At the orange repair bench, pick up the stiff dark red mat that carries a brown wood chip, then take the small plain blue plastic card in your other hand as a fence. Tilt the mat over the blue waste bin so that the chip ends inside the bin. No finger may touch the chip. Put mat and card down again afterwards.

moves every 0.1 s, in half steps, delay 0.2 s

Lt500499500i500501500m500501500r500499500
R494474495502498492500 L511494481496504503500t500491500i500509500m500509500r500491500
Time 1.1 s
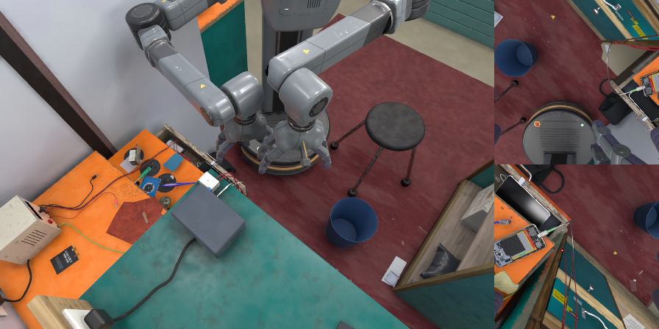C563 R493705360500600500600500506151t522413676i522587676m478587676r478413676e422653438 L524687343500600500400500494151t522588676i522412676m478412676r478588676e595626425

R485434486504496482500 L526484451490512506500t500488500i500512500m500512500r500488500
R477406475504494473500 L538478432486518511500t500489500i500511500m500511500r500489500
R471400468503492470500 L540476428485520513500t500492500i500511500m500511500r500489500
R464402460500494469500 L538474432483524512500t500495500i500511500m500511500r500489500
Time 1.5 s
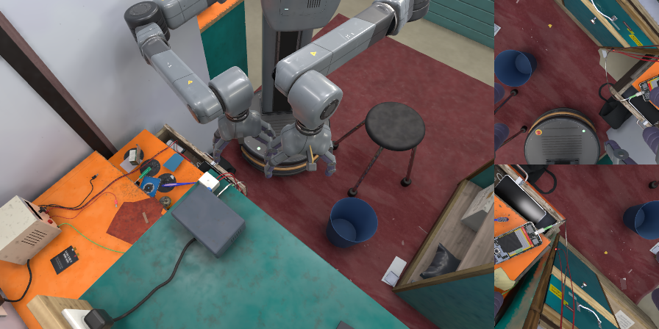C563 R490692358512599502599488509151t522413676i522587676m478587676r478413676e421652439 L529684333495600494400495502133t522576676i522424676m478424676r478576676e596627425

R458408453495496469500 L533474438481526511500t500495500i500511500m500511500r500489500e510498498
R451416445491498469500 L527476449481528511500t500494500i500511500m500511500r500489500
R447422441488500470500 L523476458482530509500t500493500i500511500m500511500r500489500
R445430435484502470500 L518476467482530509500t500492500i500511500m500511500r500489500
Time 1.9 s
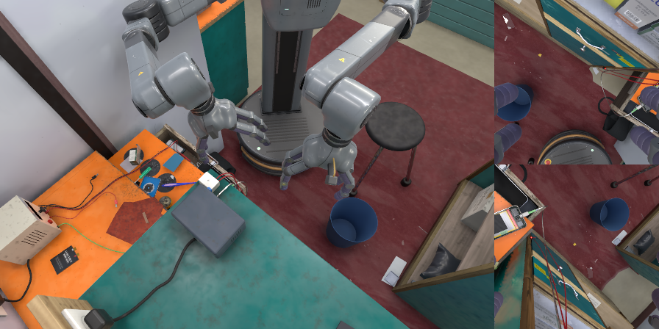C563 R481672347535594500593465513151t522413676i522587676m478587676r478413676e422649439 L536678320484597484403488522112t522569676i522437676m478437676r478563676e598628424

R440440431479504470500 L512478475483532507500t500492500i500511500m500511500r500489500
R439450430476508471500 L507480486483534507500t500491500i500512500m500512500r500488500
R439458430474510472500 L501482494484534506500t500491500i500505500m500505500r500495500
R440468431473512473500 L497482501485532504500t500491500i500505500m500505500r500495500
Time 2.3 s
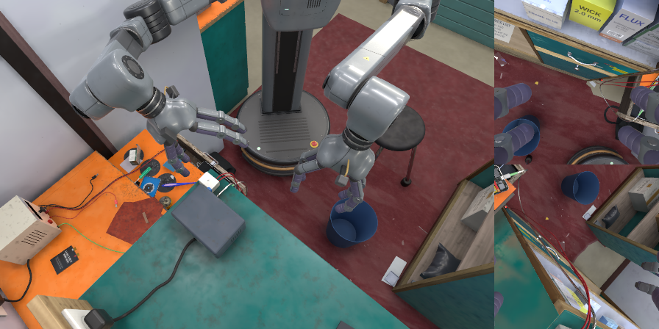C563 R469658332555582487583447517151t522413676i522587676m478587676r478413676e424648437 L538674314474594477413487547089t522559676i522450676m478450676r478550676e604629424

R441476433472514475500 L496486505485530504500t500491500
R442482436471516477500 L496488509485530504500t500501500i500503500m500503500r500497500e538498503
R445486440471518477500 L493488514488530503500t500492499i500516498m500516498r500484498e531496504
R448490441470520479500 L489486517488530501500t500496500i500501500m500501500r500499500
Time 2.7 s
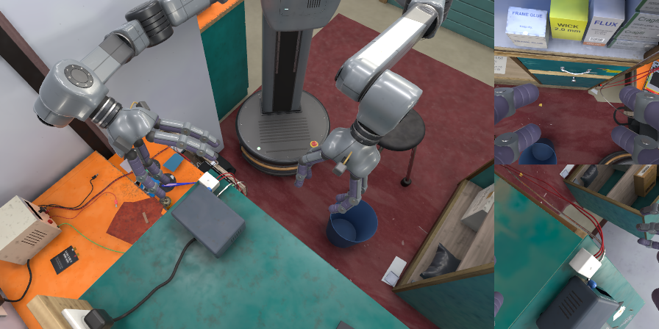C563 R456651317568565466573436522151t522413676i522587676m478587676r478413676e425649436 L537670314465590474427492568075t522549676i522455676m478455676r478545676e612629425

R449494444470520479500 L489490519488528501500t500489499i500511498m500511498r500489498
R452498448470522479500 L488492521488528501500t500499500i500493500m500493500r500507500
R454500449472522480500 L488492521487528500500t500501500i500494500m500494500r500506500
R455500451471524481500 L485492522487526500500i500492501m500492501r500508501
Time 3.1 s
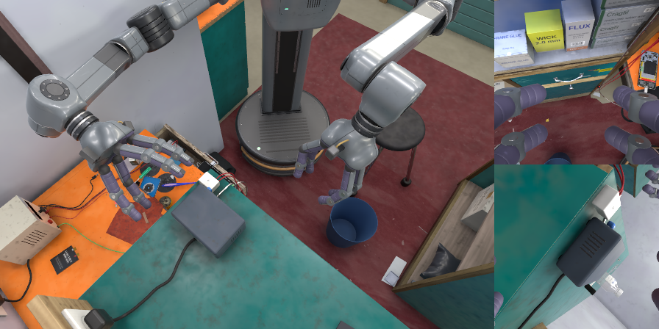C563 R445649304570545445566430527151t522413676i522587676m478587676r478413676e423656438 L534668318459587474444498583059t522542676i522463675m478463675r478537675e618629426

R457502452471524481500 L486492524488526501500
R455504456474524481500 L485494526489526499500
R459506456474526481500 L482494527487526498500e516498503
R461508457474526481500 L482494527487526498500e517498506
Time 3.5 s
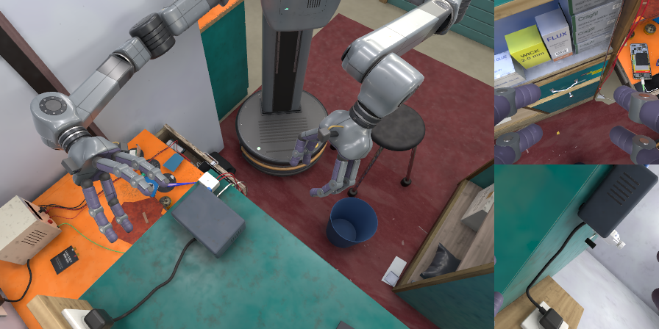C563 R434648293564522427561427531151t522413676i522587676m478587676r478413676e422664439 L531666323454585474461507592069t522544676i522456676m478456676r478544676e624631427

R459510460476528481500 L484494528487526498500e516502503
R459510462476528481500 L481496529487526498500e514504503
R462510464477528482500 L481496531487528498500
R462512464478530481500 L480496532487528498500
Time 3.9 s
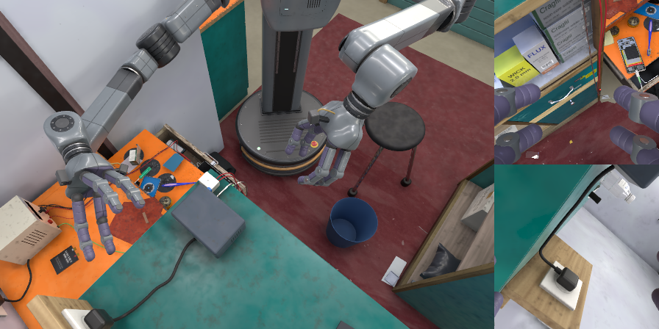C563 R424649284550499413557425534151t522413676i522587676m478587676r478413676e425674440 L527665329450583475480517596069t522544676i522456676m478456676r478544676e628631428

R463514466478530481500 L478496532486526497500
R464516469480530481500 L478496532486526497500
R462514473483532480500 L476496535486528497500
R462514477484532479500 L475498537483530498500
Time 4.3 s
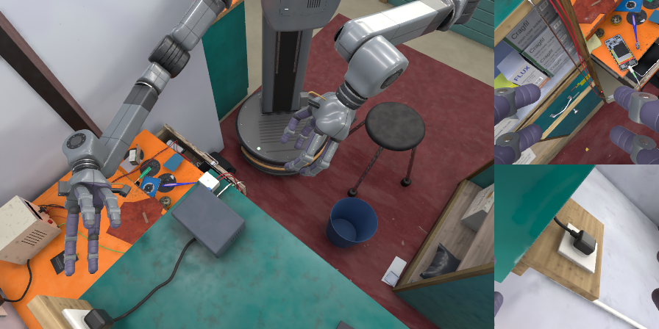C563 R415651277530480407554423534151t522413676i522587676m478587676r478413676e432683437 L522664336447581476501528596069t522544676i522456676m478456676r478544676e631632429

R462514482486534478500 L475498537483530498500e512504503
R464516487489534477500 L475498537481530497500e513498506
R465512494492532476500 L471500537481530497500e509500504
R465514503497532474500 L470502539479530497500e508508502
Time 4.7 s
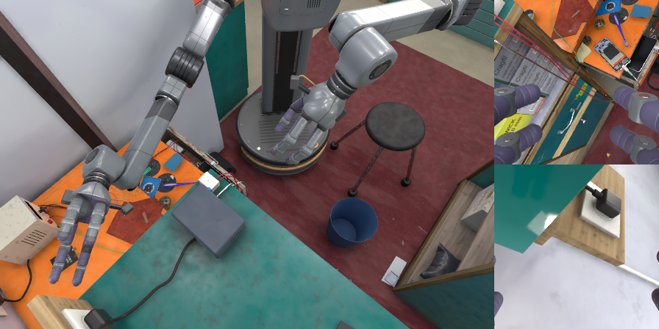C563 R405655273503468405548418530151t522413676i522587676m478587676r478413676e445691432 L516664344443579478522541589069t522544676i522456676m478456676r478544676e633633430

R466512515500532473500 L470500539479532498500
R472510531505530471500 L470502534479532498500
R475508546510526471500 L473504529476530499500
R475502566514522471500 L475504523478528500500
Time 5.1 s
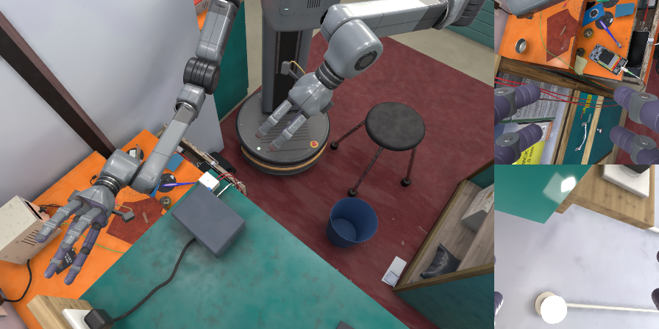C563 R397658275476471407537409520151t522413676i522587676m478587676r478413676e458699431 L509664352440577479543553573069t522544676i522456676m478456676r478544676e635635430

R480498582518518469500 L478504518478526500500
R489492590519512469500e472554558 L479506512479522503500
R500488596521508470500 L483506503480520504500
R509486600525504472500 L490508497483518503500
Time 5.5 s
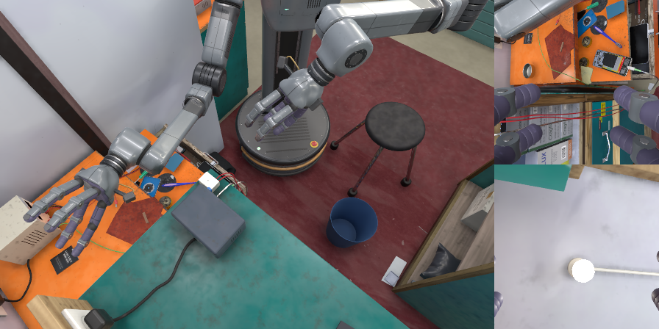C563 R392661292460490409517402503151t522412676i522587676m478587676r478413676e457711441 L504665356435573478555565553069t522544676i522456676m478456676r478544676e636639429

R515486601525500472500 L495508493485516504500e503512499
R515484596523498476500 L495508491487512505500e503510499
R513482587520496481500 L496506489488510505500
R510486561515496487500 L498504490492506503500
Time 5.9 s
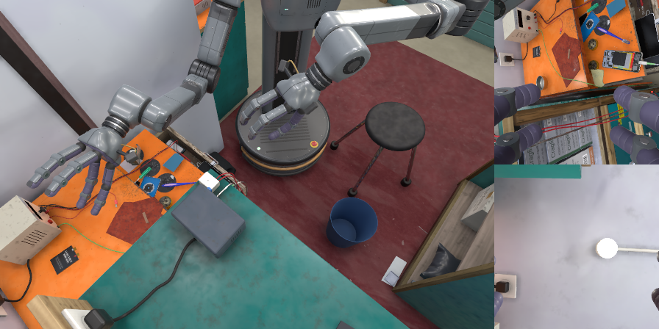C563 R394659313460514410497401486151t522412676i522587676m478587676r478413676e451717451 L502667355430568478558572538069t522544676i522456676m478456676r478544676e636642429

R507492528
L501500498
hold
hold
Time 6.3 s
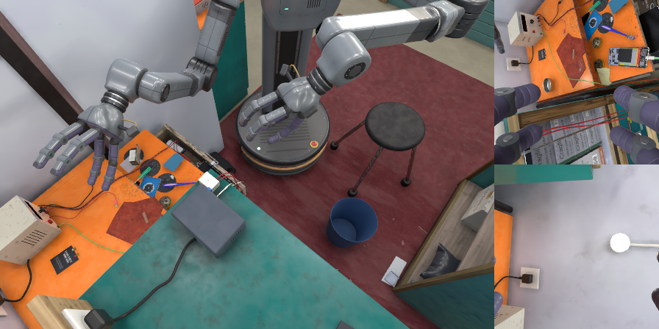C563 R395658321462522410492403479151t522412676i522587676m478587676r478413676e449718453 L502667354429567477558574534069t522544676i522456676m478456676r478544676e637643429

hold
hold
R501496503 L499498502
hold
R500498500
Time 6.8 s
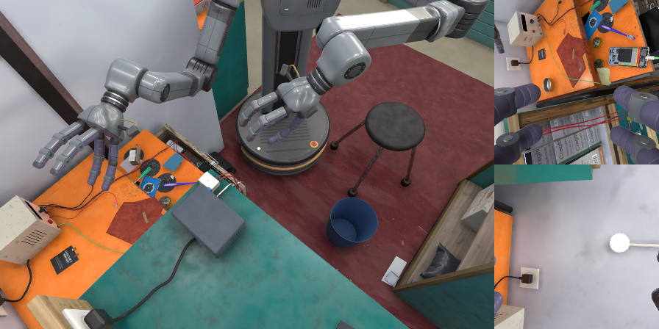C563 R395658321462522410492403479151t522412676i522587676m478587676r478413676e448717453 L502667354429567477558574534069t522544676i522456676m478456676r478544676e637643429

hold
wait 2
R500504500 L502506501
R499514502e497514501 L502514501e502514501
R500526500e498528499 L500526500e502528501
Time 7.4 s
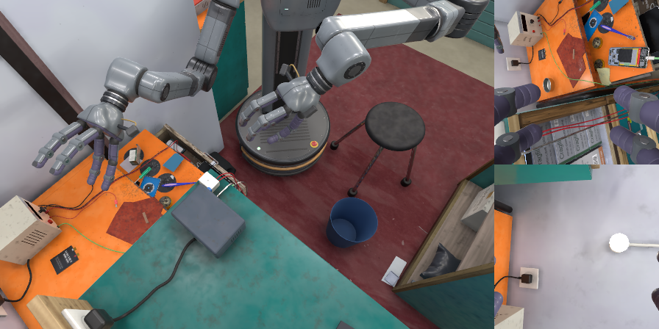C563 R395658321462522410492402479151t522412676i522587676m478587676r478413676e448717453 L502667354429567477558574534069t522544676i522456676m478456676r478544676e637643429

R500536500e498536499 L500536500e500538500
R501542498e500540500 L500542500e502542501
R502550501e503546504 L500550500e502546501
R502550501e503546504 L500552500e502546501
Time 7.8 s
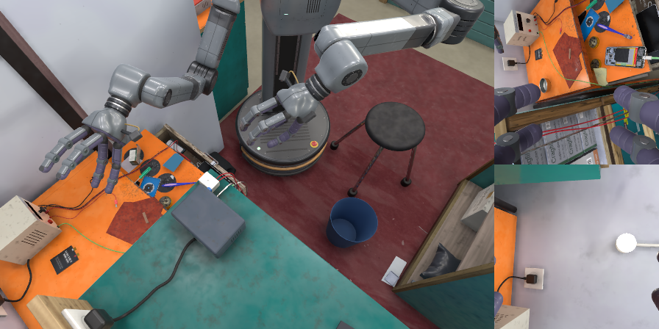C563 R395666321462522410492403479151t522412676i522587676m478587676r478413676e448725453 L502675354429567477558574534069t522544676i522456676m478456676r478544676e637651429

R500544500e501542503 L500546500e502544501
R500538500e498538499 L500536500e502540501
R499538502e498540499 L500536500e500538500
R499540502e500542500 L500540500e500540500
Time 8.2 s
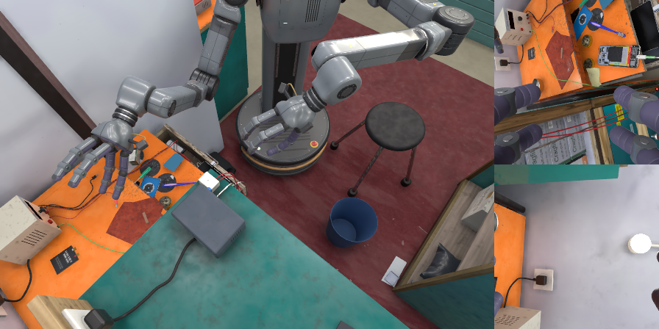C563 R395676321462522410492403479151t522412676i522587676m478587676r478413676e449734454 L502685354429567477558574534069t522544676i522456676m478456676r478544676e637660429

R500542500e500542500 L500542500e502542501
R501540498e501540498 L500540500e502542501
R500540500e500540500 L502540501e502542501
R501538503e500540500 L502538501e502540501
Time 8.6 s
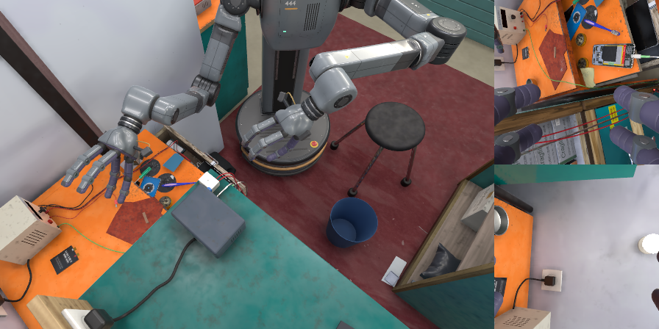C563 R395685321462522410492403479151t522412676i522587676m478587676r478413676e449744454 L502694354429567477558574534069t522544676i522456676m478456676r478544676e637669429

R501540503e500540500 L500540500e500540500
R500538500e499538497 L500538500e500540500
R501538498e499538497 L500538500e500540500
R500538500e498540499 L500538500e502540501
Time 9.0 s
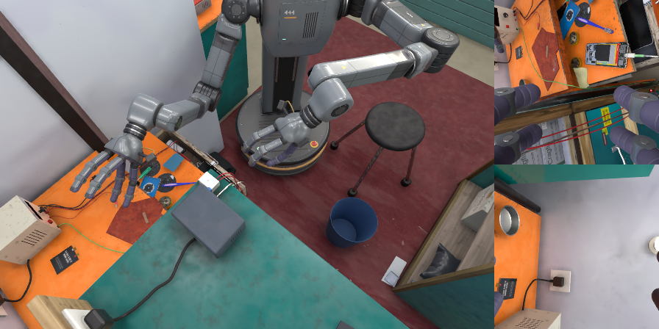C563 R395694321462522410492403479151t522412676i522587676m478587676r478413676e449752454 L502703354429567477558574534069t522544676i522456676m478456676r478544676e637678429

R500540500e500542500 L500540500e502542501
R500540500e500542500 L499542502e502542501
R502542501e500542500 L500542500e502542501
R502540501e500542500 L500540500e502542501
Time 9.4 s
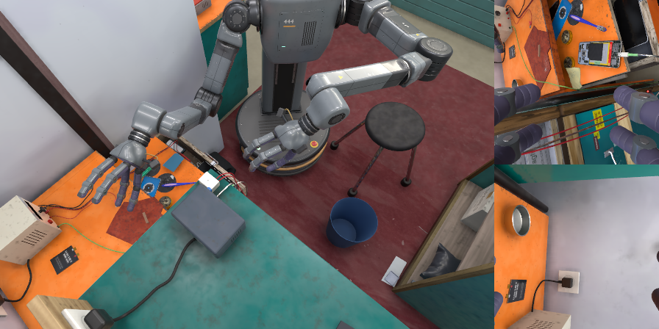C563 R395703321462522410492402479151t522412676i522587676m478587676r478413676e448761453 L502712354429567477558574534069t522544676i522456676m478456676r478544676e637687429

R500538500e499540497 L500538500e502540501
R500532500e498538495 L500534500e500538500
R499524502e498530495 L500524500e500530500
R499512502e499516497 L500512500
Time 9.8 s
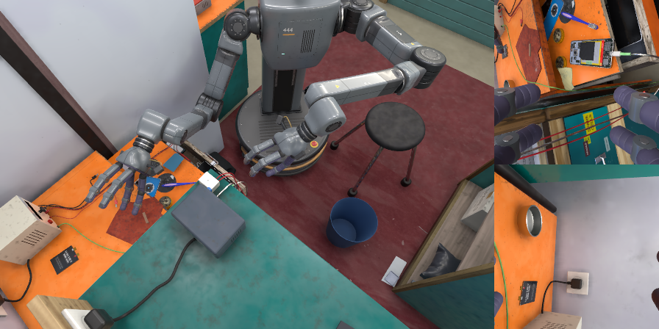C563 R395711321462522410492402479151t522412676i522587676m478587676r478413676e448770453 L502720354429567477558574534069t522544676i522456676m478456676r478544676e637696429

Re500504500 L501502503
L501500503
R502502501501500498500
hold
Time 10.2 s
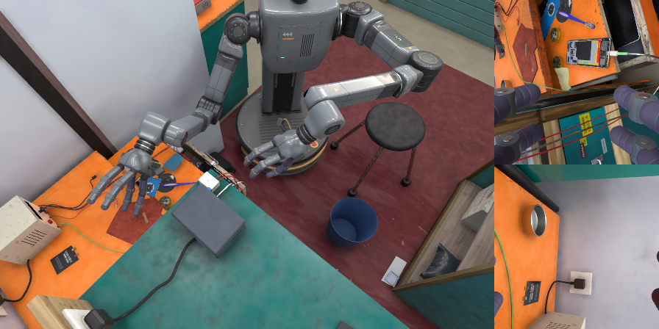C563 R395712321462522410492402479151t522412676i522587676m478587676r478413676e448772453 L502722354429567477558574534069t522544676i522456676m478456676r478544676e637698429

hold
R492510480
R483522456
R476534439
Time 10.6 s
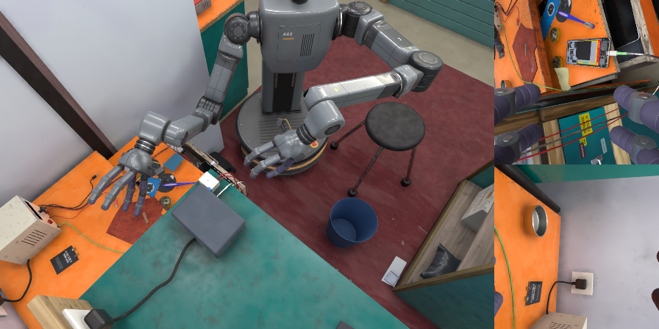C563 R395713320462523410491403479151t522412676i522587676m478587676r478413676e448772452 L502722354429567477558574534069t522544676i522456676m478456676r478544676e637698429

R473538433
R473542436
R479542443497502501500
R483542456
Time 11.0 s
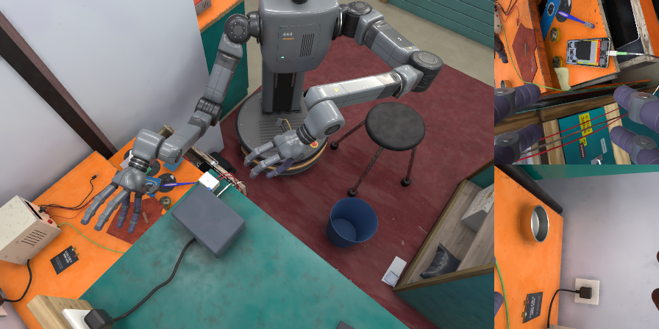C563 R389721306462523410491403479151t522412676i522587676m478587676r478413676e448767447 L502722354429567477558574534069t522544676i522456676m478456676r478544676e637698429

R490542471
R494534484
R497528492
R498520499
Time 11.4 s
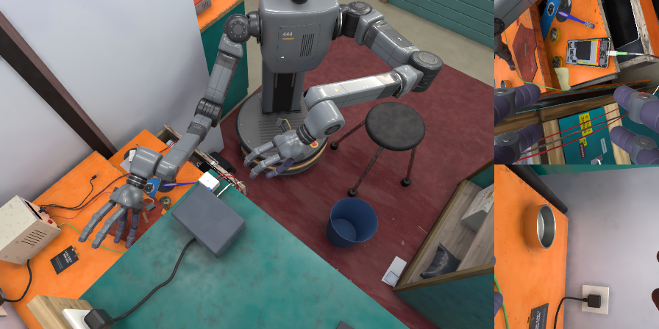C563 R386730299461522410491402480151t522412676i522587676m478587676r478413676e450766445 L502722354429567477558574534069t522544676i522456676m478456676r478544676e637698429

R499512502
R503508508
R506506516t500498499
R510506525t500497499r500496499
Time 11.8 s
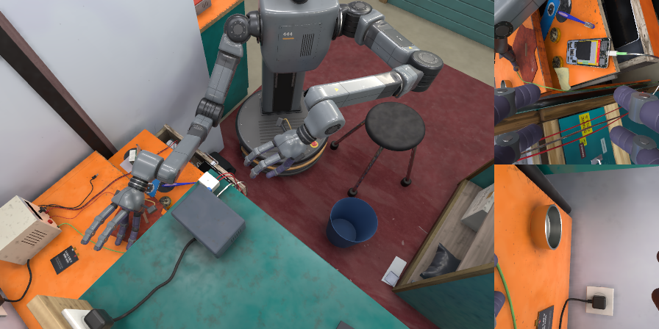C563 R386732299461521410491402480151t522415677i522587676m478587676r478415677e450767446 L502722354429567477558574534069t522544676i522456676m478456676r478544676e637698429

R514506531t500495498r500495498
R515506534
R515506534t500493498r500493497
R513508529t500492498r500492497
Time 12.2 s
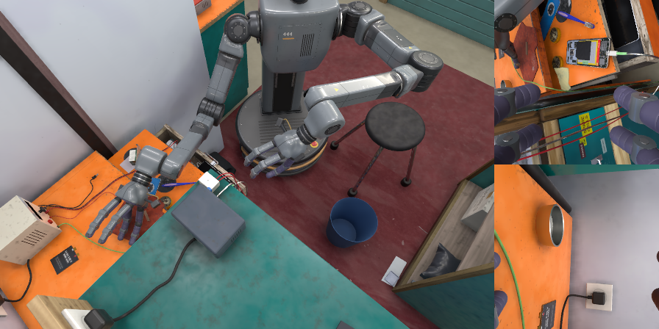C563 R389732305461521410492402481151t522416677i522587676m478587676r478416677e451772450 L502722354429567477558574534069t522544676i522456676m478456676r478544676e637698429

R509508522t500492497r500491497
R505508513t500492497r500491497
Rt500491496r500491496
R501510503r500491496
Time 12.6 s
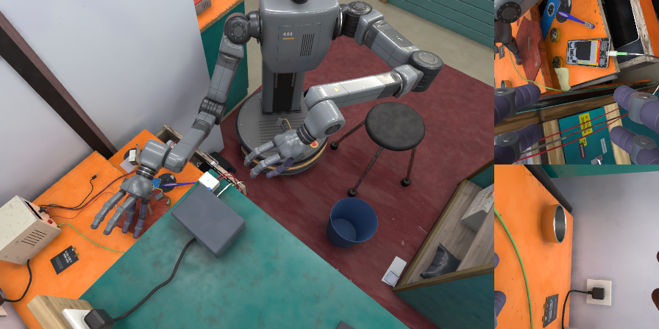C563 R391732309461520410492402482151t522415677i522587676m478587676r478415677e451774453 L502722354429567477558574534069t522544676i522456676m478456676r478544676e637698429

Rt500491496r500490496
R501508503t500499498i500496500m500496500r500498498
R504496506t500510499i500488500m500488500r500509499
R507480512t500511500r500510499
R515468525t500511500i500489499m500489499r500511499
R524468538t500507500i500489500m500489500r500511500
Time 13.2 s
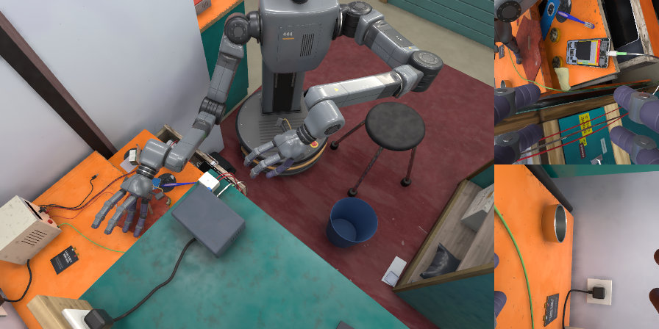C563 R391731310461521410491402481140t522420676i522579676m478579676r478420676e451774453 L502722354429567477558574534069t522544676i522456676m478456676r478544676e637698429

R532480549503502499500t500505500i500489500m500489500r500512500
R536488553502504501500t500505500i500488500m500488500r500513500
R539496557500506500500t500506500i500488500m500488500r500512500
R539500557500506500500t500507500i500488500m500488500r500512500
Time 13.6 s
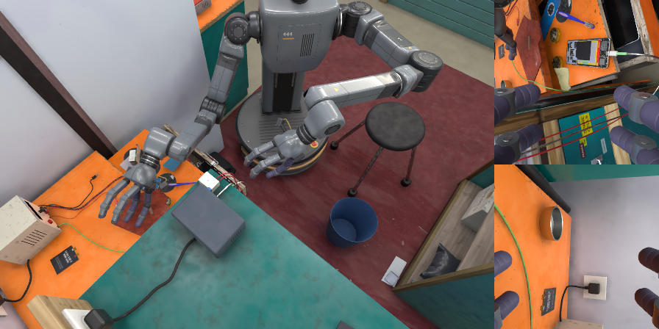C563 R397726319461522411491403480117t522430676i522566676m478566676r478434676e453778458 L502722354429567477558574534069t522544676i522456676m478456676r478544676e637698429

R539502557501508498500t500508500i500488500m500488500r500512500
R539502557501510498500t500509500i500488500m500488500r500512500
R541504558501512498500t500509500i500488500m500488500r500512500
R541504558502514501500t500510500i500488500m500488500r500512500
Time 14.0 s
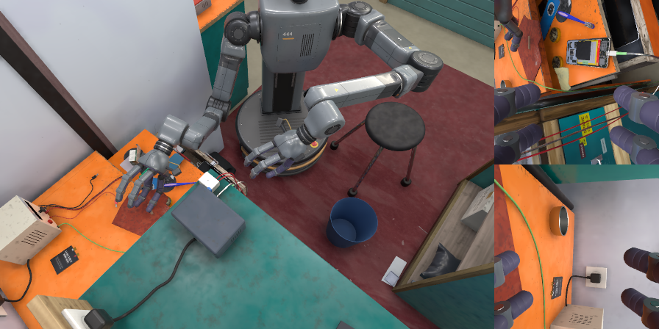C563 R405726332456523413489403480093t522439676i522552676m478552676r478449676e459784464 L502722354429567477558574534069t522544676i522456676m478456676r478544676e637698429

R540506555503518499500t500510500i500488500m500488500r500512500
R540510555503520499500t500511500i500488500m500488500r500512500
R541518553503520499500t500512500i500488500m500488500r500512500e536518531
R538526550501520498500t500512500i500488500m500488500r500512500
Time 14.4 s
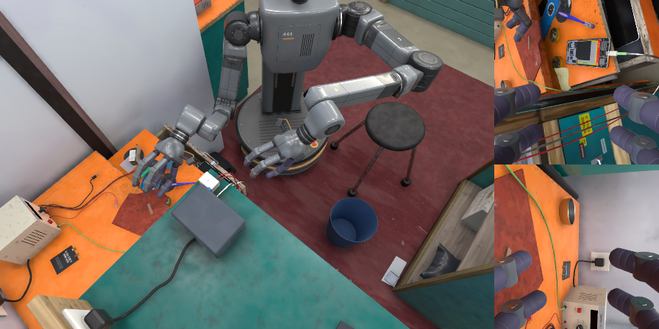C563 R414727344447524419487403480067t522451676i522538676m478538676r478462676e468789470 L502722354429567477558574534069t522544676i522456676m478456676r478544676e637698429

R529540541501518498500t500512500i500495500m500495500r500505500
R522554528502514501500t500512500i500495500m500495500r500505500
R513560515502510501500t500512500
R504560506500506500500t500511497i500481494m500481494r500519494
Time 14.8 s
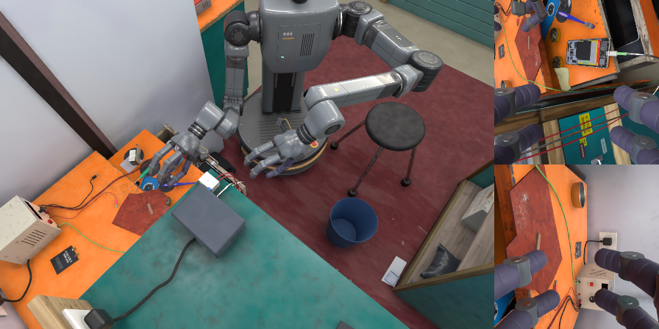C563 R420734355437525427483403481041t522466676i522526676m478526676r478474676e475793479 L502722354429567477558574534069t522544676i522456676m478456676r478544676e637698429

R498554499t500503500i500499500m500499500r500501500
R495548493t500501501
R493540492
R495534493e494504513
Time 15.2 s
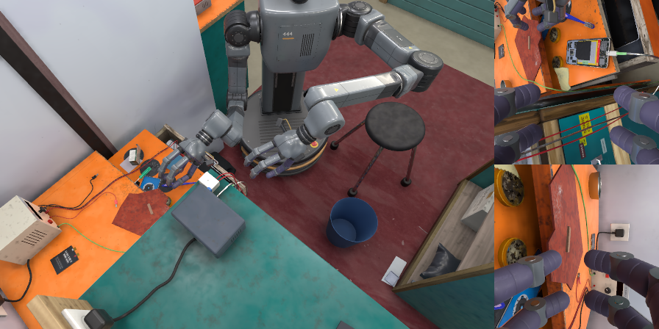C563 R421746356434525429483403482021t522477675i522517674m478517674r478483674e478795486 L502722354429567477558574534069t522544676i522456676m478456676r478544676e637698429

R495526496e494502508
R495520496t500500499e497500505
R497510496e499498502
hold
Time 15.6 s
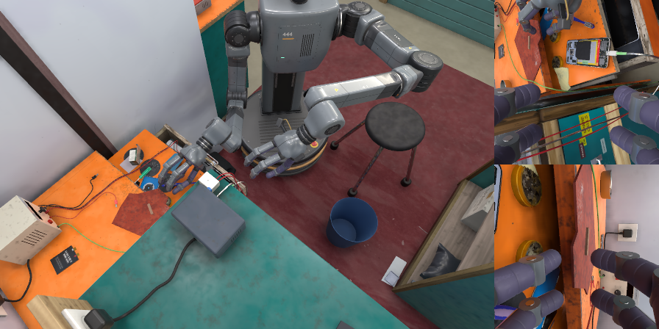C563 R420753354434525429483403482027t522477676i522523676m478523676r478477676e477795489 L502722354429567477558574534069t522544676i522456676m478456676r478544676e637698429

hold
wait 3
R500502500
hold
hold
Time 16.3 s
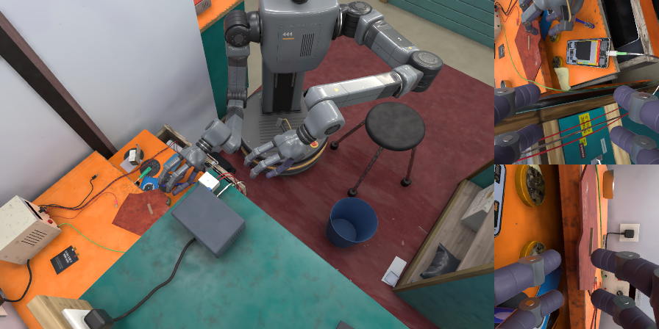C563 R419754354434525429483403482027t522477676i522523676m478523676r478477676e477795489 L502722354429567477558574534069t522544676i522456676m478456676r478544676e637698429

hold
R489500486501502498500t500504500i500495500m500495500r500505500
R476502471
R472502466502500501500t500504500i500495500m500495500r500505500
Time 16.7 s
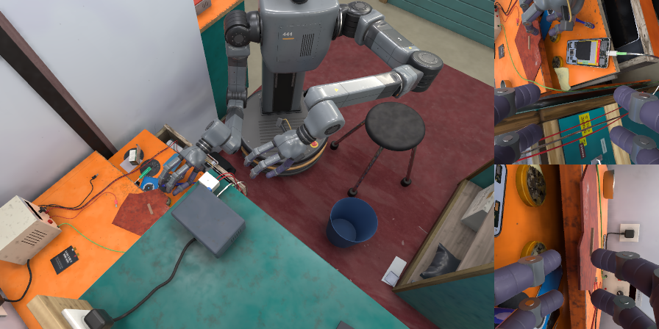C563 R419754353434526429482403481026t522477676i522523676m478523676r478477676e477795487 L502722354429567477558574534069t522544676i522456676m478456676r478544676e637698429

R474502472t500504500i500495500m500495500r500505500
R481502480t500504500i500495500m500495500r500505500
R488500488t500504500i500495500m500495500r500505500
R495500496t500504500i500495500m500495500r500505500
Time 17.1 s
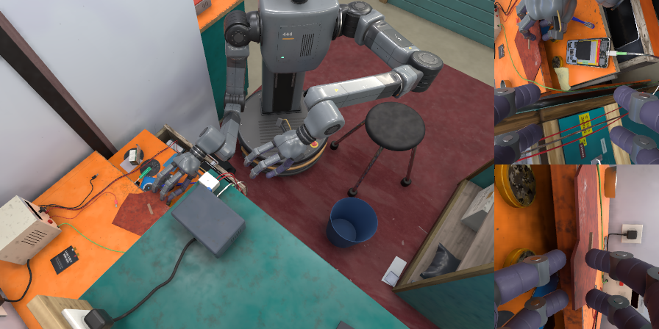C563 R413755346434526430482403481014t522483676i522516676m478516676r478484676e474794482 L502722354429567477558574534069t522544676i522456676m478456676r478544676e637698429

Rt500504500i500495500m500495500r500505500
Rt500504501i500495500m500495500r500505500
Rt500504501i500494500m500494500r500505500
Rt500504500i500495500m500495500r500501500
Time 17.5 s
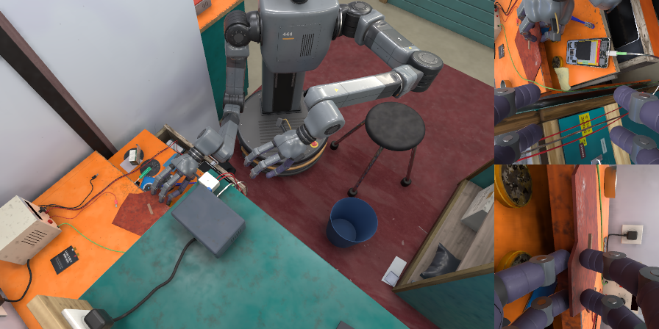C563 R412755346434526430482403481004t522488676i522511676m478511676r478489676e474793481 L502722354429567477558574534069t522544676i522456676m478456676r478544676e637698429

Ri500498499m500498499r500502499
Rt500512494i500482491m500482491r500518491
Rt500523487i500467480m500467480r500534480
Rt500530481i500456469m500457469r500544470
Ri500458471m500458471r500543471
Lt500499500i500502500m500502500r500499500
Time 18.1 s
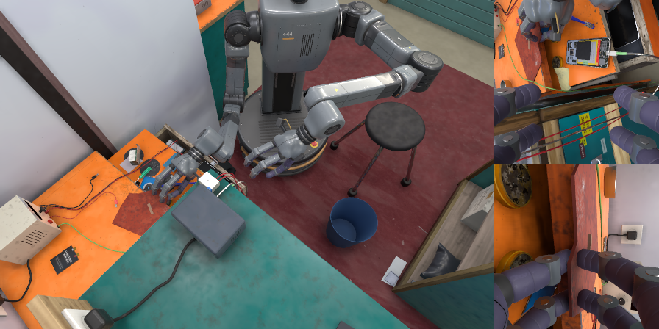C563 R412755346434526430483403481000t522492675i522508675m478507675r478492675e474793481 L502722354429567477558574534069t522544676i522456676m478456676r478544676e637698429

R505500509500500500500r500542472 Li500501500m500501500
R510500520497500501500
R514500531496500503500
R516500537496500503500
R518500545496500505500e507508550
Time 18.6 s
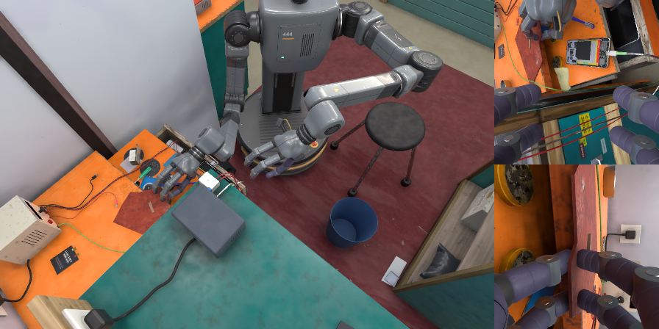C563 R414755348434524429484403482000t522492675i522508675m478507675r478492675e475794486 L502722354429567477558574534068t522544676i522456676m478456676r478544676e637698429

R519500547494500504500e506506556 L499500502497502501500
R517490537492500507500 L490502506491506500500
R515480525488498510500 L480506508484512497500
R519480525486494511500 L471510510478518496500
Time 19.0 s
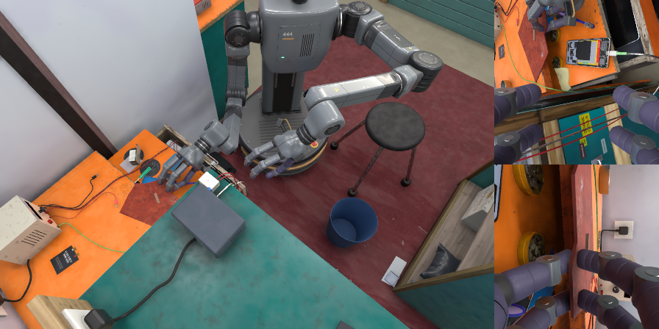C563 R418755358433519428487402486000t522492675i522508675m478507675r478492675e476796497 L501722354429566477559574532068t522544676i522456676m478456676r478544676e637698429

R526482533486490511500 L468510511474520498500
R534484539487486509500 L466506510473520500500
R542490541487482509500 L467502508470522501500
R549498542489478508500t500527484m500458471r500540473 L465502507470522503500
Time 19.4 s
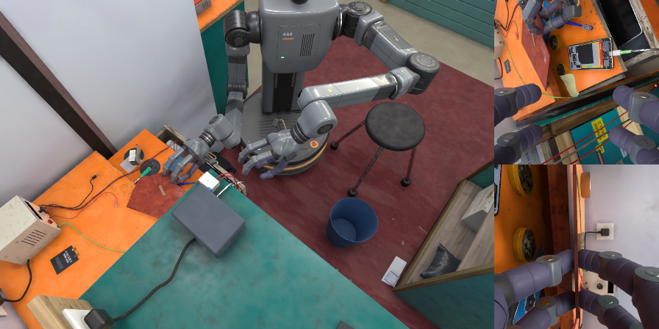C563 R423750364436506423496400495000t522493674i522508675m478508675r478493675e477796510 L495724356427563476563577511068t522544676i522456676m478456676r478544676e634701428

R553504542490476506500e494478595 L463504507471520504500e491512496
R559506544491472505500e495472598 L462502506471520504500e487510494
R563510544494470504500e504466597 L460500505470520503500e486514493
R567514544494468504500e512460595 L459502507470520503500e484516492
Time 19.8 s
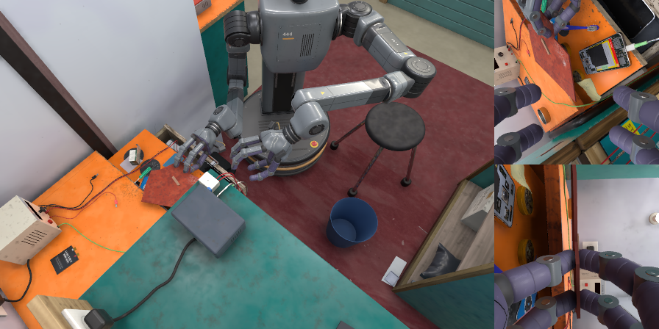C563 R435750373450497413501400503000t522493674i522508675m478508675r478493675e476791531 L487724358421557475561577483068t522544676i522456676m478456676r478544676e632703427

R575516543495466502500e523456589 L456504508470520503500e481516493
R579520543497464501500e534456581 L453506510470518503500e478514491
R583522540497464501500e541456571 L449506513470516503500e475512492
R589522537497464501500 L444510519469514500500e471508490
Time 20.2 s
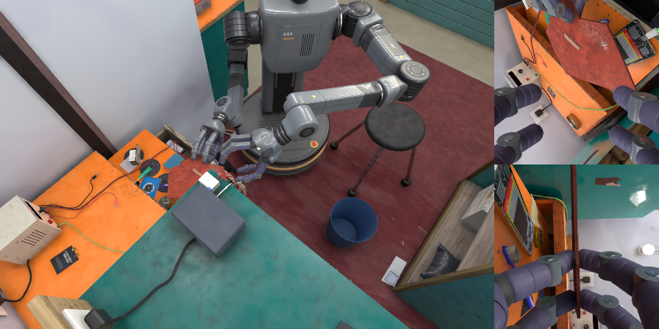C563 R451753382472494404501400506000t522493674i522508675m478508675r478493675e481782550 L477724359416549475555572457068t522544676i522456676m478456676r478544676e627707425

R592522534497464501500i500457470m500457470e532462549 L440512522467512499500
R593520528497464501500e520466536 L436516527468508498500
R596518522498466499500e503474526 L431520531470504494500
R599520515500468500500e488484516 L425526539469502491500
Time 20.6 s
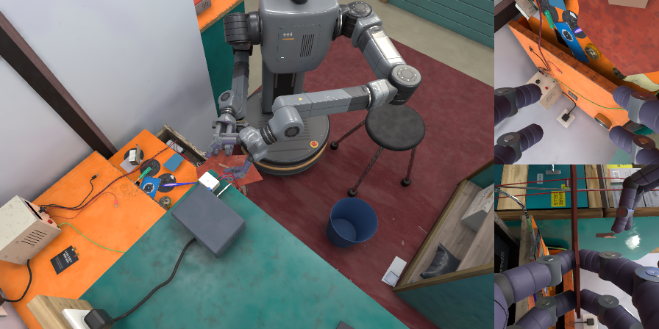C563 R472757390498493400500400507000t522493674i522508675m478508675r478493675e487773561 L464727363414543473549558436068t522544676i522456676m478456676r478544676e620708423

R599520511500470500500e477494506 L422530542467498490500
R600518504500472500500e470504497 L420536545467494490500
R602518501500474500500e466512488 L420540550469492490500
R599518497500474500500 L419542552470490488500
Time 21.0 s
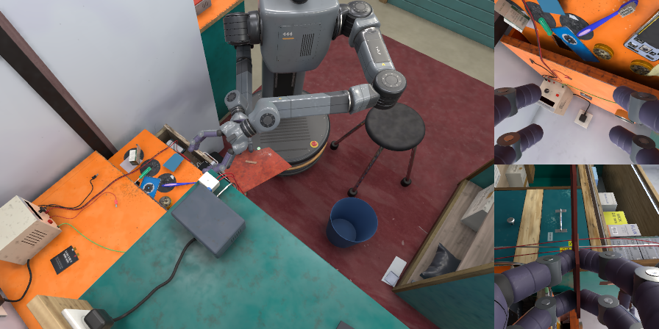C563 R494761393520493402498400507000t522493674i522508675m478508675r478493675e484771563 L448733372417542464552538424068t522544676i522456676m478456676r478544676e606715421

R597522494500476500500 L419546552471488486500
R594528490500478500500 L421550553473486487500
R590534488499478502500 L429554550477486489500
R577540489499480502500e496530462 L444552542481488493500
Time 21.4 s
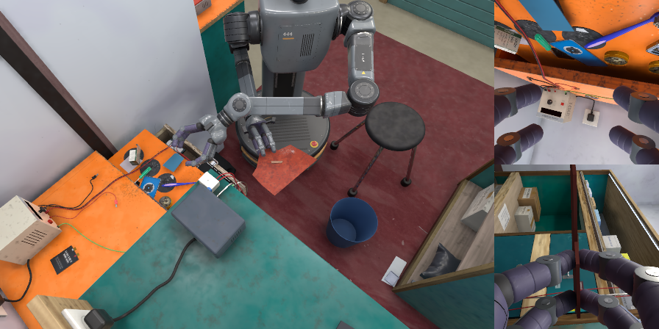C563 R516766392537493407497400506000t522493674i522508675m478508675r478493675e478776558 L431743383424540449561515422068t522544676i522456676m478456676r478544676e585724423

R561544490500482500500e507526468 L458550531486492493500
R545544491500486500500e506518474 L475542519491494496500
R529538494500488500500t500526485r500540474 L488532510
R514522498 L496518503498500499500
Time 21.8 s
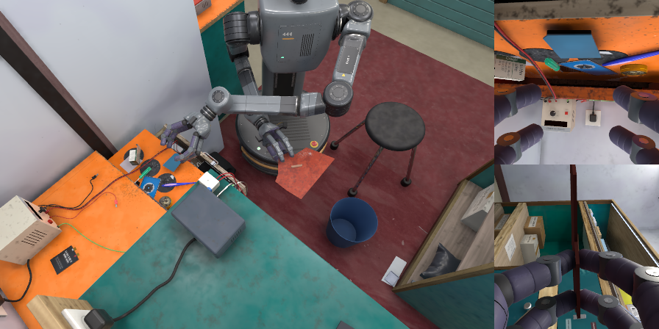C563 R532774390549492413496400506000t522493674i522508675m478508675r478493675e479781551 L419754391431537438567501426068t522544676i522456676m478456676r478544676e572729428

R504508500 L500506500
L500498500500500500500
hold
L498500499
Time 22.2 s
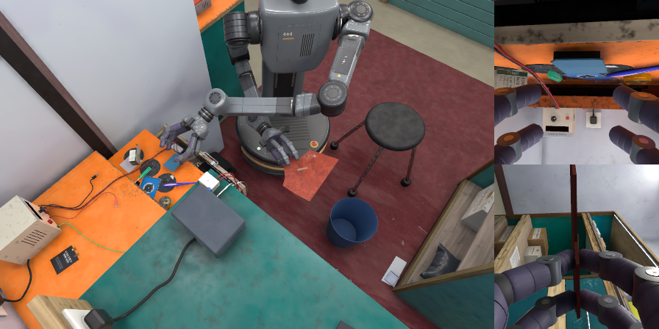C563 R534778390552492415496400506000t522493674i522508675m478508675r478493675e479782550 L419757391432537437568500426068t522544676i522456676m478456676r478544676e571730429

L495506491
L488512483500498500500
L485518477
L484520479502498501500
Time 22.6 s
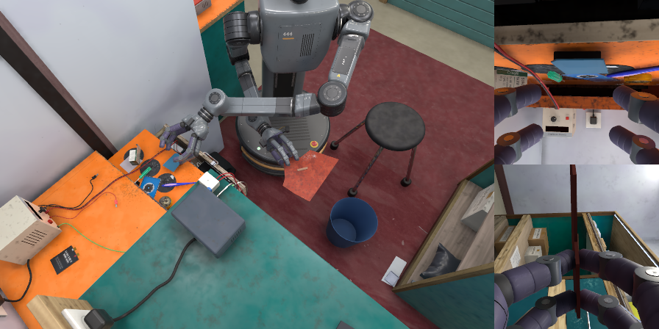C563 R534778390552493415496400506000t522493674i522508675m478508675r478493675e478782550 L418758390432537437568500427068t522544676i522456676m478456676r478544676e569731429

L489520481
L493520488
L495518493
L497512496
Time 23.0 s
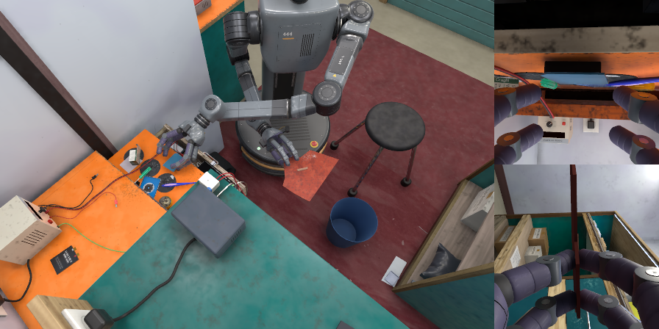C563 R534778390552493415496400506000t522493674i522508675m478508675r478493675e478782550 L415762385433537436569501428068t522544676i522456676m478456676r478544676e566733431

L500506500
hold
hold
hold
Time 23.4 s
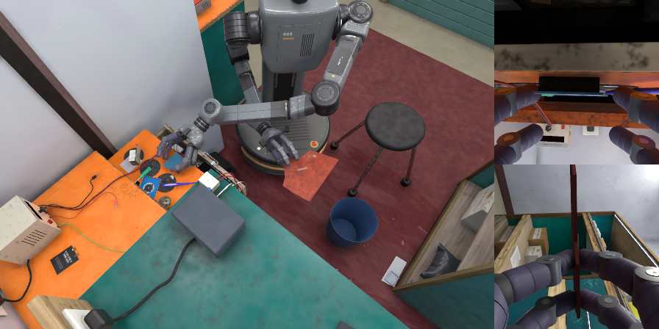C563 R534778390552493415496400506000t522493674i522508675m478508675r478493675e478782550 L414765385433537436569500428068t522544676i522456676m478456676r478544676e566734432

Lt500497500i500504500m500504500r500496500
L500498500t500490499i500515498m500515498r500485498
Lt500496499i500505499m500505499r500495499
Lt500501500i500499500m500499500r500501500
Li500494501
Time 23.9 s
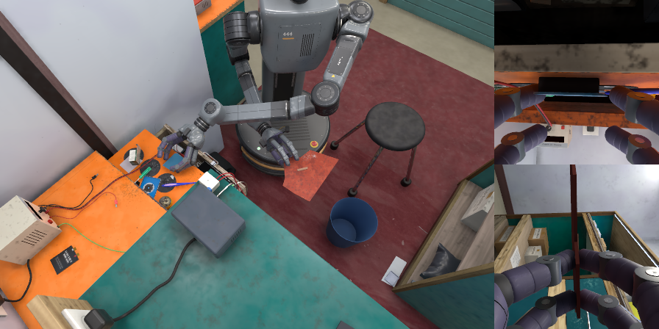C563 R534778390552493415496400506000t522493674i522508675m478508675r478493675e478782550 L414764385433537436569501428053t522537675i522465675m478466675r478534675e566734432

Ri500457469m500457468r500539474
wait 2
Lt500492500i500509500m500508500r500492500
Lt500499500i500503500m500502500r500498500
Lt500495499i500508499m500507499r500493499
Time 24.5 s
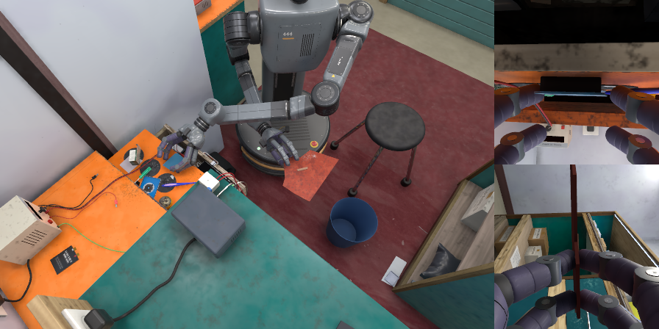C563 R534778390552493415496400506000t522493674i522508675m478508675r478493675e478782550 L414764385433537436569500428062t522541676i522460676m478460676r478540676e566734432

Lt500499500i500501500m500505500r500495500
Lt500500501m500504500r500496500
Lt500501501m500504501r500496501
Lt500497499i500505499m500502499r500498499
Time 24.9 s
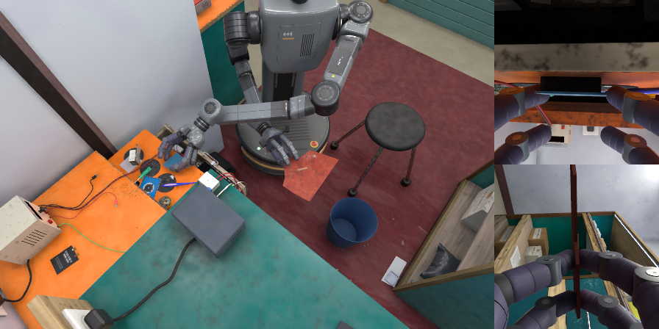C563 R534778390552493415496400506000t522493674i522508675m478508675r478493675e478782550 L414764385433537436569500428053t522537676i522465676m478468675r478533675e566734432

Lt500491498i500512498m500509498r500492498
Lt500488497i500517496m500513496r500487496
hold
Lt500488497i500516496
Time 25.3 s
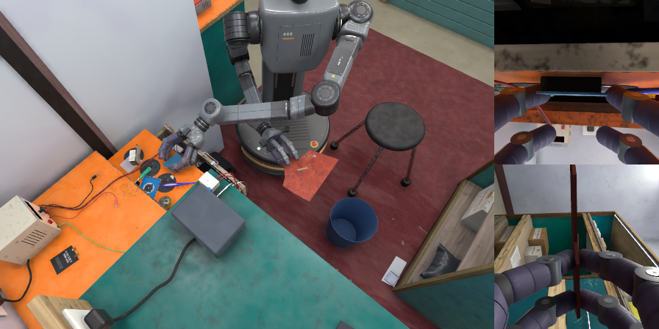C563 R534778390552493415496400506000t522493674i522508675m478508675r478493675e478782550 L414764385433537436569501428050t522536676i522466676m478473674r478527674e566734432

Lt500489498m500503500r500497500
Rt500525486m500456468r500539475
hold
hold
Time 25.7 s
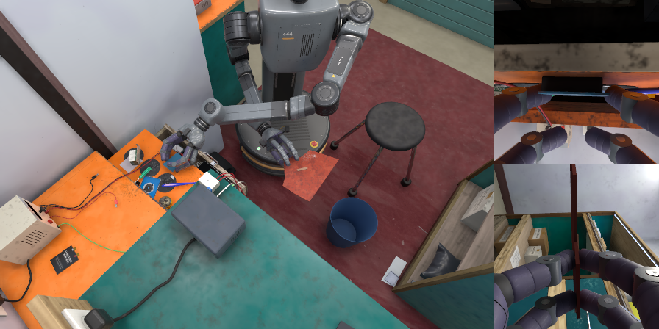C563 R534778390552493415496400506000t522493674i522508675m478508675r478493675e478782550 L414764385433537436569500428049t522535676i522467676m478482672r478518672e566734432

hold
R510518494498496499500 L512478499
R519538489498490499500 L528460498500502500500
R523548485500488500500 L555456496500506500500
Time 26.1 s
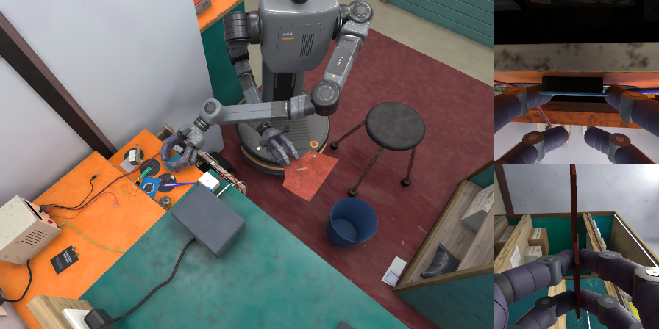C563 R535780389553492416496400506000t522493674i522508675m478508675r478493675e479782549 L415763385433537436569500428049t522535676i522467676m478483672r478518672e567733431

R523548485500488500500 L580462492499510502500e595482466
R523546485500490500500 L598470490498512504500e613484469
R522540486500490500500 L605480489497512501500e622486477
R521534488500490500500 L607490490497512501500e622490488
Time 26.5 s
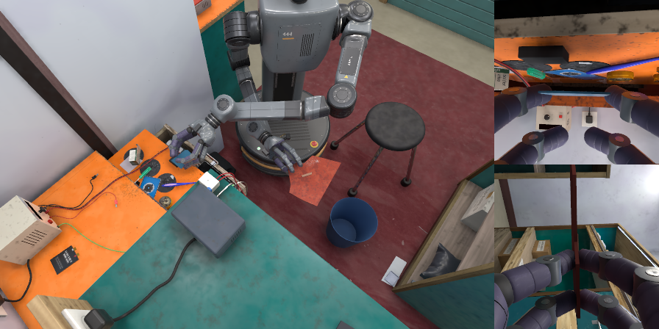C563 R540790386560492421495400506000t522493674i522508675m478508675r478493675e480786542 L431754383428536440564501423049t522535676i522467676m478483672r478518672e585729424

R519532489500492500500 L607494490497512501500
R517530488500494500500 L609500491499512502500
R517528488500494500500 L610504489499512502500
R516528490500492500500 L610508489498512499500
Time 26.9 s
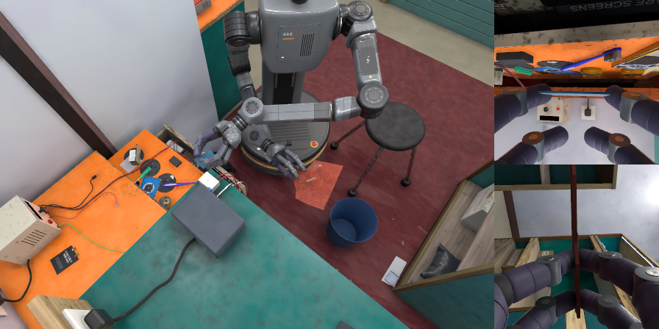C563 R545798383565491425494400506000t522493674i522508675m478508675r478493675e480789536 L454753381423534446557500418049t522535676i522467676m478483672r478518672e612728424

R516526490500492500500 L607510490498512499500
R515526492500494500500 L607514490500514500500
R513524491500494500500 L608516488500514500500
R513524491502494501500e504508478 L609516486498512499500
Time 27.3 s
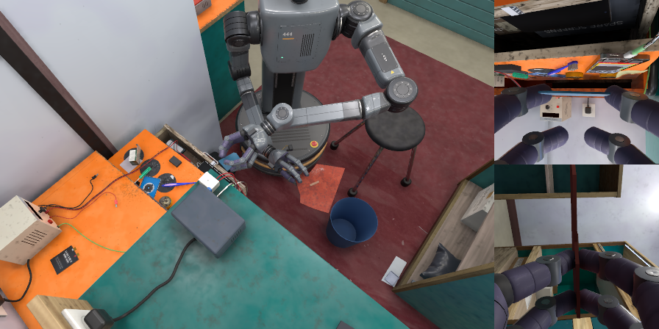C563 R548804381569491428494400506000t522493674i522508675m478508675r478493675e480791531 L477755379418533453550499413049t522535676i522467676m478483672r478518672e636726430

R514524489502494501500 L606520487498512499500
R513526491500494500500 L606524487500512500500
R513524491500492500500 L607526486501512498500
R513524491500492500500 L606530487501512498500
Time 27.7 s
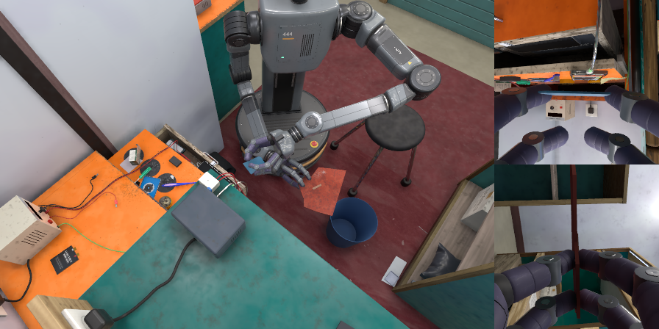C563 R551809379573492432494400505000t522493674i522508675m478508675r478493675e481793526 L500758377415533459542498409049t522535676i522467676m478483672r478518672e656722442

R512526493500494500500 L605530487499512497500
R512528493500494500500 L605534485500510496500
R513526491500494500500 L603536486500510496500
R512528493500492500500i500456468 L601542485503510495500
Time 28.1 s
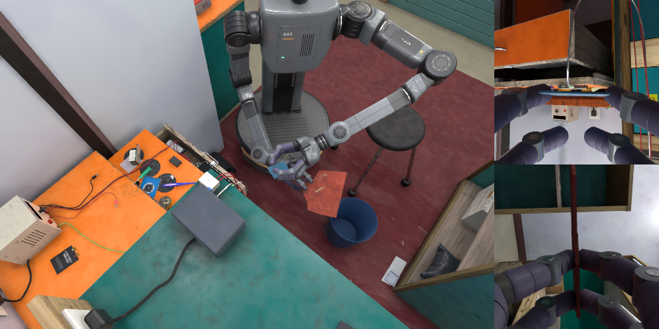C563 R555815378576492436494400505000t522493674i522508675m478508675r478493675e481794520 L523765374412535466535497406049t522535676i522467676m478483672r478518672e668715453

R512530493500492500500 L599546484503510495500
R511532492500492500500 L596548482502510492500
R512532493500492500500 L593554483502510492500
R512534493502492501500 L591558482503508490500
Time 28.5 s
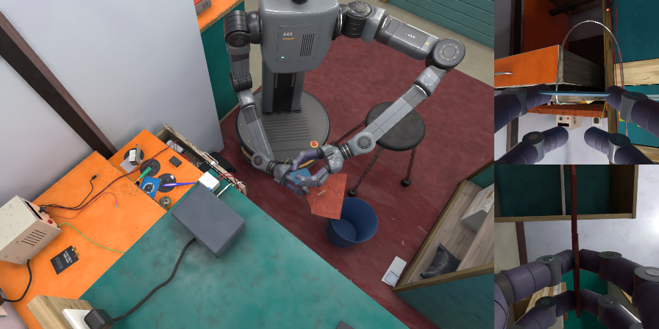C563 R557822376580492440493400505000t522493674i522508675m478508675r478493675e481796514 L544774371412538473528496404049t522535676i522467676m478483672r478517672e674711460

R512534493502492501500 L588562483503508490500
R513534491499490502500 L585562481503508490500
R513536491499490502500 L582568482503506488500e498514499
R513534491500490500500 L578570482504506487500e495520496
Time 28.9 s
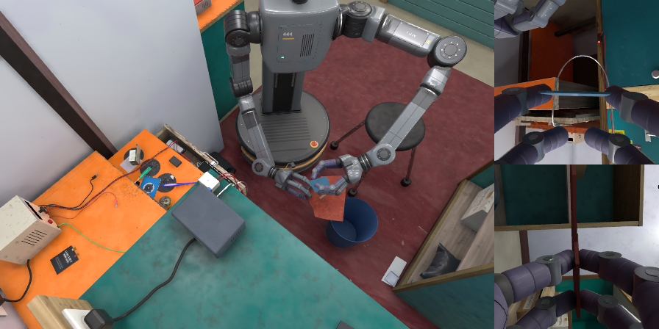C563 R561829374584492446494400504000t522493674i522508675m478508675r478493675e481796506 L564787367413544479522496403049t522535676i522467676m478483672r478517672e675712462

R515534492501492503500 L576572486504506487500e493516492
R516534490501492503500 L573572487502504487500e492522489
R515534492501490503500 L572574489503504486500e490526488
R516532490501490503500 L572576489504504487500e487522485
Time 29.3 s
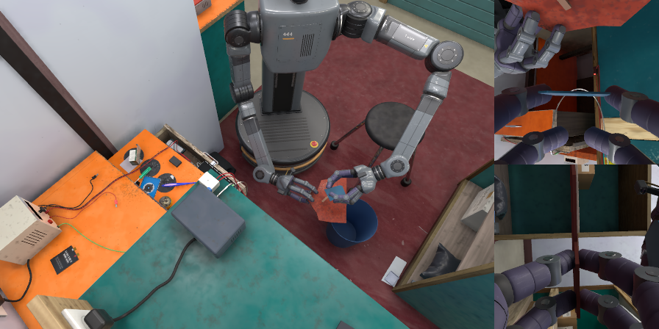C563 R564837372587493452494400504000t522493674i522508675m478508675r478493675e483796498 L581803363417553483518496402049t522535676i522467676m478483672r478517672e674716460

R517530488500492504500 L572576489504506487500e483524480
R520530487500492504500 L572576493503506486500e485532486
R520526486500490504500t500525487m500456467r500538476 L573574496503504486500e485532486
R521524484502492505500 L576574499503506486500
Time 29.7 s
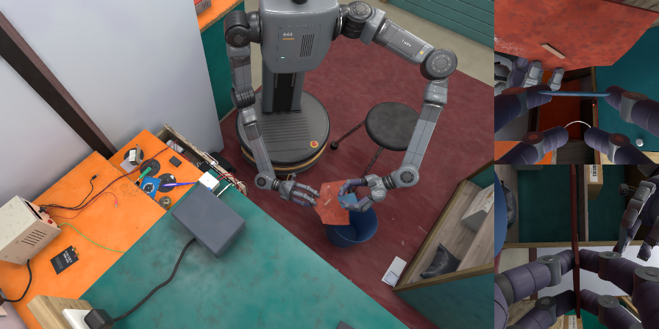C563 R568844370590495458497400504000t522493674i522508675m478508675r478493675e485795488 L597820361422561488513497401049t522535676i522467676m478483672r478517672e670722457

R522522482501492507500 L578570500503506486500
R524520483501492507500 L579568503504506487500
R525518481501494507500 L578564505503508488500
R524514483499494506500 L572556504503508490500e471542490
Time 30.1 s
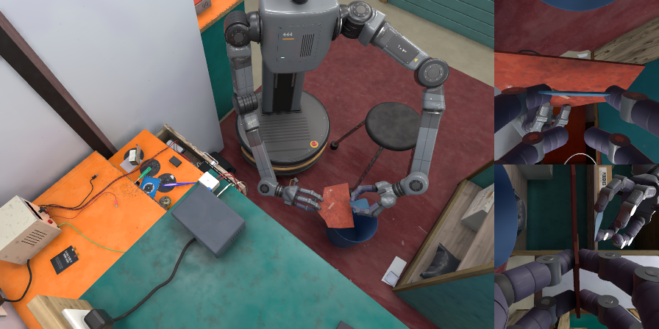C563 R573850367593500463501400503000t522493675i522508675m478508675r478493675e487793477 L615836361428569493508499400049t522535676i522467676m478483672r478517672e666729453

R521510484499494506500 L564546507503506490500
R518506486501496507500 L554536508502504492500
R512506490 L542526505501504494500
R507502495 L523514502
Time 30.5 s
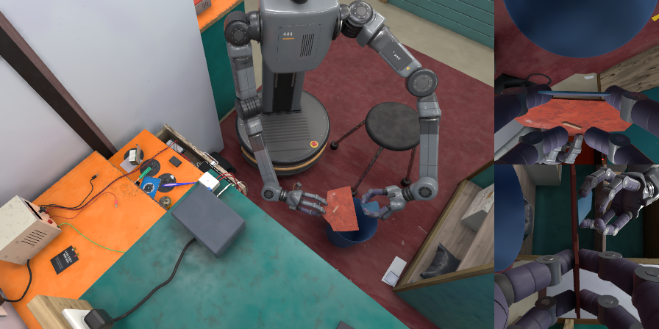C563 R578852363594504467505400503000t522493675i522508675m478508675r478493675e491790469 L629847363432573498503500400049t522535676i522467676m478483672r478517672e660738451

hold
hold
hold
hold
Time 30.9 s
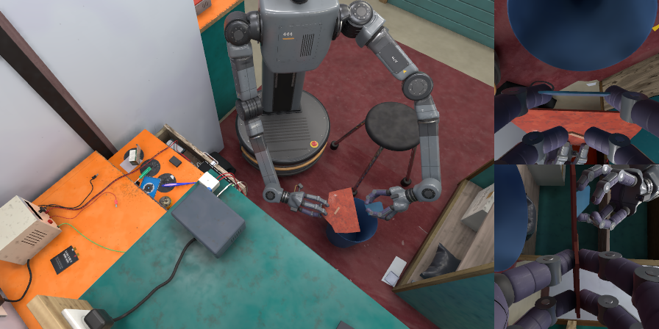C563 R579853362594505467506400503000t522493675i522508675m478508675r478493675e492789468 L632849363433574499502500400049t522535676i522467676m478483672r478517672e658740451

hold
L500500500
L501502498
hold
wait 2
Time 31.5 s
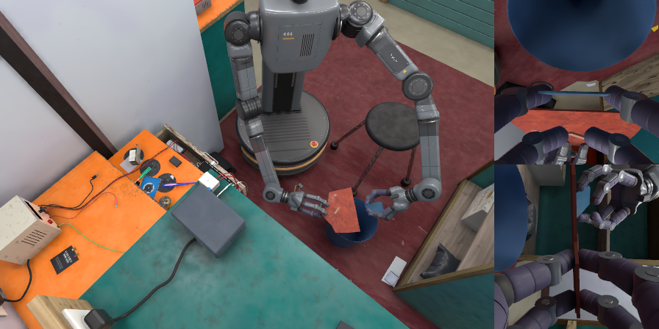C563 R579853362594505467506400503000t522493675i522508675m478508675r478493675e492789468 L632849363433574499502500400049t522535676i522467676m478483672r478517672e658740450

R504488500500500509500 L480504499
R509476500500500518500 L462508499
R511464501500500522500 L455510500498498499500
R514462503501500525500 L467508499
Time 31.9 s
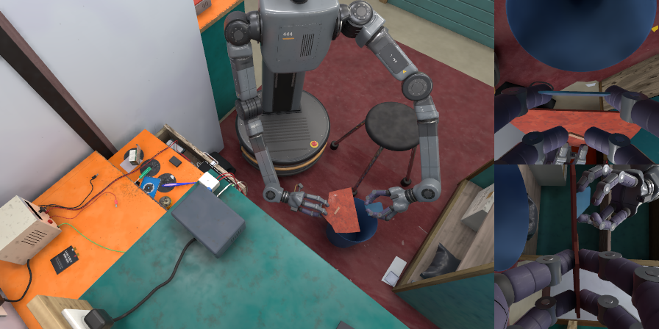C563 R579851362594510467511401503000t522493675i522508675m478508675r478493675e488791472 L629850363433574499502501400049t522535676i522467676m478483672r478517672e658740450

R515458501500500527500e449502509 L480506499
R515458501498498528500e445496493 L492502498
R515458501497498530500e441486475
R517460502499500529500
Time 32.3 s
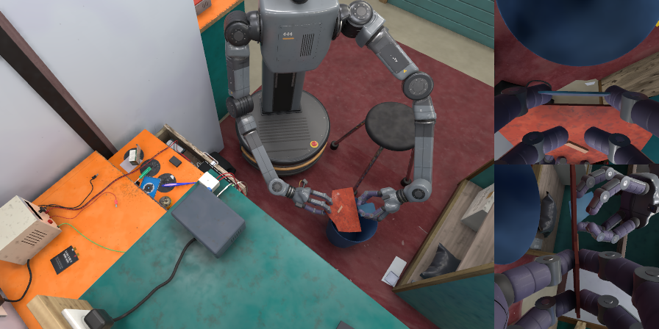C563 R582844362590528467531405502000t522493675i522508675m478508675r478493675e476792474 L623852363433574498503500400049t522535676i522467676m478483672r478517672e658740450

R519460503500500527500
R519468503499498524500 L499500502
R511480501499500515500
hold
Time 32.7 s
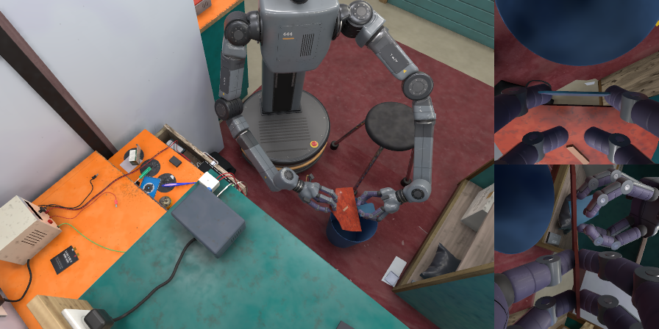C563 R586836363582547466551414504000t522493675i522508675m478508675r478493675e465786464 L623852363433574498503500400049t522535676i522467676m478483672r478517672e658740450

hold
R499498497501498498500
Rt500525486i500456467m500455466r500538477
L500500500
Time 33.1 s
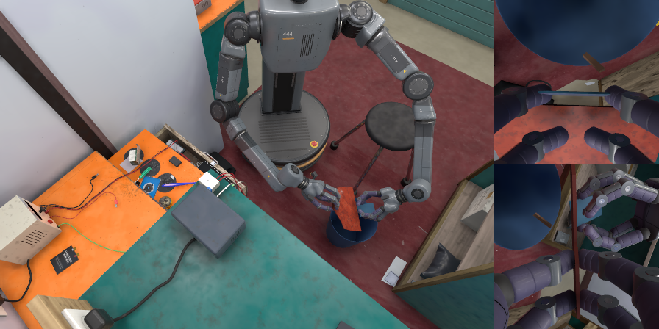C563 R587835363579550466555416504000t522493675i522508675m478508675r478493675e464785462 L623852363433574498503500400049t522535676i522467676m478483672r478517672e658740450

hold
hold
hold
hold
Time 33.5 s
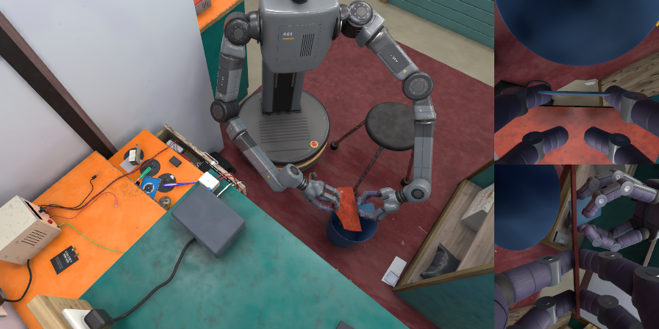C563 R587835363580550467554416504000t522493675i522508675m478508675r478492675e464785462 L623852363433574498503500400049t522535676i522467676m478483672r478517672e658740450

hold
R488502507500502491500 L504480500
R473504514499502479500 L510460498
R462508519499504470500 L512442497
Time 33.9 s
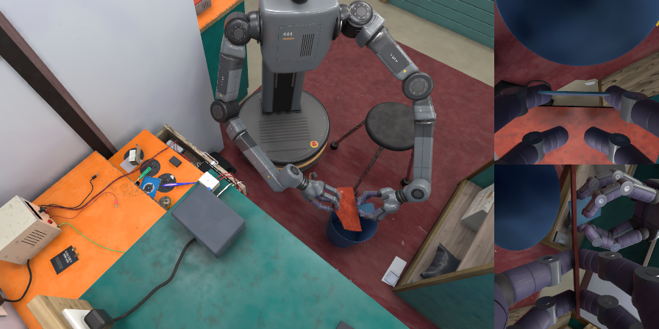C563 R587834363580550467554416504000t522493675i522508675m478508675r478492675e464785464 L623851363433574498503500400049t522535676i522467676m478483672r478517672e659739451

R457506519500506464500 L504432495501500503500
R454504522499508462500 L494426495500498504500
R452502521497510461500 L480422495500498504500
R454496522498512463500 L463416493499496506500e526452515
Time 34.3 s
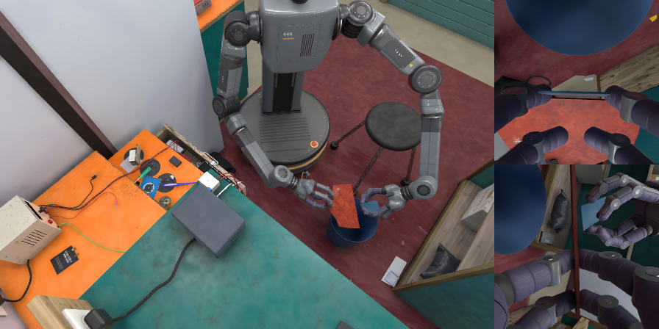C563 R579835367588531464534406502000t522493675i522508675m478508675r478492675e467792481 L624838362432574497504500400049t522535676i522467676m478483672r478517672e666730454

R456490521499512466500 L446414492497494510500e524454519
R460484518497512470500 L434418494497494512500
R465480516496512476500 L428422498497494512500
R471476515497512483500 L422424500497494514500
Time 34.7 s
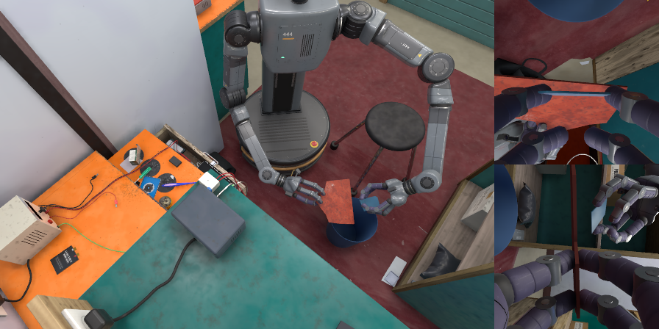C563 R569833371590507457508400502000t522493675i522508675m478508675r478492675e474796495 L615820360429570493508498400049t522535676i522467676m478483672r478517672e671721458

R473470514500514487500 L422422500497494516500
R476468513501514489500 L424424505496496518500
R480466513499512493500 L425422508495496520500
R481462511498512495500 L427422513497496521500e512488517
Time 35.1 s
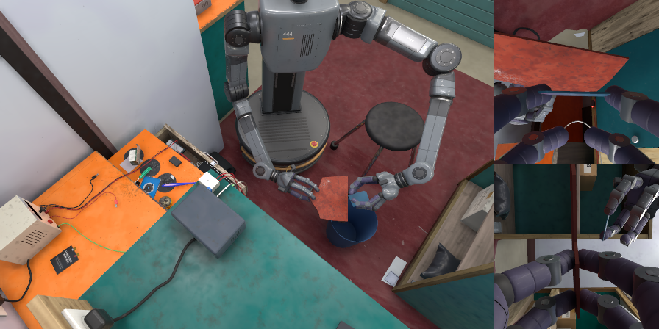C563 R562827374585496448497400503000t522493675i522508675m478508675r478492675e476796506 L598803360423562488513497401049t522535676i522467676m478483672r478517672e675717462

R481462511497512496500e511496546 L427422518497498521500
R483462512499512497500 L426424519495496520500
R481464511501512498500 L421430520496496518500
R483466512499510497500 L416436521497496516500
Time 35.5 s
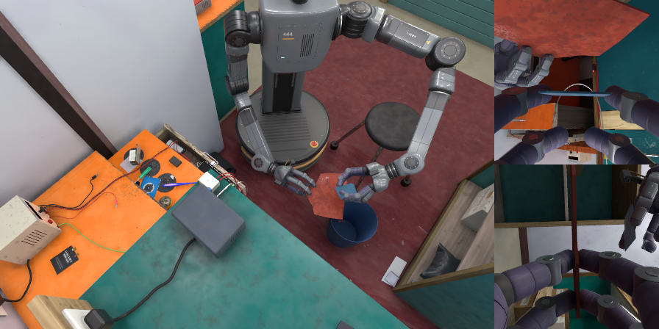C563 R557819376580493441495400504000t522493675i522508675m478508675r478492675e477795515 L581786363415550484516496401049t522535676i522467676m478483672r478518672e677715466

R484468510498510499500 L411440519497494514500
R484470510500510500500 L406448519497492512500
R486470511499508497500 L404452520497492512500
R486474511499506497500 L399460520497492510500e488502479
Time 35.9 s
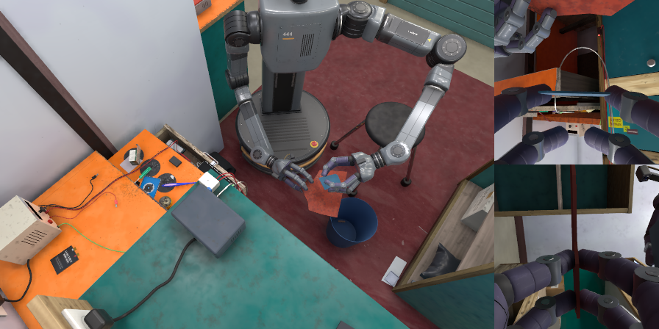C563 R553812378575493434495400505000t522493675i522508675m478508675r478492675e476793523 L563771367411540479521496402049t522535676i522467676m478483672r478518672e678715467

R485476508498506499500 L397464519498490508500
R485476508498506499500 L396468518499490506500
R487478509500506500500 L395472515500490504500
R489480508500506500500 L393476514501490503500
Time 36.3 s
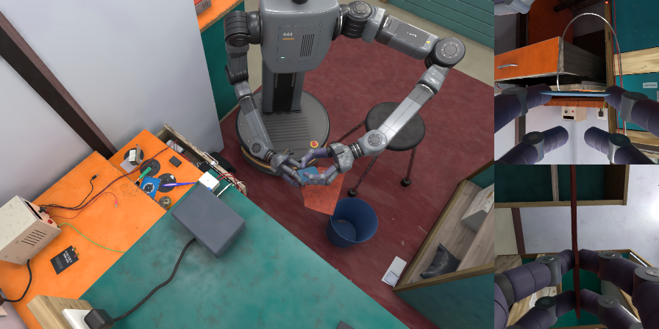C563 R550806380572492431495400505000t522493675i522508675m478508675r478492675e476792528 L540763372410534473527496404049t522535676i522467676m478483672r478518672e674716461

R489482508499506497500 L393478514501488503500
R489482508499506497500r500537478 L393480514499488502500
R489482508500504500500 L391482514499488502500
R490480506500504500500 L389484513502486501500
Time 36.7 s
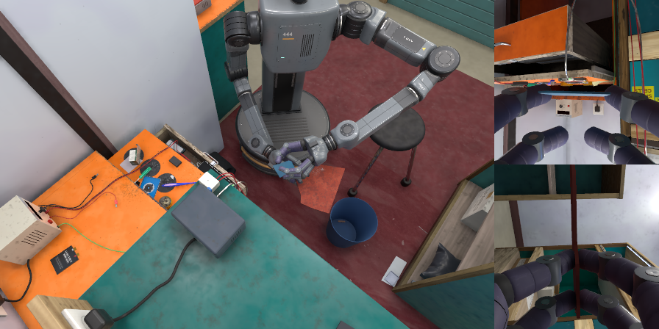C563 R547802382568492427494400505000t522493675i522508675m478508675r478492675e476791532 L517758375412532466535497406049t522535676i522467676m478483672r478518672e664716449

R490482506500504500500 L389486513502486501500
R491482509498504499500e507492517 L392488512500488500500
R489482508498504499500e509492518 L392490512500488500500
R490482506500506500500e506492516 L390490511500486500500e399498446
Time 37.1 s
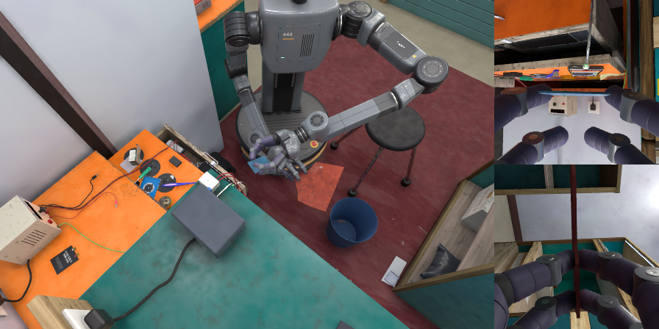C563 R545798384566493425495400505000t522493675i522508675m478507675r478492675e475789536 L493754377415532459543498410049t522535676i522467676m478483672r478518672e648714435

R488482505e501494516 L388492510503486499500e392498452
R489482508500504500500e502494514 L388494510503488499500e387496458
R489480508499504497500 L388496510501488498500
R489480508499506497500 L388498510501486498500
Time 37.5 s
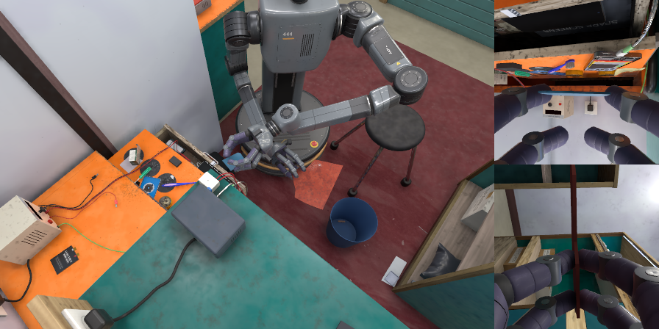C563 R543794385563493423496400506000t522493675i522508675m478507675r478492675e476788539 L469752380419533451551500414049t522535676i522467676m478483672r478518672e625713424

R488478505500506500500 L388498510501486498500
R489478508500506500500 L388502510501486498500e376500495
R488476510 L389506508503486499500e371500504
R487474509498506499500 L392510507503488499500
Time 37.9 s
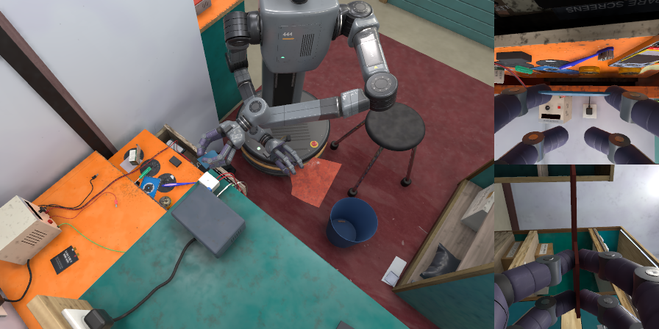C563 R540790387560493420495400505000t522493675i522508675m478507675r478492675e476786543 L445752382424534444559500419049t522535676i522467676m478483672r478518672e598713421

R485474508500506500500 L398516508501488498500
R488470507500506500500 L414520507501490498500
R488470507498508499500 L430524506501492498500
R489472508498508499500 L454528502
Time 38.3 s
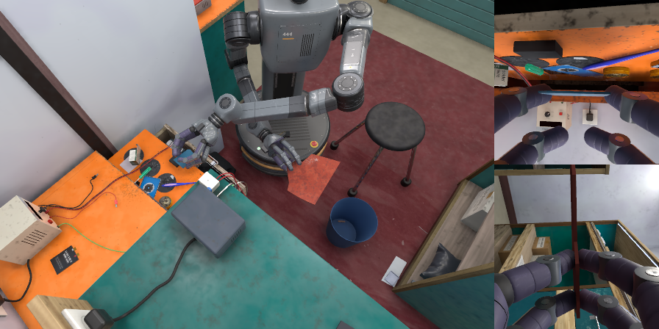C563 R537784388557493418496400506000t522493675i522508675m478507675r478492675e474784546 L423755384430536438566500425049t522535676i522467676m478483672r478517672e573716425

R490474506500506500500 L476528499500496500500e468512515
R494484504 L490520497
L495506497500500500500
hold
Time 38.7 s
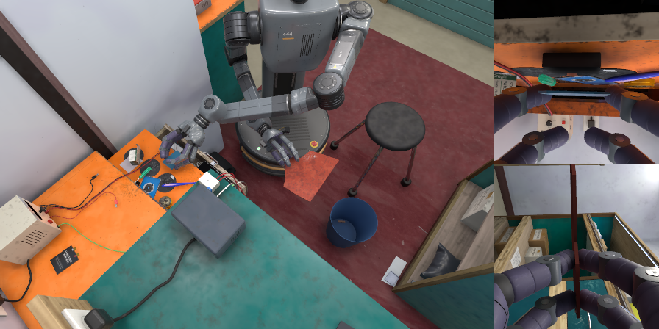C563 R534779390552493415496400506000t522493675i522508675m478507675r478492675e474782549 L414761385433537436569500428049t522535676i522467676m478483672r478518672e564719429

L503498499
L502502501
L502508501
L502516501
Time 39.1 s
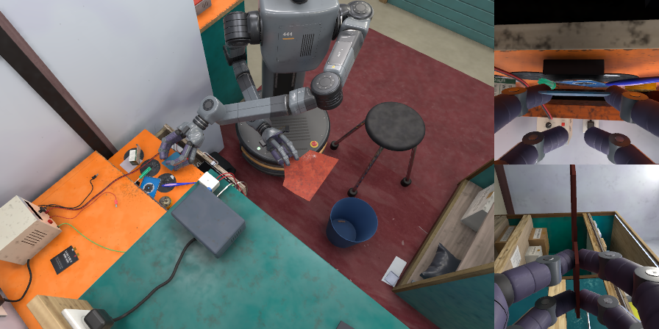C563 R534778390553493415496400506000t522493675i522508675m478507675r478492675e474782549 L414761385433537436569500428049t522535676i522467676m478483672r478517672e564719429

L502516501
L502510501
L502504501
hold
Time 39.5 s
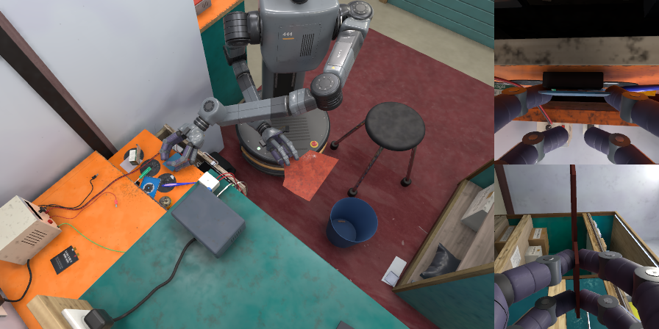C563 R534778390553493415496400506000t522493675i522508675m478507675r478492675e474782549 L414764385433537436569500428049t522535676i522467676m478483672r478517672e564721429

hold
Lt500492498i500512497
Lt500497499i500504499
Lt500501500i500499500m500499500r500501500
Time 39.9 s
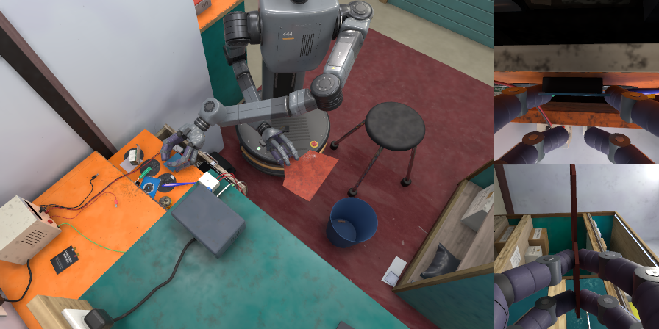C563 R534778390553493415496400506000t522493675i522508675m478507675r478492675e474782549 L414764385433537436569500428049t522535676i522467676m478483672r478517672e565721429

Lt500502500i500498500m500498500r500502500
Rt500524487i500455466m500455465 Lt500503500i500497500m500496500r500504500
Lt500504500i500496500m500495500r500505500
Lt500510500i500490500m500479502r500520502
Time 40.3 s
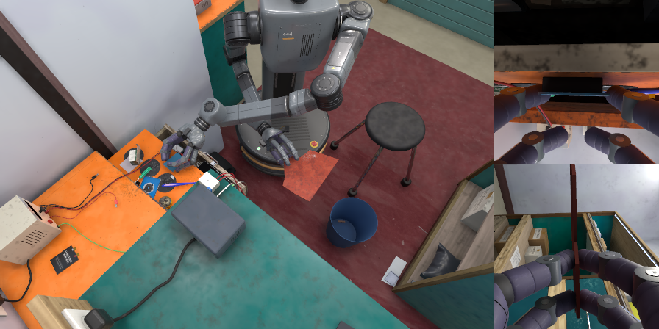C563 R534778390553493415496400506000t522492675i522508675m478507675r478492675e474782549 L414764385433537436569500428053t522538676i522465676m478482672r478519672e565721429

Lt500506500i500493500m500479503r500521503
Lt500502500m500482503r500518503
hold
Lm500496501
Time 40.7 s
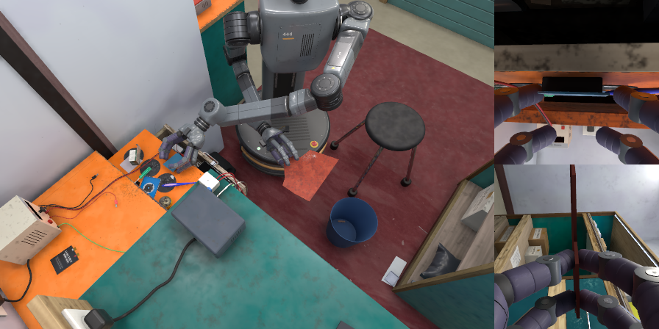C563 R534778390553493415496400506000t522492675i522508675m478507675r478492675e474782549 L414764385433537436569500428069t522545676i522457676m478463675r478537675e565721429

Lm500498500r500502500
hold
L500492500m500499500
L500482500
L500468500
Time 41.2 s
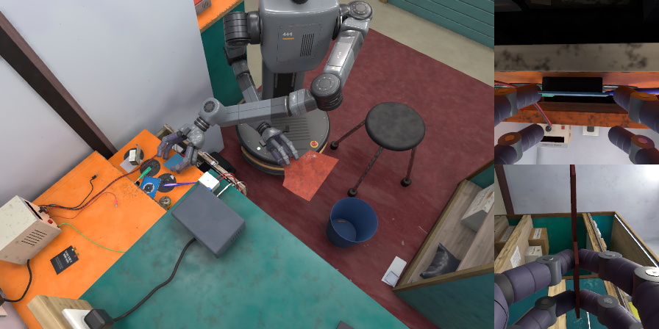C563 R534778390553493415496400506000t522492675i522508675m478507675r478492675e474782549 L414764385433537436569500428068t522544676i522457676m478457676r478543676e565721429

R499496502 L504456502
R485478504500506500500 L515452505502502501500
R468458507498512499500 L528452507505506503500e538468481
R444450510498516499500 L551448496510510507500
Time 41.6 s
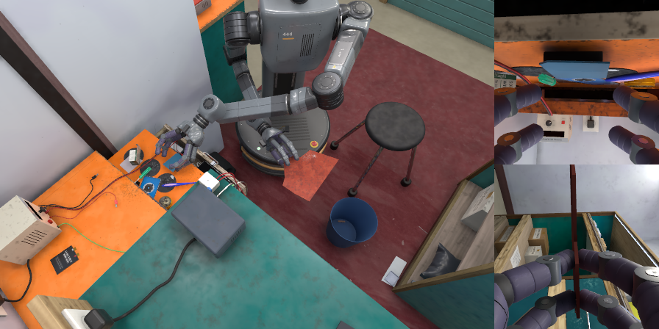C563 R534778390552493415496400506000t522492675i522507675m478507675r478492675e474781550 L415757385432537436569501427068t522544676i522457676m478457676r478543676e567717428

R425452512500520500500 L570440481517512511500
R414460512500520500500e521468544 L582440464523514511500
R407468508498522499500e538470541 L585444459525514512500
R403476506498522499500e543474534 L585450453527512513500
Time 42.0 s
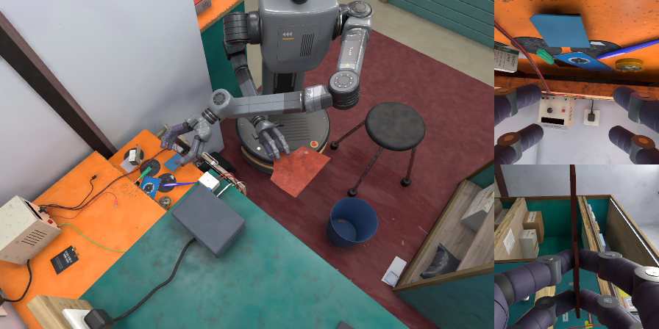C563 R520767392541493409497400506000t522492675i522508675m478507675r478492675e474775558 L427745383426539445563512423068t522544676i522457676m478457676r478543676e586710422

R401480503498524499500 L586456451531512515500
R398482499498526499500 L586458451531510513500
R401482494500526500500 L583462454531506513500e571418515
R413484491500526500500 L569470463527504509500e553416519
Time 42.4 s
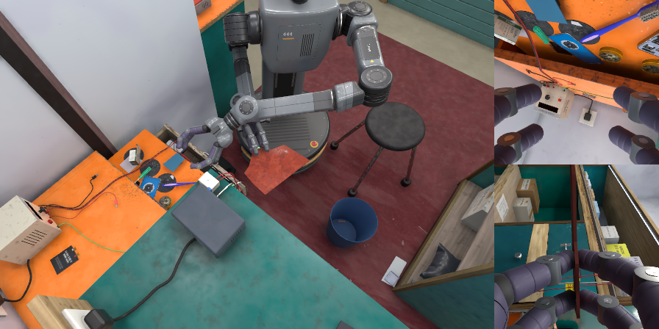C563 R498762394526492404498400508000t522492675i522507675m478507675r478492675e481771564 L445735373418541461554534423068t522544676i522457676m478457676r478543676e607701421

R427486489498522499500 L554480471523502507500e532416522
R436488489498522499500 L548484475522500504500e513400529
R442488487500520500500 L545486477521496503500e505406531
R444486486500520500500 L540486482517494502500e509442522
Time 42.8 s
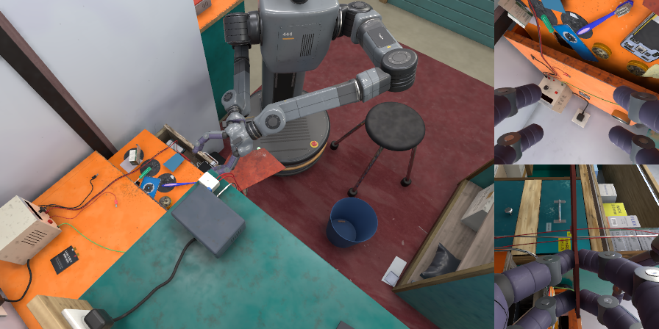C563 R480759392509492401499400508000t522492675i522507675m478507675r478492675e486772562 L459729366414541471549553430068t522544676i522457676m478457676r478543676e616683426

R447488485500520500500 L536492486518494500500e520486510
R445486480500522500500 L537492487520494501500e531520500
R430480470500528500500 L546494487527490500500e540532500
R416474461498534499500 L554490486531486500500e538520503
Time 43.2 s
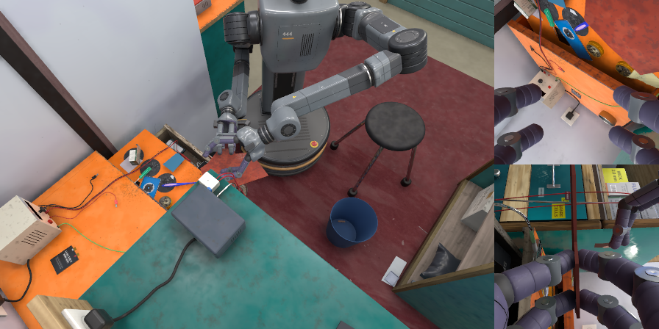C563 R467756389495492400501400508000t522492675i522507675m478507675r478492675e485776558 L468726362414543474550563440068t522544676i522457676m478457676r478543676e620678428

R414474458501538498500 L553492488532484498500e531502509
R418474453501538498500 L550496489532482498500e523490511
R423474449501536498500r500536479 L545496491530482497500
R426478446503534499500e486544393 L541496493531480495500
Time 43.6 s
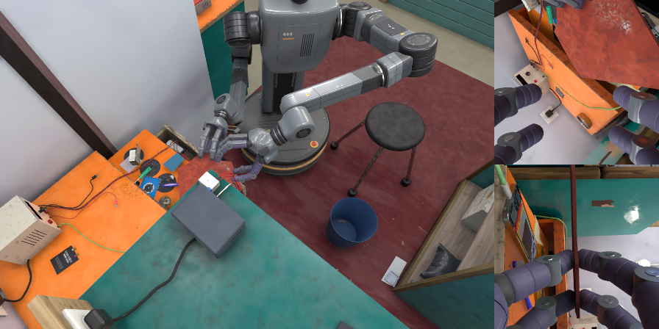C563 R448751381470493405502400507000t522492675i522507675m478507675r478492675e481787542 L479725359417549475555574461068t522544676i522457676m478457676r478543676e628679430

R432478444503530499500e485536390 L541498493531480495500
R435480442503528499500e495528386 L538498494529480496500
R439484439504526497500e501520385 L538498494529478496500
R444488437504524497500e499512388 L536496495530478497500
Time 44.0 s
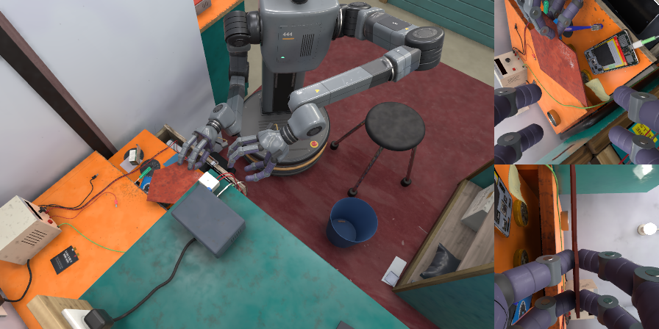C563 R431747369449494414503400505000t522492675i522507675m478507675r478492675e479795519 L488724357422557475561578488068t522544676i522457676m478457676r478543676e631675433

R450492438506520496500 L534494494530480499500
R457496439506514496500 L531494491527480500500
R466500446504510495500 L529492490522482500500
R475502455504506495500 L524492492520486501500
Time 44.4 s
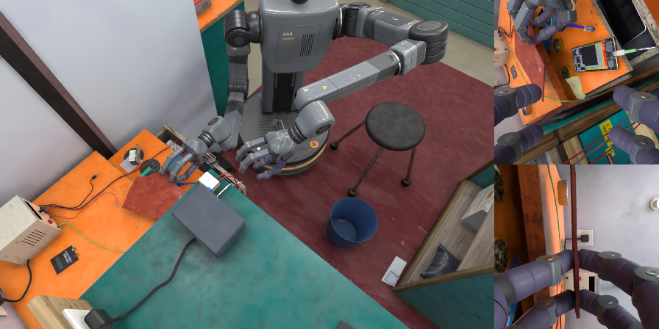C563 R418745356435499424501400501000t522492675i522507675m478507675r478492675e478796496 L496724356427564476562577515068t522544676i522457676m478457676r478543676e633672435

R483502463504502497500 L519494494515488501500
R489504472504500497500 L514494494511492501500
R495502487 L506496496505496503500
R499498497500500500500 Le499494502
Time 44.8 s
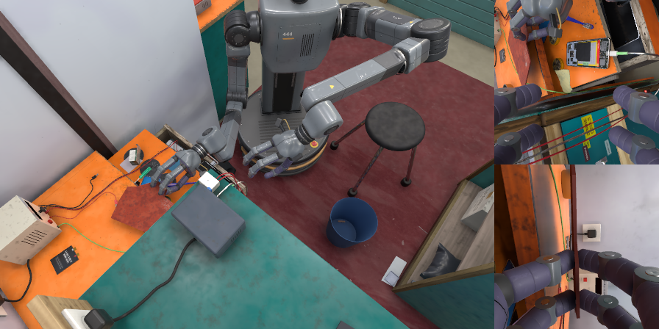C563 R413746347432503427498400498000t522492675i522507675m478507675r478492675e477795486 L501723354429567477559574532068t522544676i522457676m478457676r478543676e634672436

hold
hold
R500514500504500497500
R500528500508500493500
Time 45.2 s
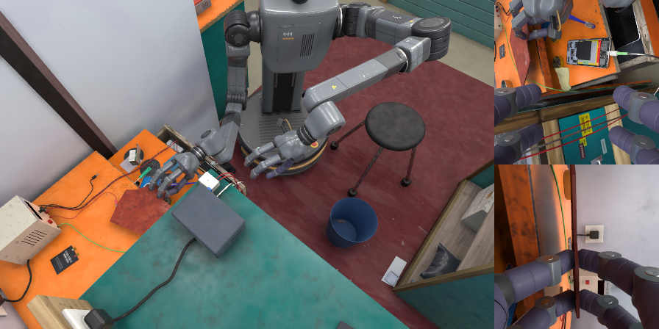C563 R412746346432503427497400498000t522492675i522507675m478507675r478492675e477794486 L502722354428566477558574534068t522544676i522457676m478457676r478543676e634671436

R502530501512500490500
R502526501512500488500
R500522500512500488500
R500518500512500490500
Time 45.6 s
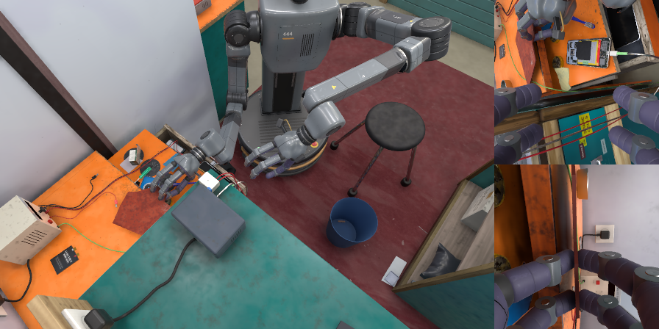C563 R413751346432512427492401491000t522492675i522507675m478507675r478492675e478794485 L502722354429566477558574534068t522544676i522457676m478457676r478543676e634671436

hold
R500502500504500497500t500525486r500538477
hold
hold
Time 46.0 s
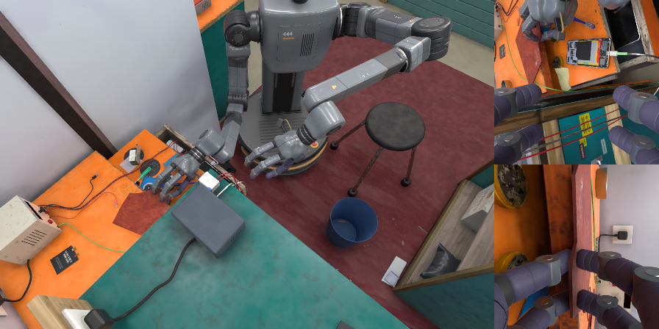C563 R413755346433520428486402486000t522492675i522507675m478506675r478491676e478794483 L502722354429566477558574534068t522544676i522457676m478457676r478543676e634671436

R500502500t500520490i500465477m500465476r500530484
Rt500507497i500487494m500487494r500511496
Rt500499500i500501500m500501500r500499500
Rt500498500i500502500m500502500r500498500
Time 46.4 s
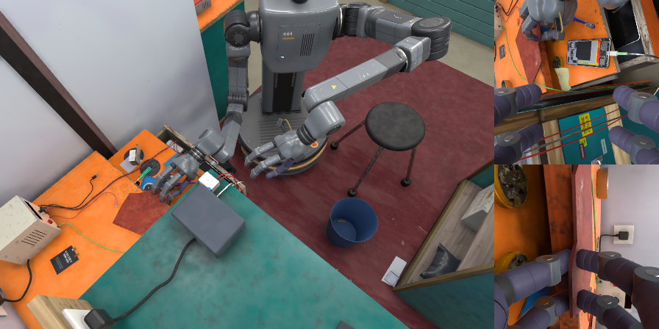C563 R413755346434520428486402485000t522491675i522507675m478507675r478491676e478794483 L502722354428566477558574534068t522544676i522457676m478457676r478543676e633671436

Rt500497500i500503500m500503500r500498500
Rt500496499i500503499m500503499r500497499
Rt500488500i500513500m500513500r500488500
Rt500485500i500518500m500517500r500484499
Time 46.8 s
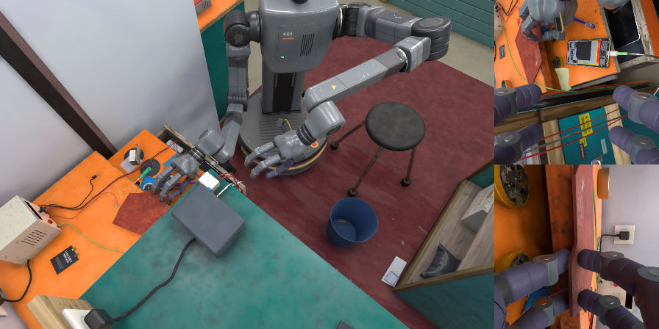C563 R413755346434521428486402485003t522488676i522511675m478510675r478488676e478794483 L502722354428566477558574534068t522544676i522457676m478457676r478543676e633671436

Ri500515501m500515501r500487500
Ri500508501
hold
hold
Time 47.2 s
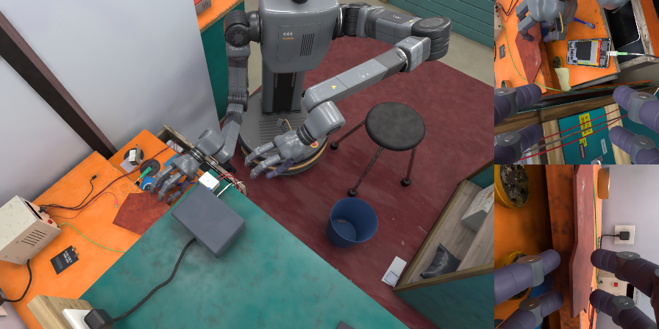C563 R413755346434521428486402485034t522473676i522527676m478526675r478474676e478794483 L502722354429566477558574534068t522544676i522457676m478457676r478543676e634671436

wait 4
R502500501
R510500512
R518498522
R529492532e510508529
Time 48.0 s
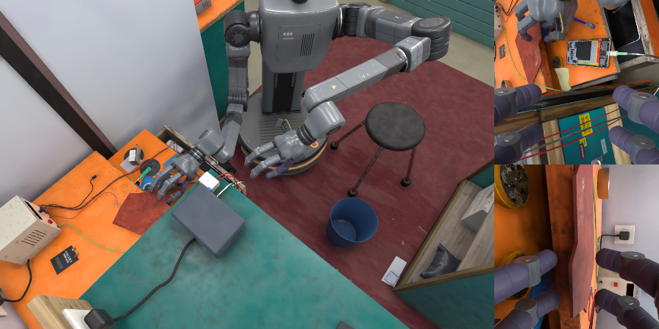C563 R413755347434521428486402485036t522473676i522528676m478527676r478473676e479794484 L502722354429566477558574534068t522544676i522457676m478457676r478543676e634671436

R536486540499502502500e512508535
R537474543496502505500
R534462539493500505500
R524456529493500505500
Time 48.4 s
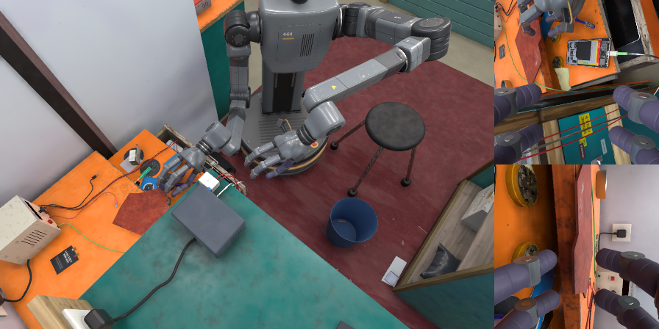C563 R421752355433519428487402486036t522473676i522528676m478527676r478473676e482796491 L502722354429566477558574534068t522544676i522457676m478457676r478543676e633671436

R515456519493500505500
R511462510495500506500
R506468505495500506500
R503480504
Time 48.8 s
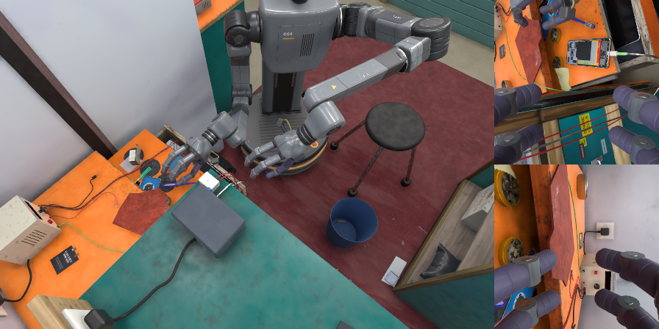C563 R425742359432513427492401491036t522473676i522528676m478527676r478473676e483796493 L502722354429566477558574534068t522544676i522457676m478457676r478543676e633671436

hold
hold
hold
hold
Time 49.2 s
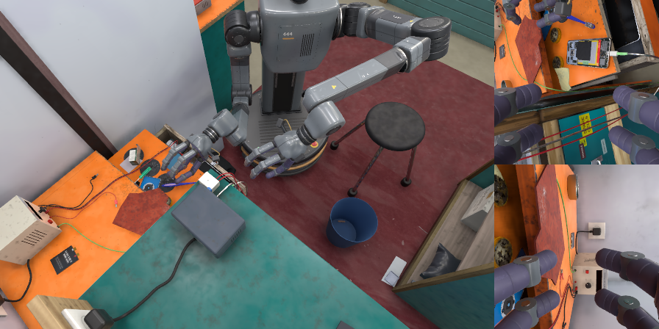C563 R425740360432510427493401492036t522473676i522528676m478527676r478473676e483796493 L502722354429566477558574534068t522544676i522457676m478457676r478543676e633671436

hold
hold
hold
hold
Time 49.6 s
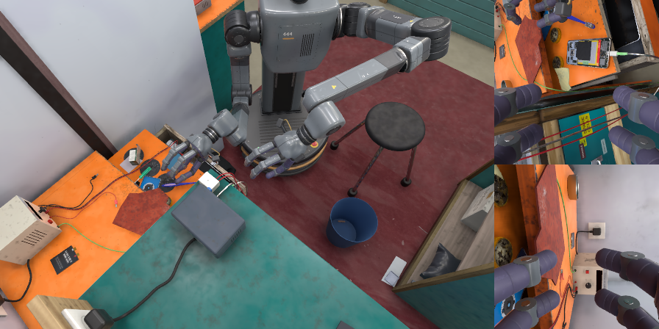C563 R425740360432510427493401492036t522473676i522528676m478527676r478473676e483796493 L502722354429566477558574534068t522544676i522457676m478457676r478543676e633671436

hold
hold
hold
hold
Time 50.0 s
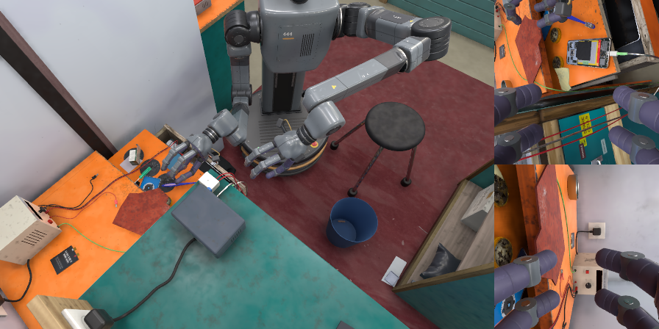C563 R425740360432510427493401492036t522473676i522528676m478527676r478473676e483796493 L502722354429566477558574534068t522544676i522457676m478457676r478543676e633671436

done
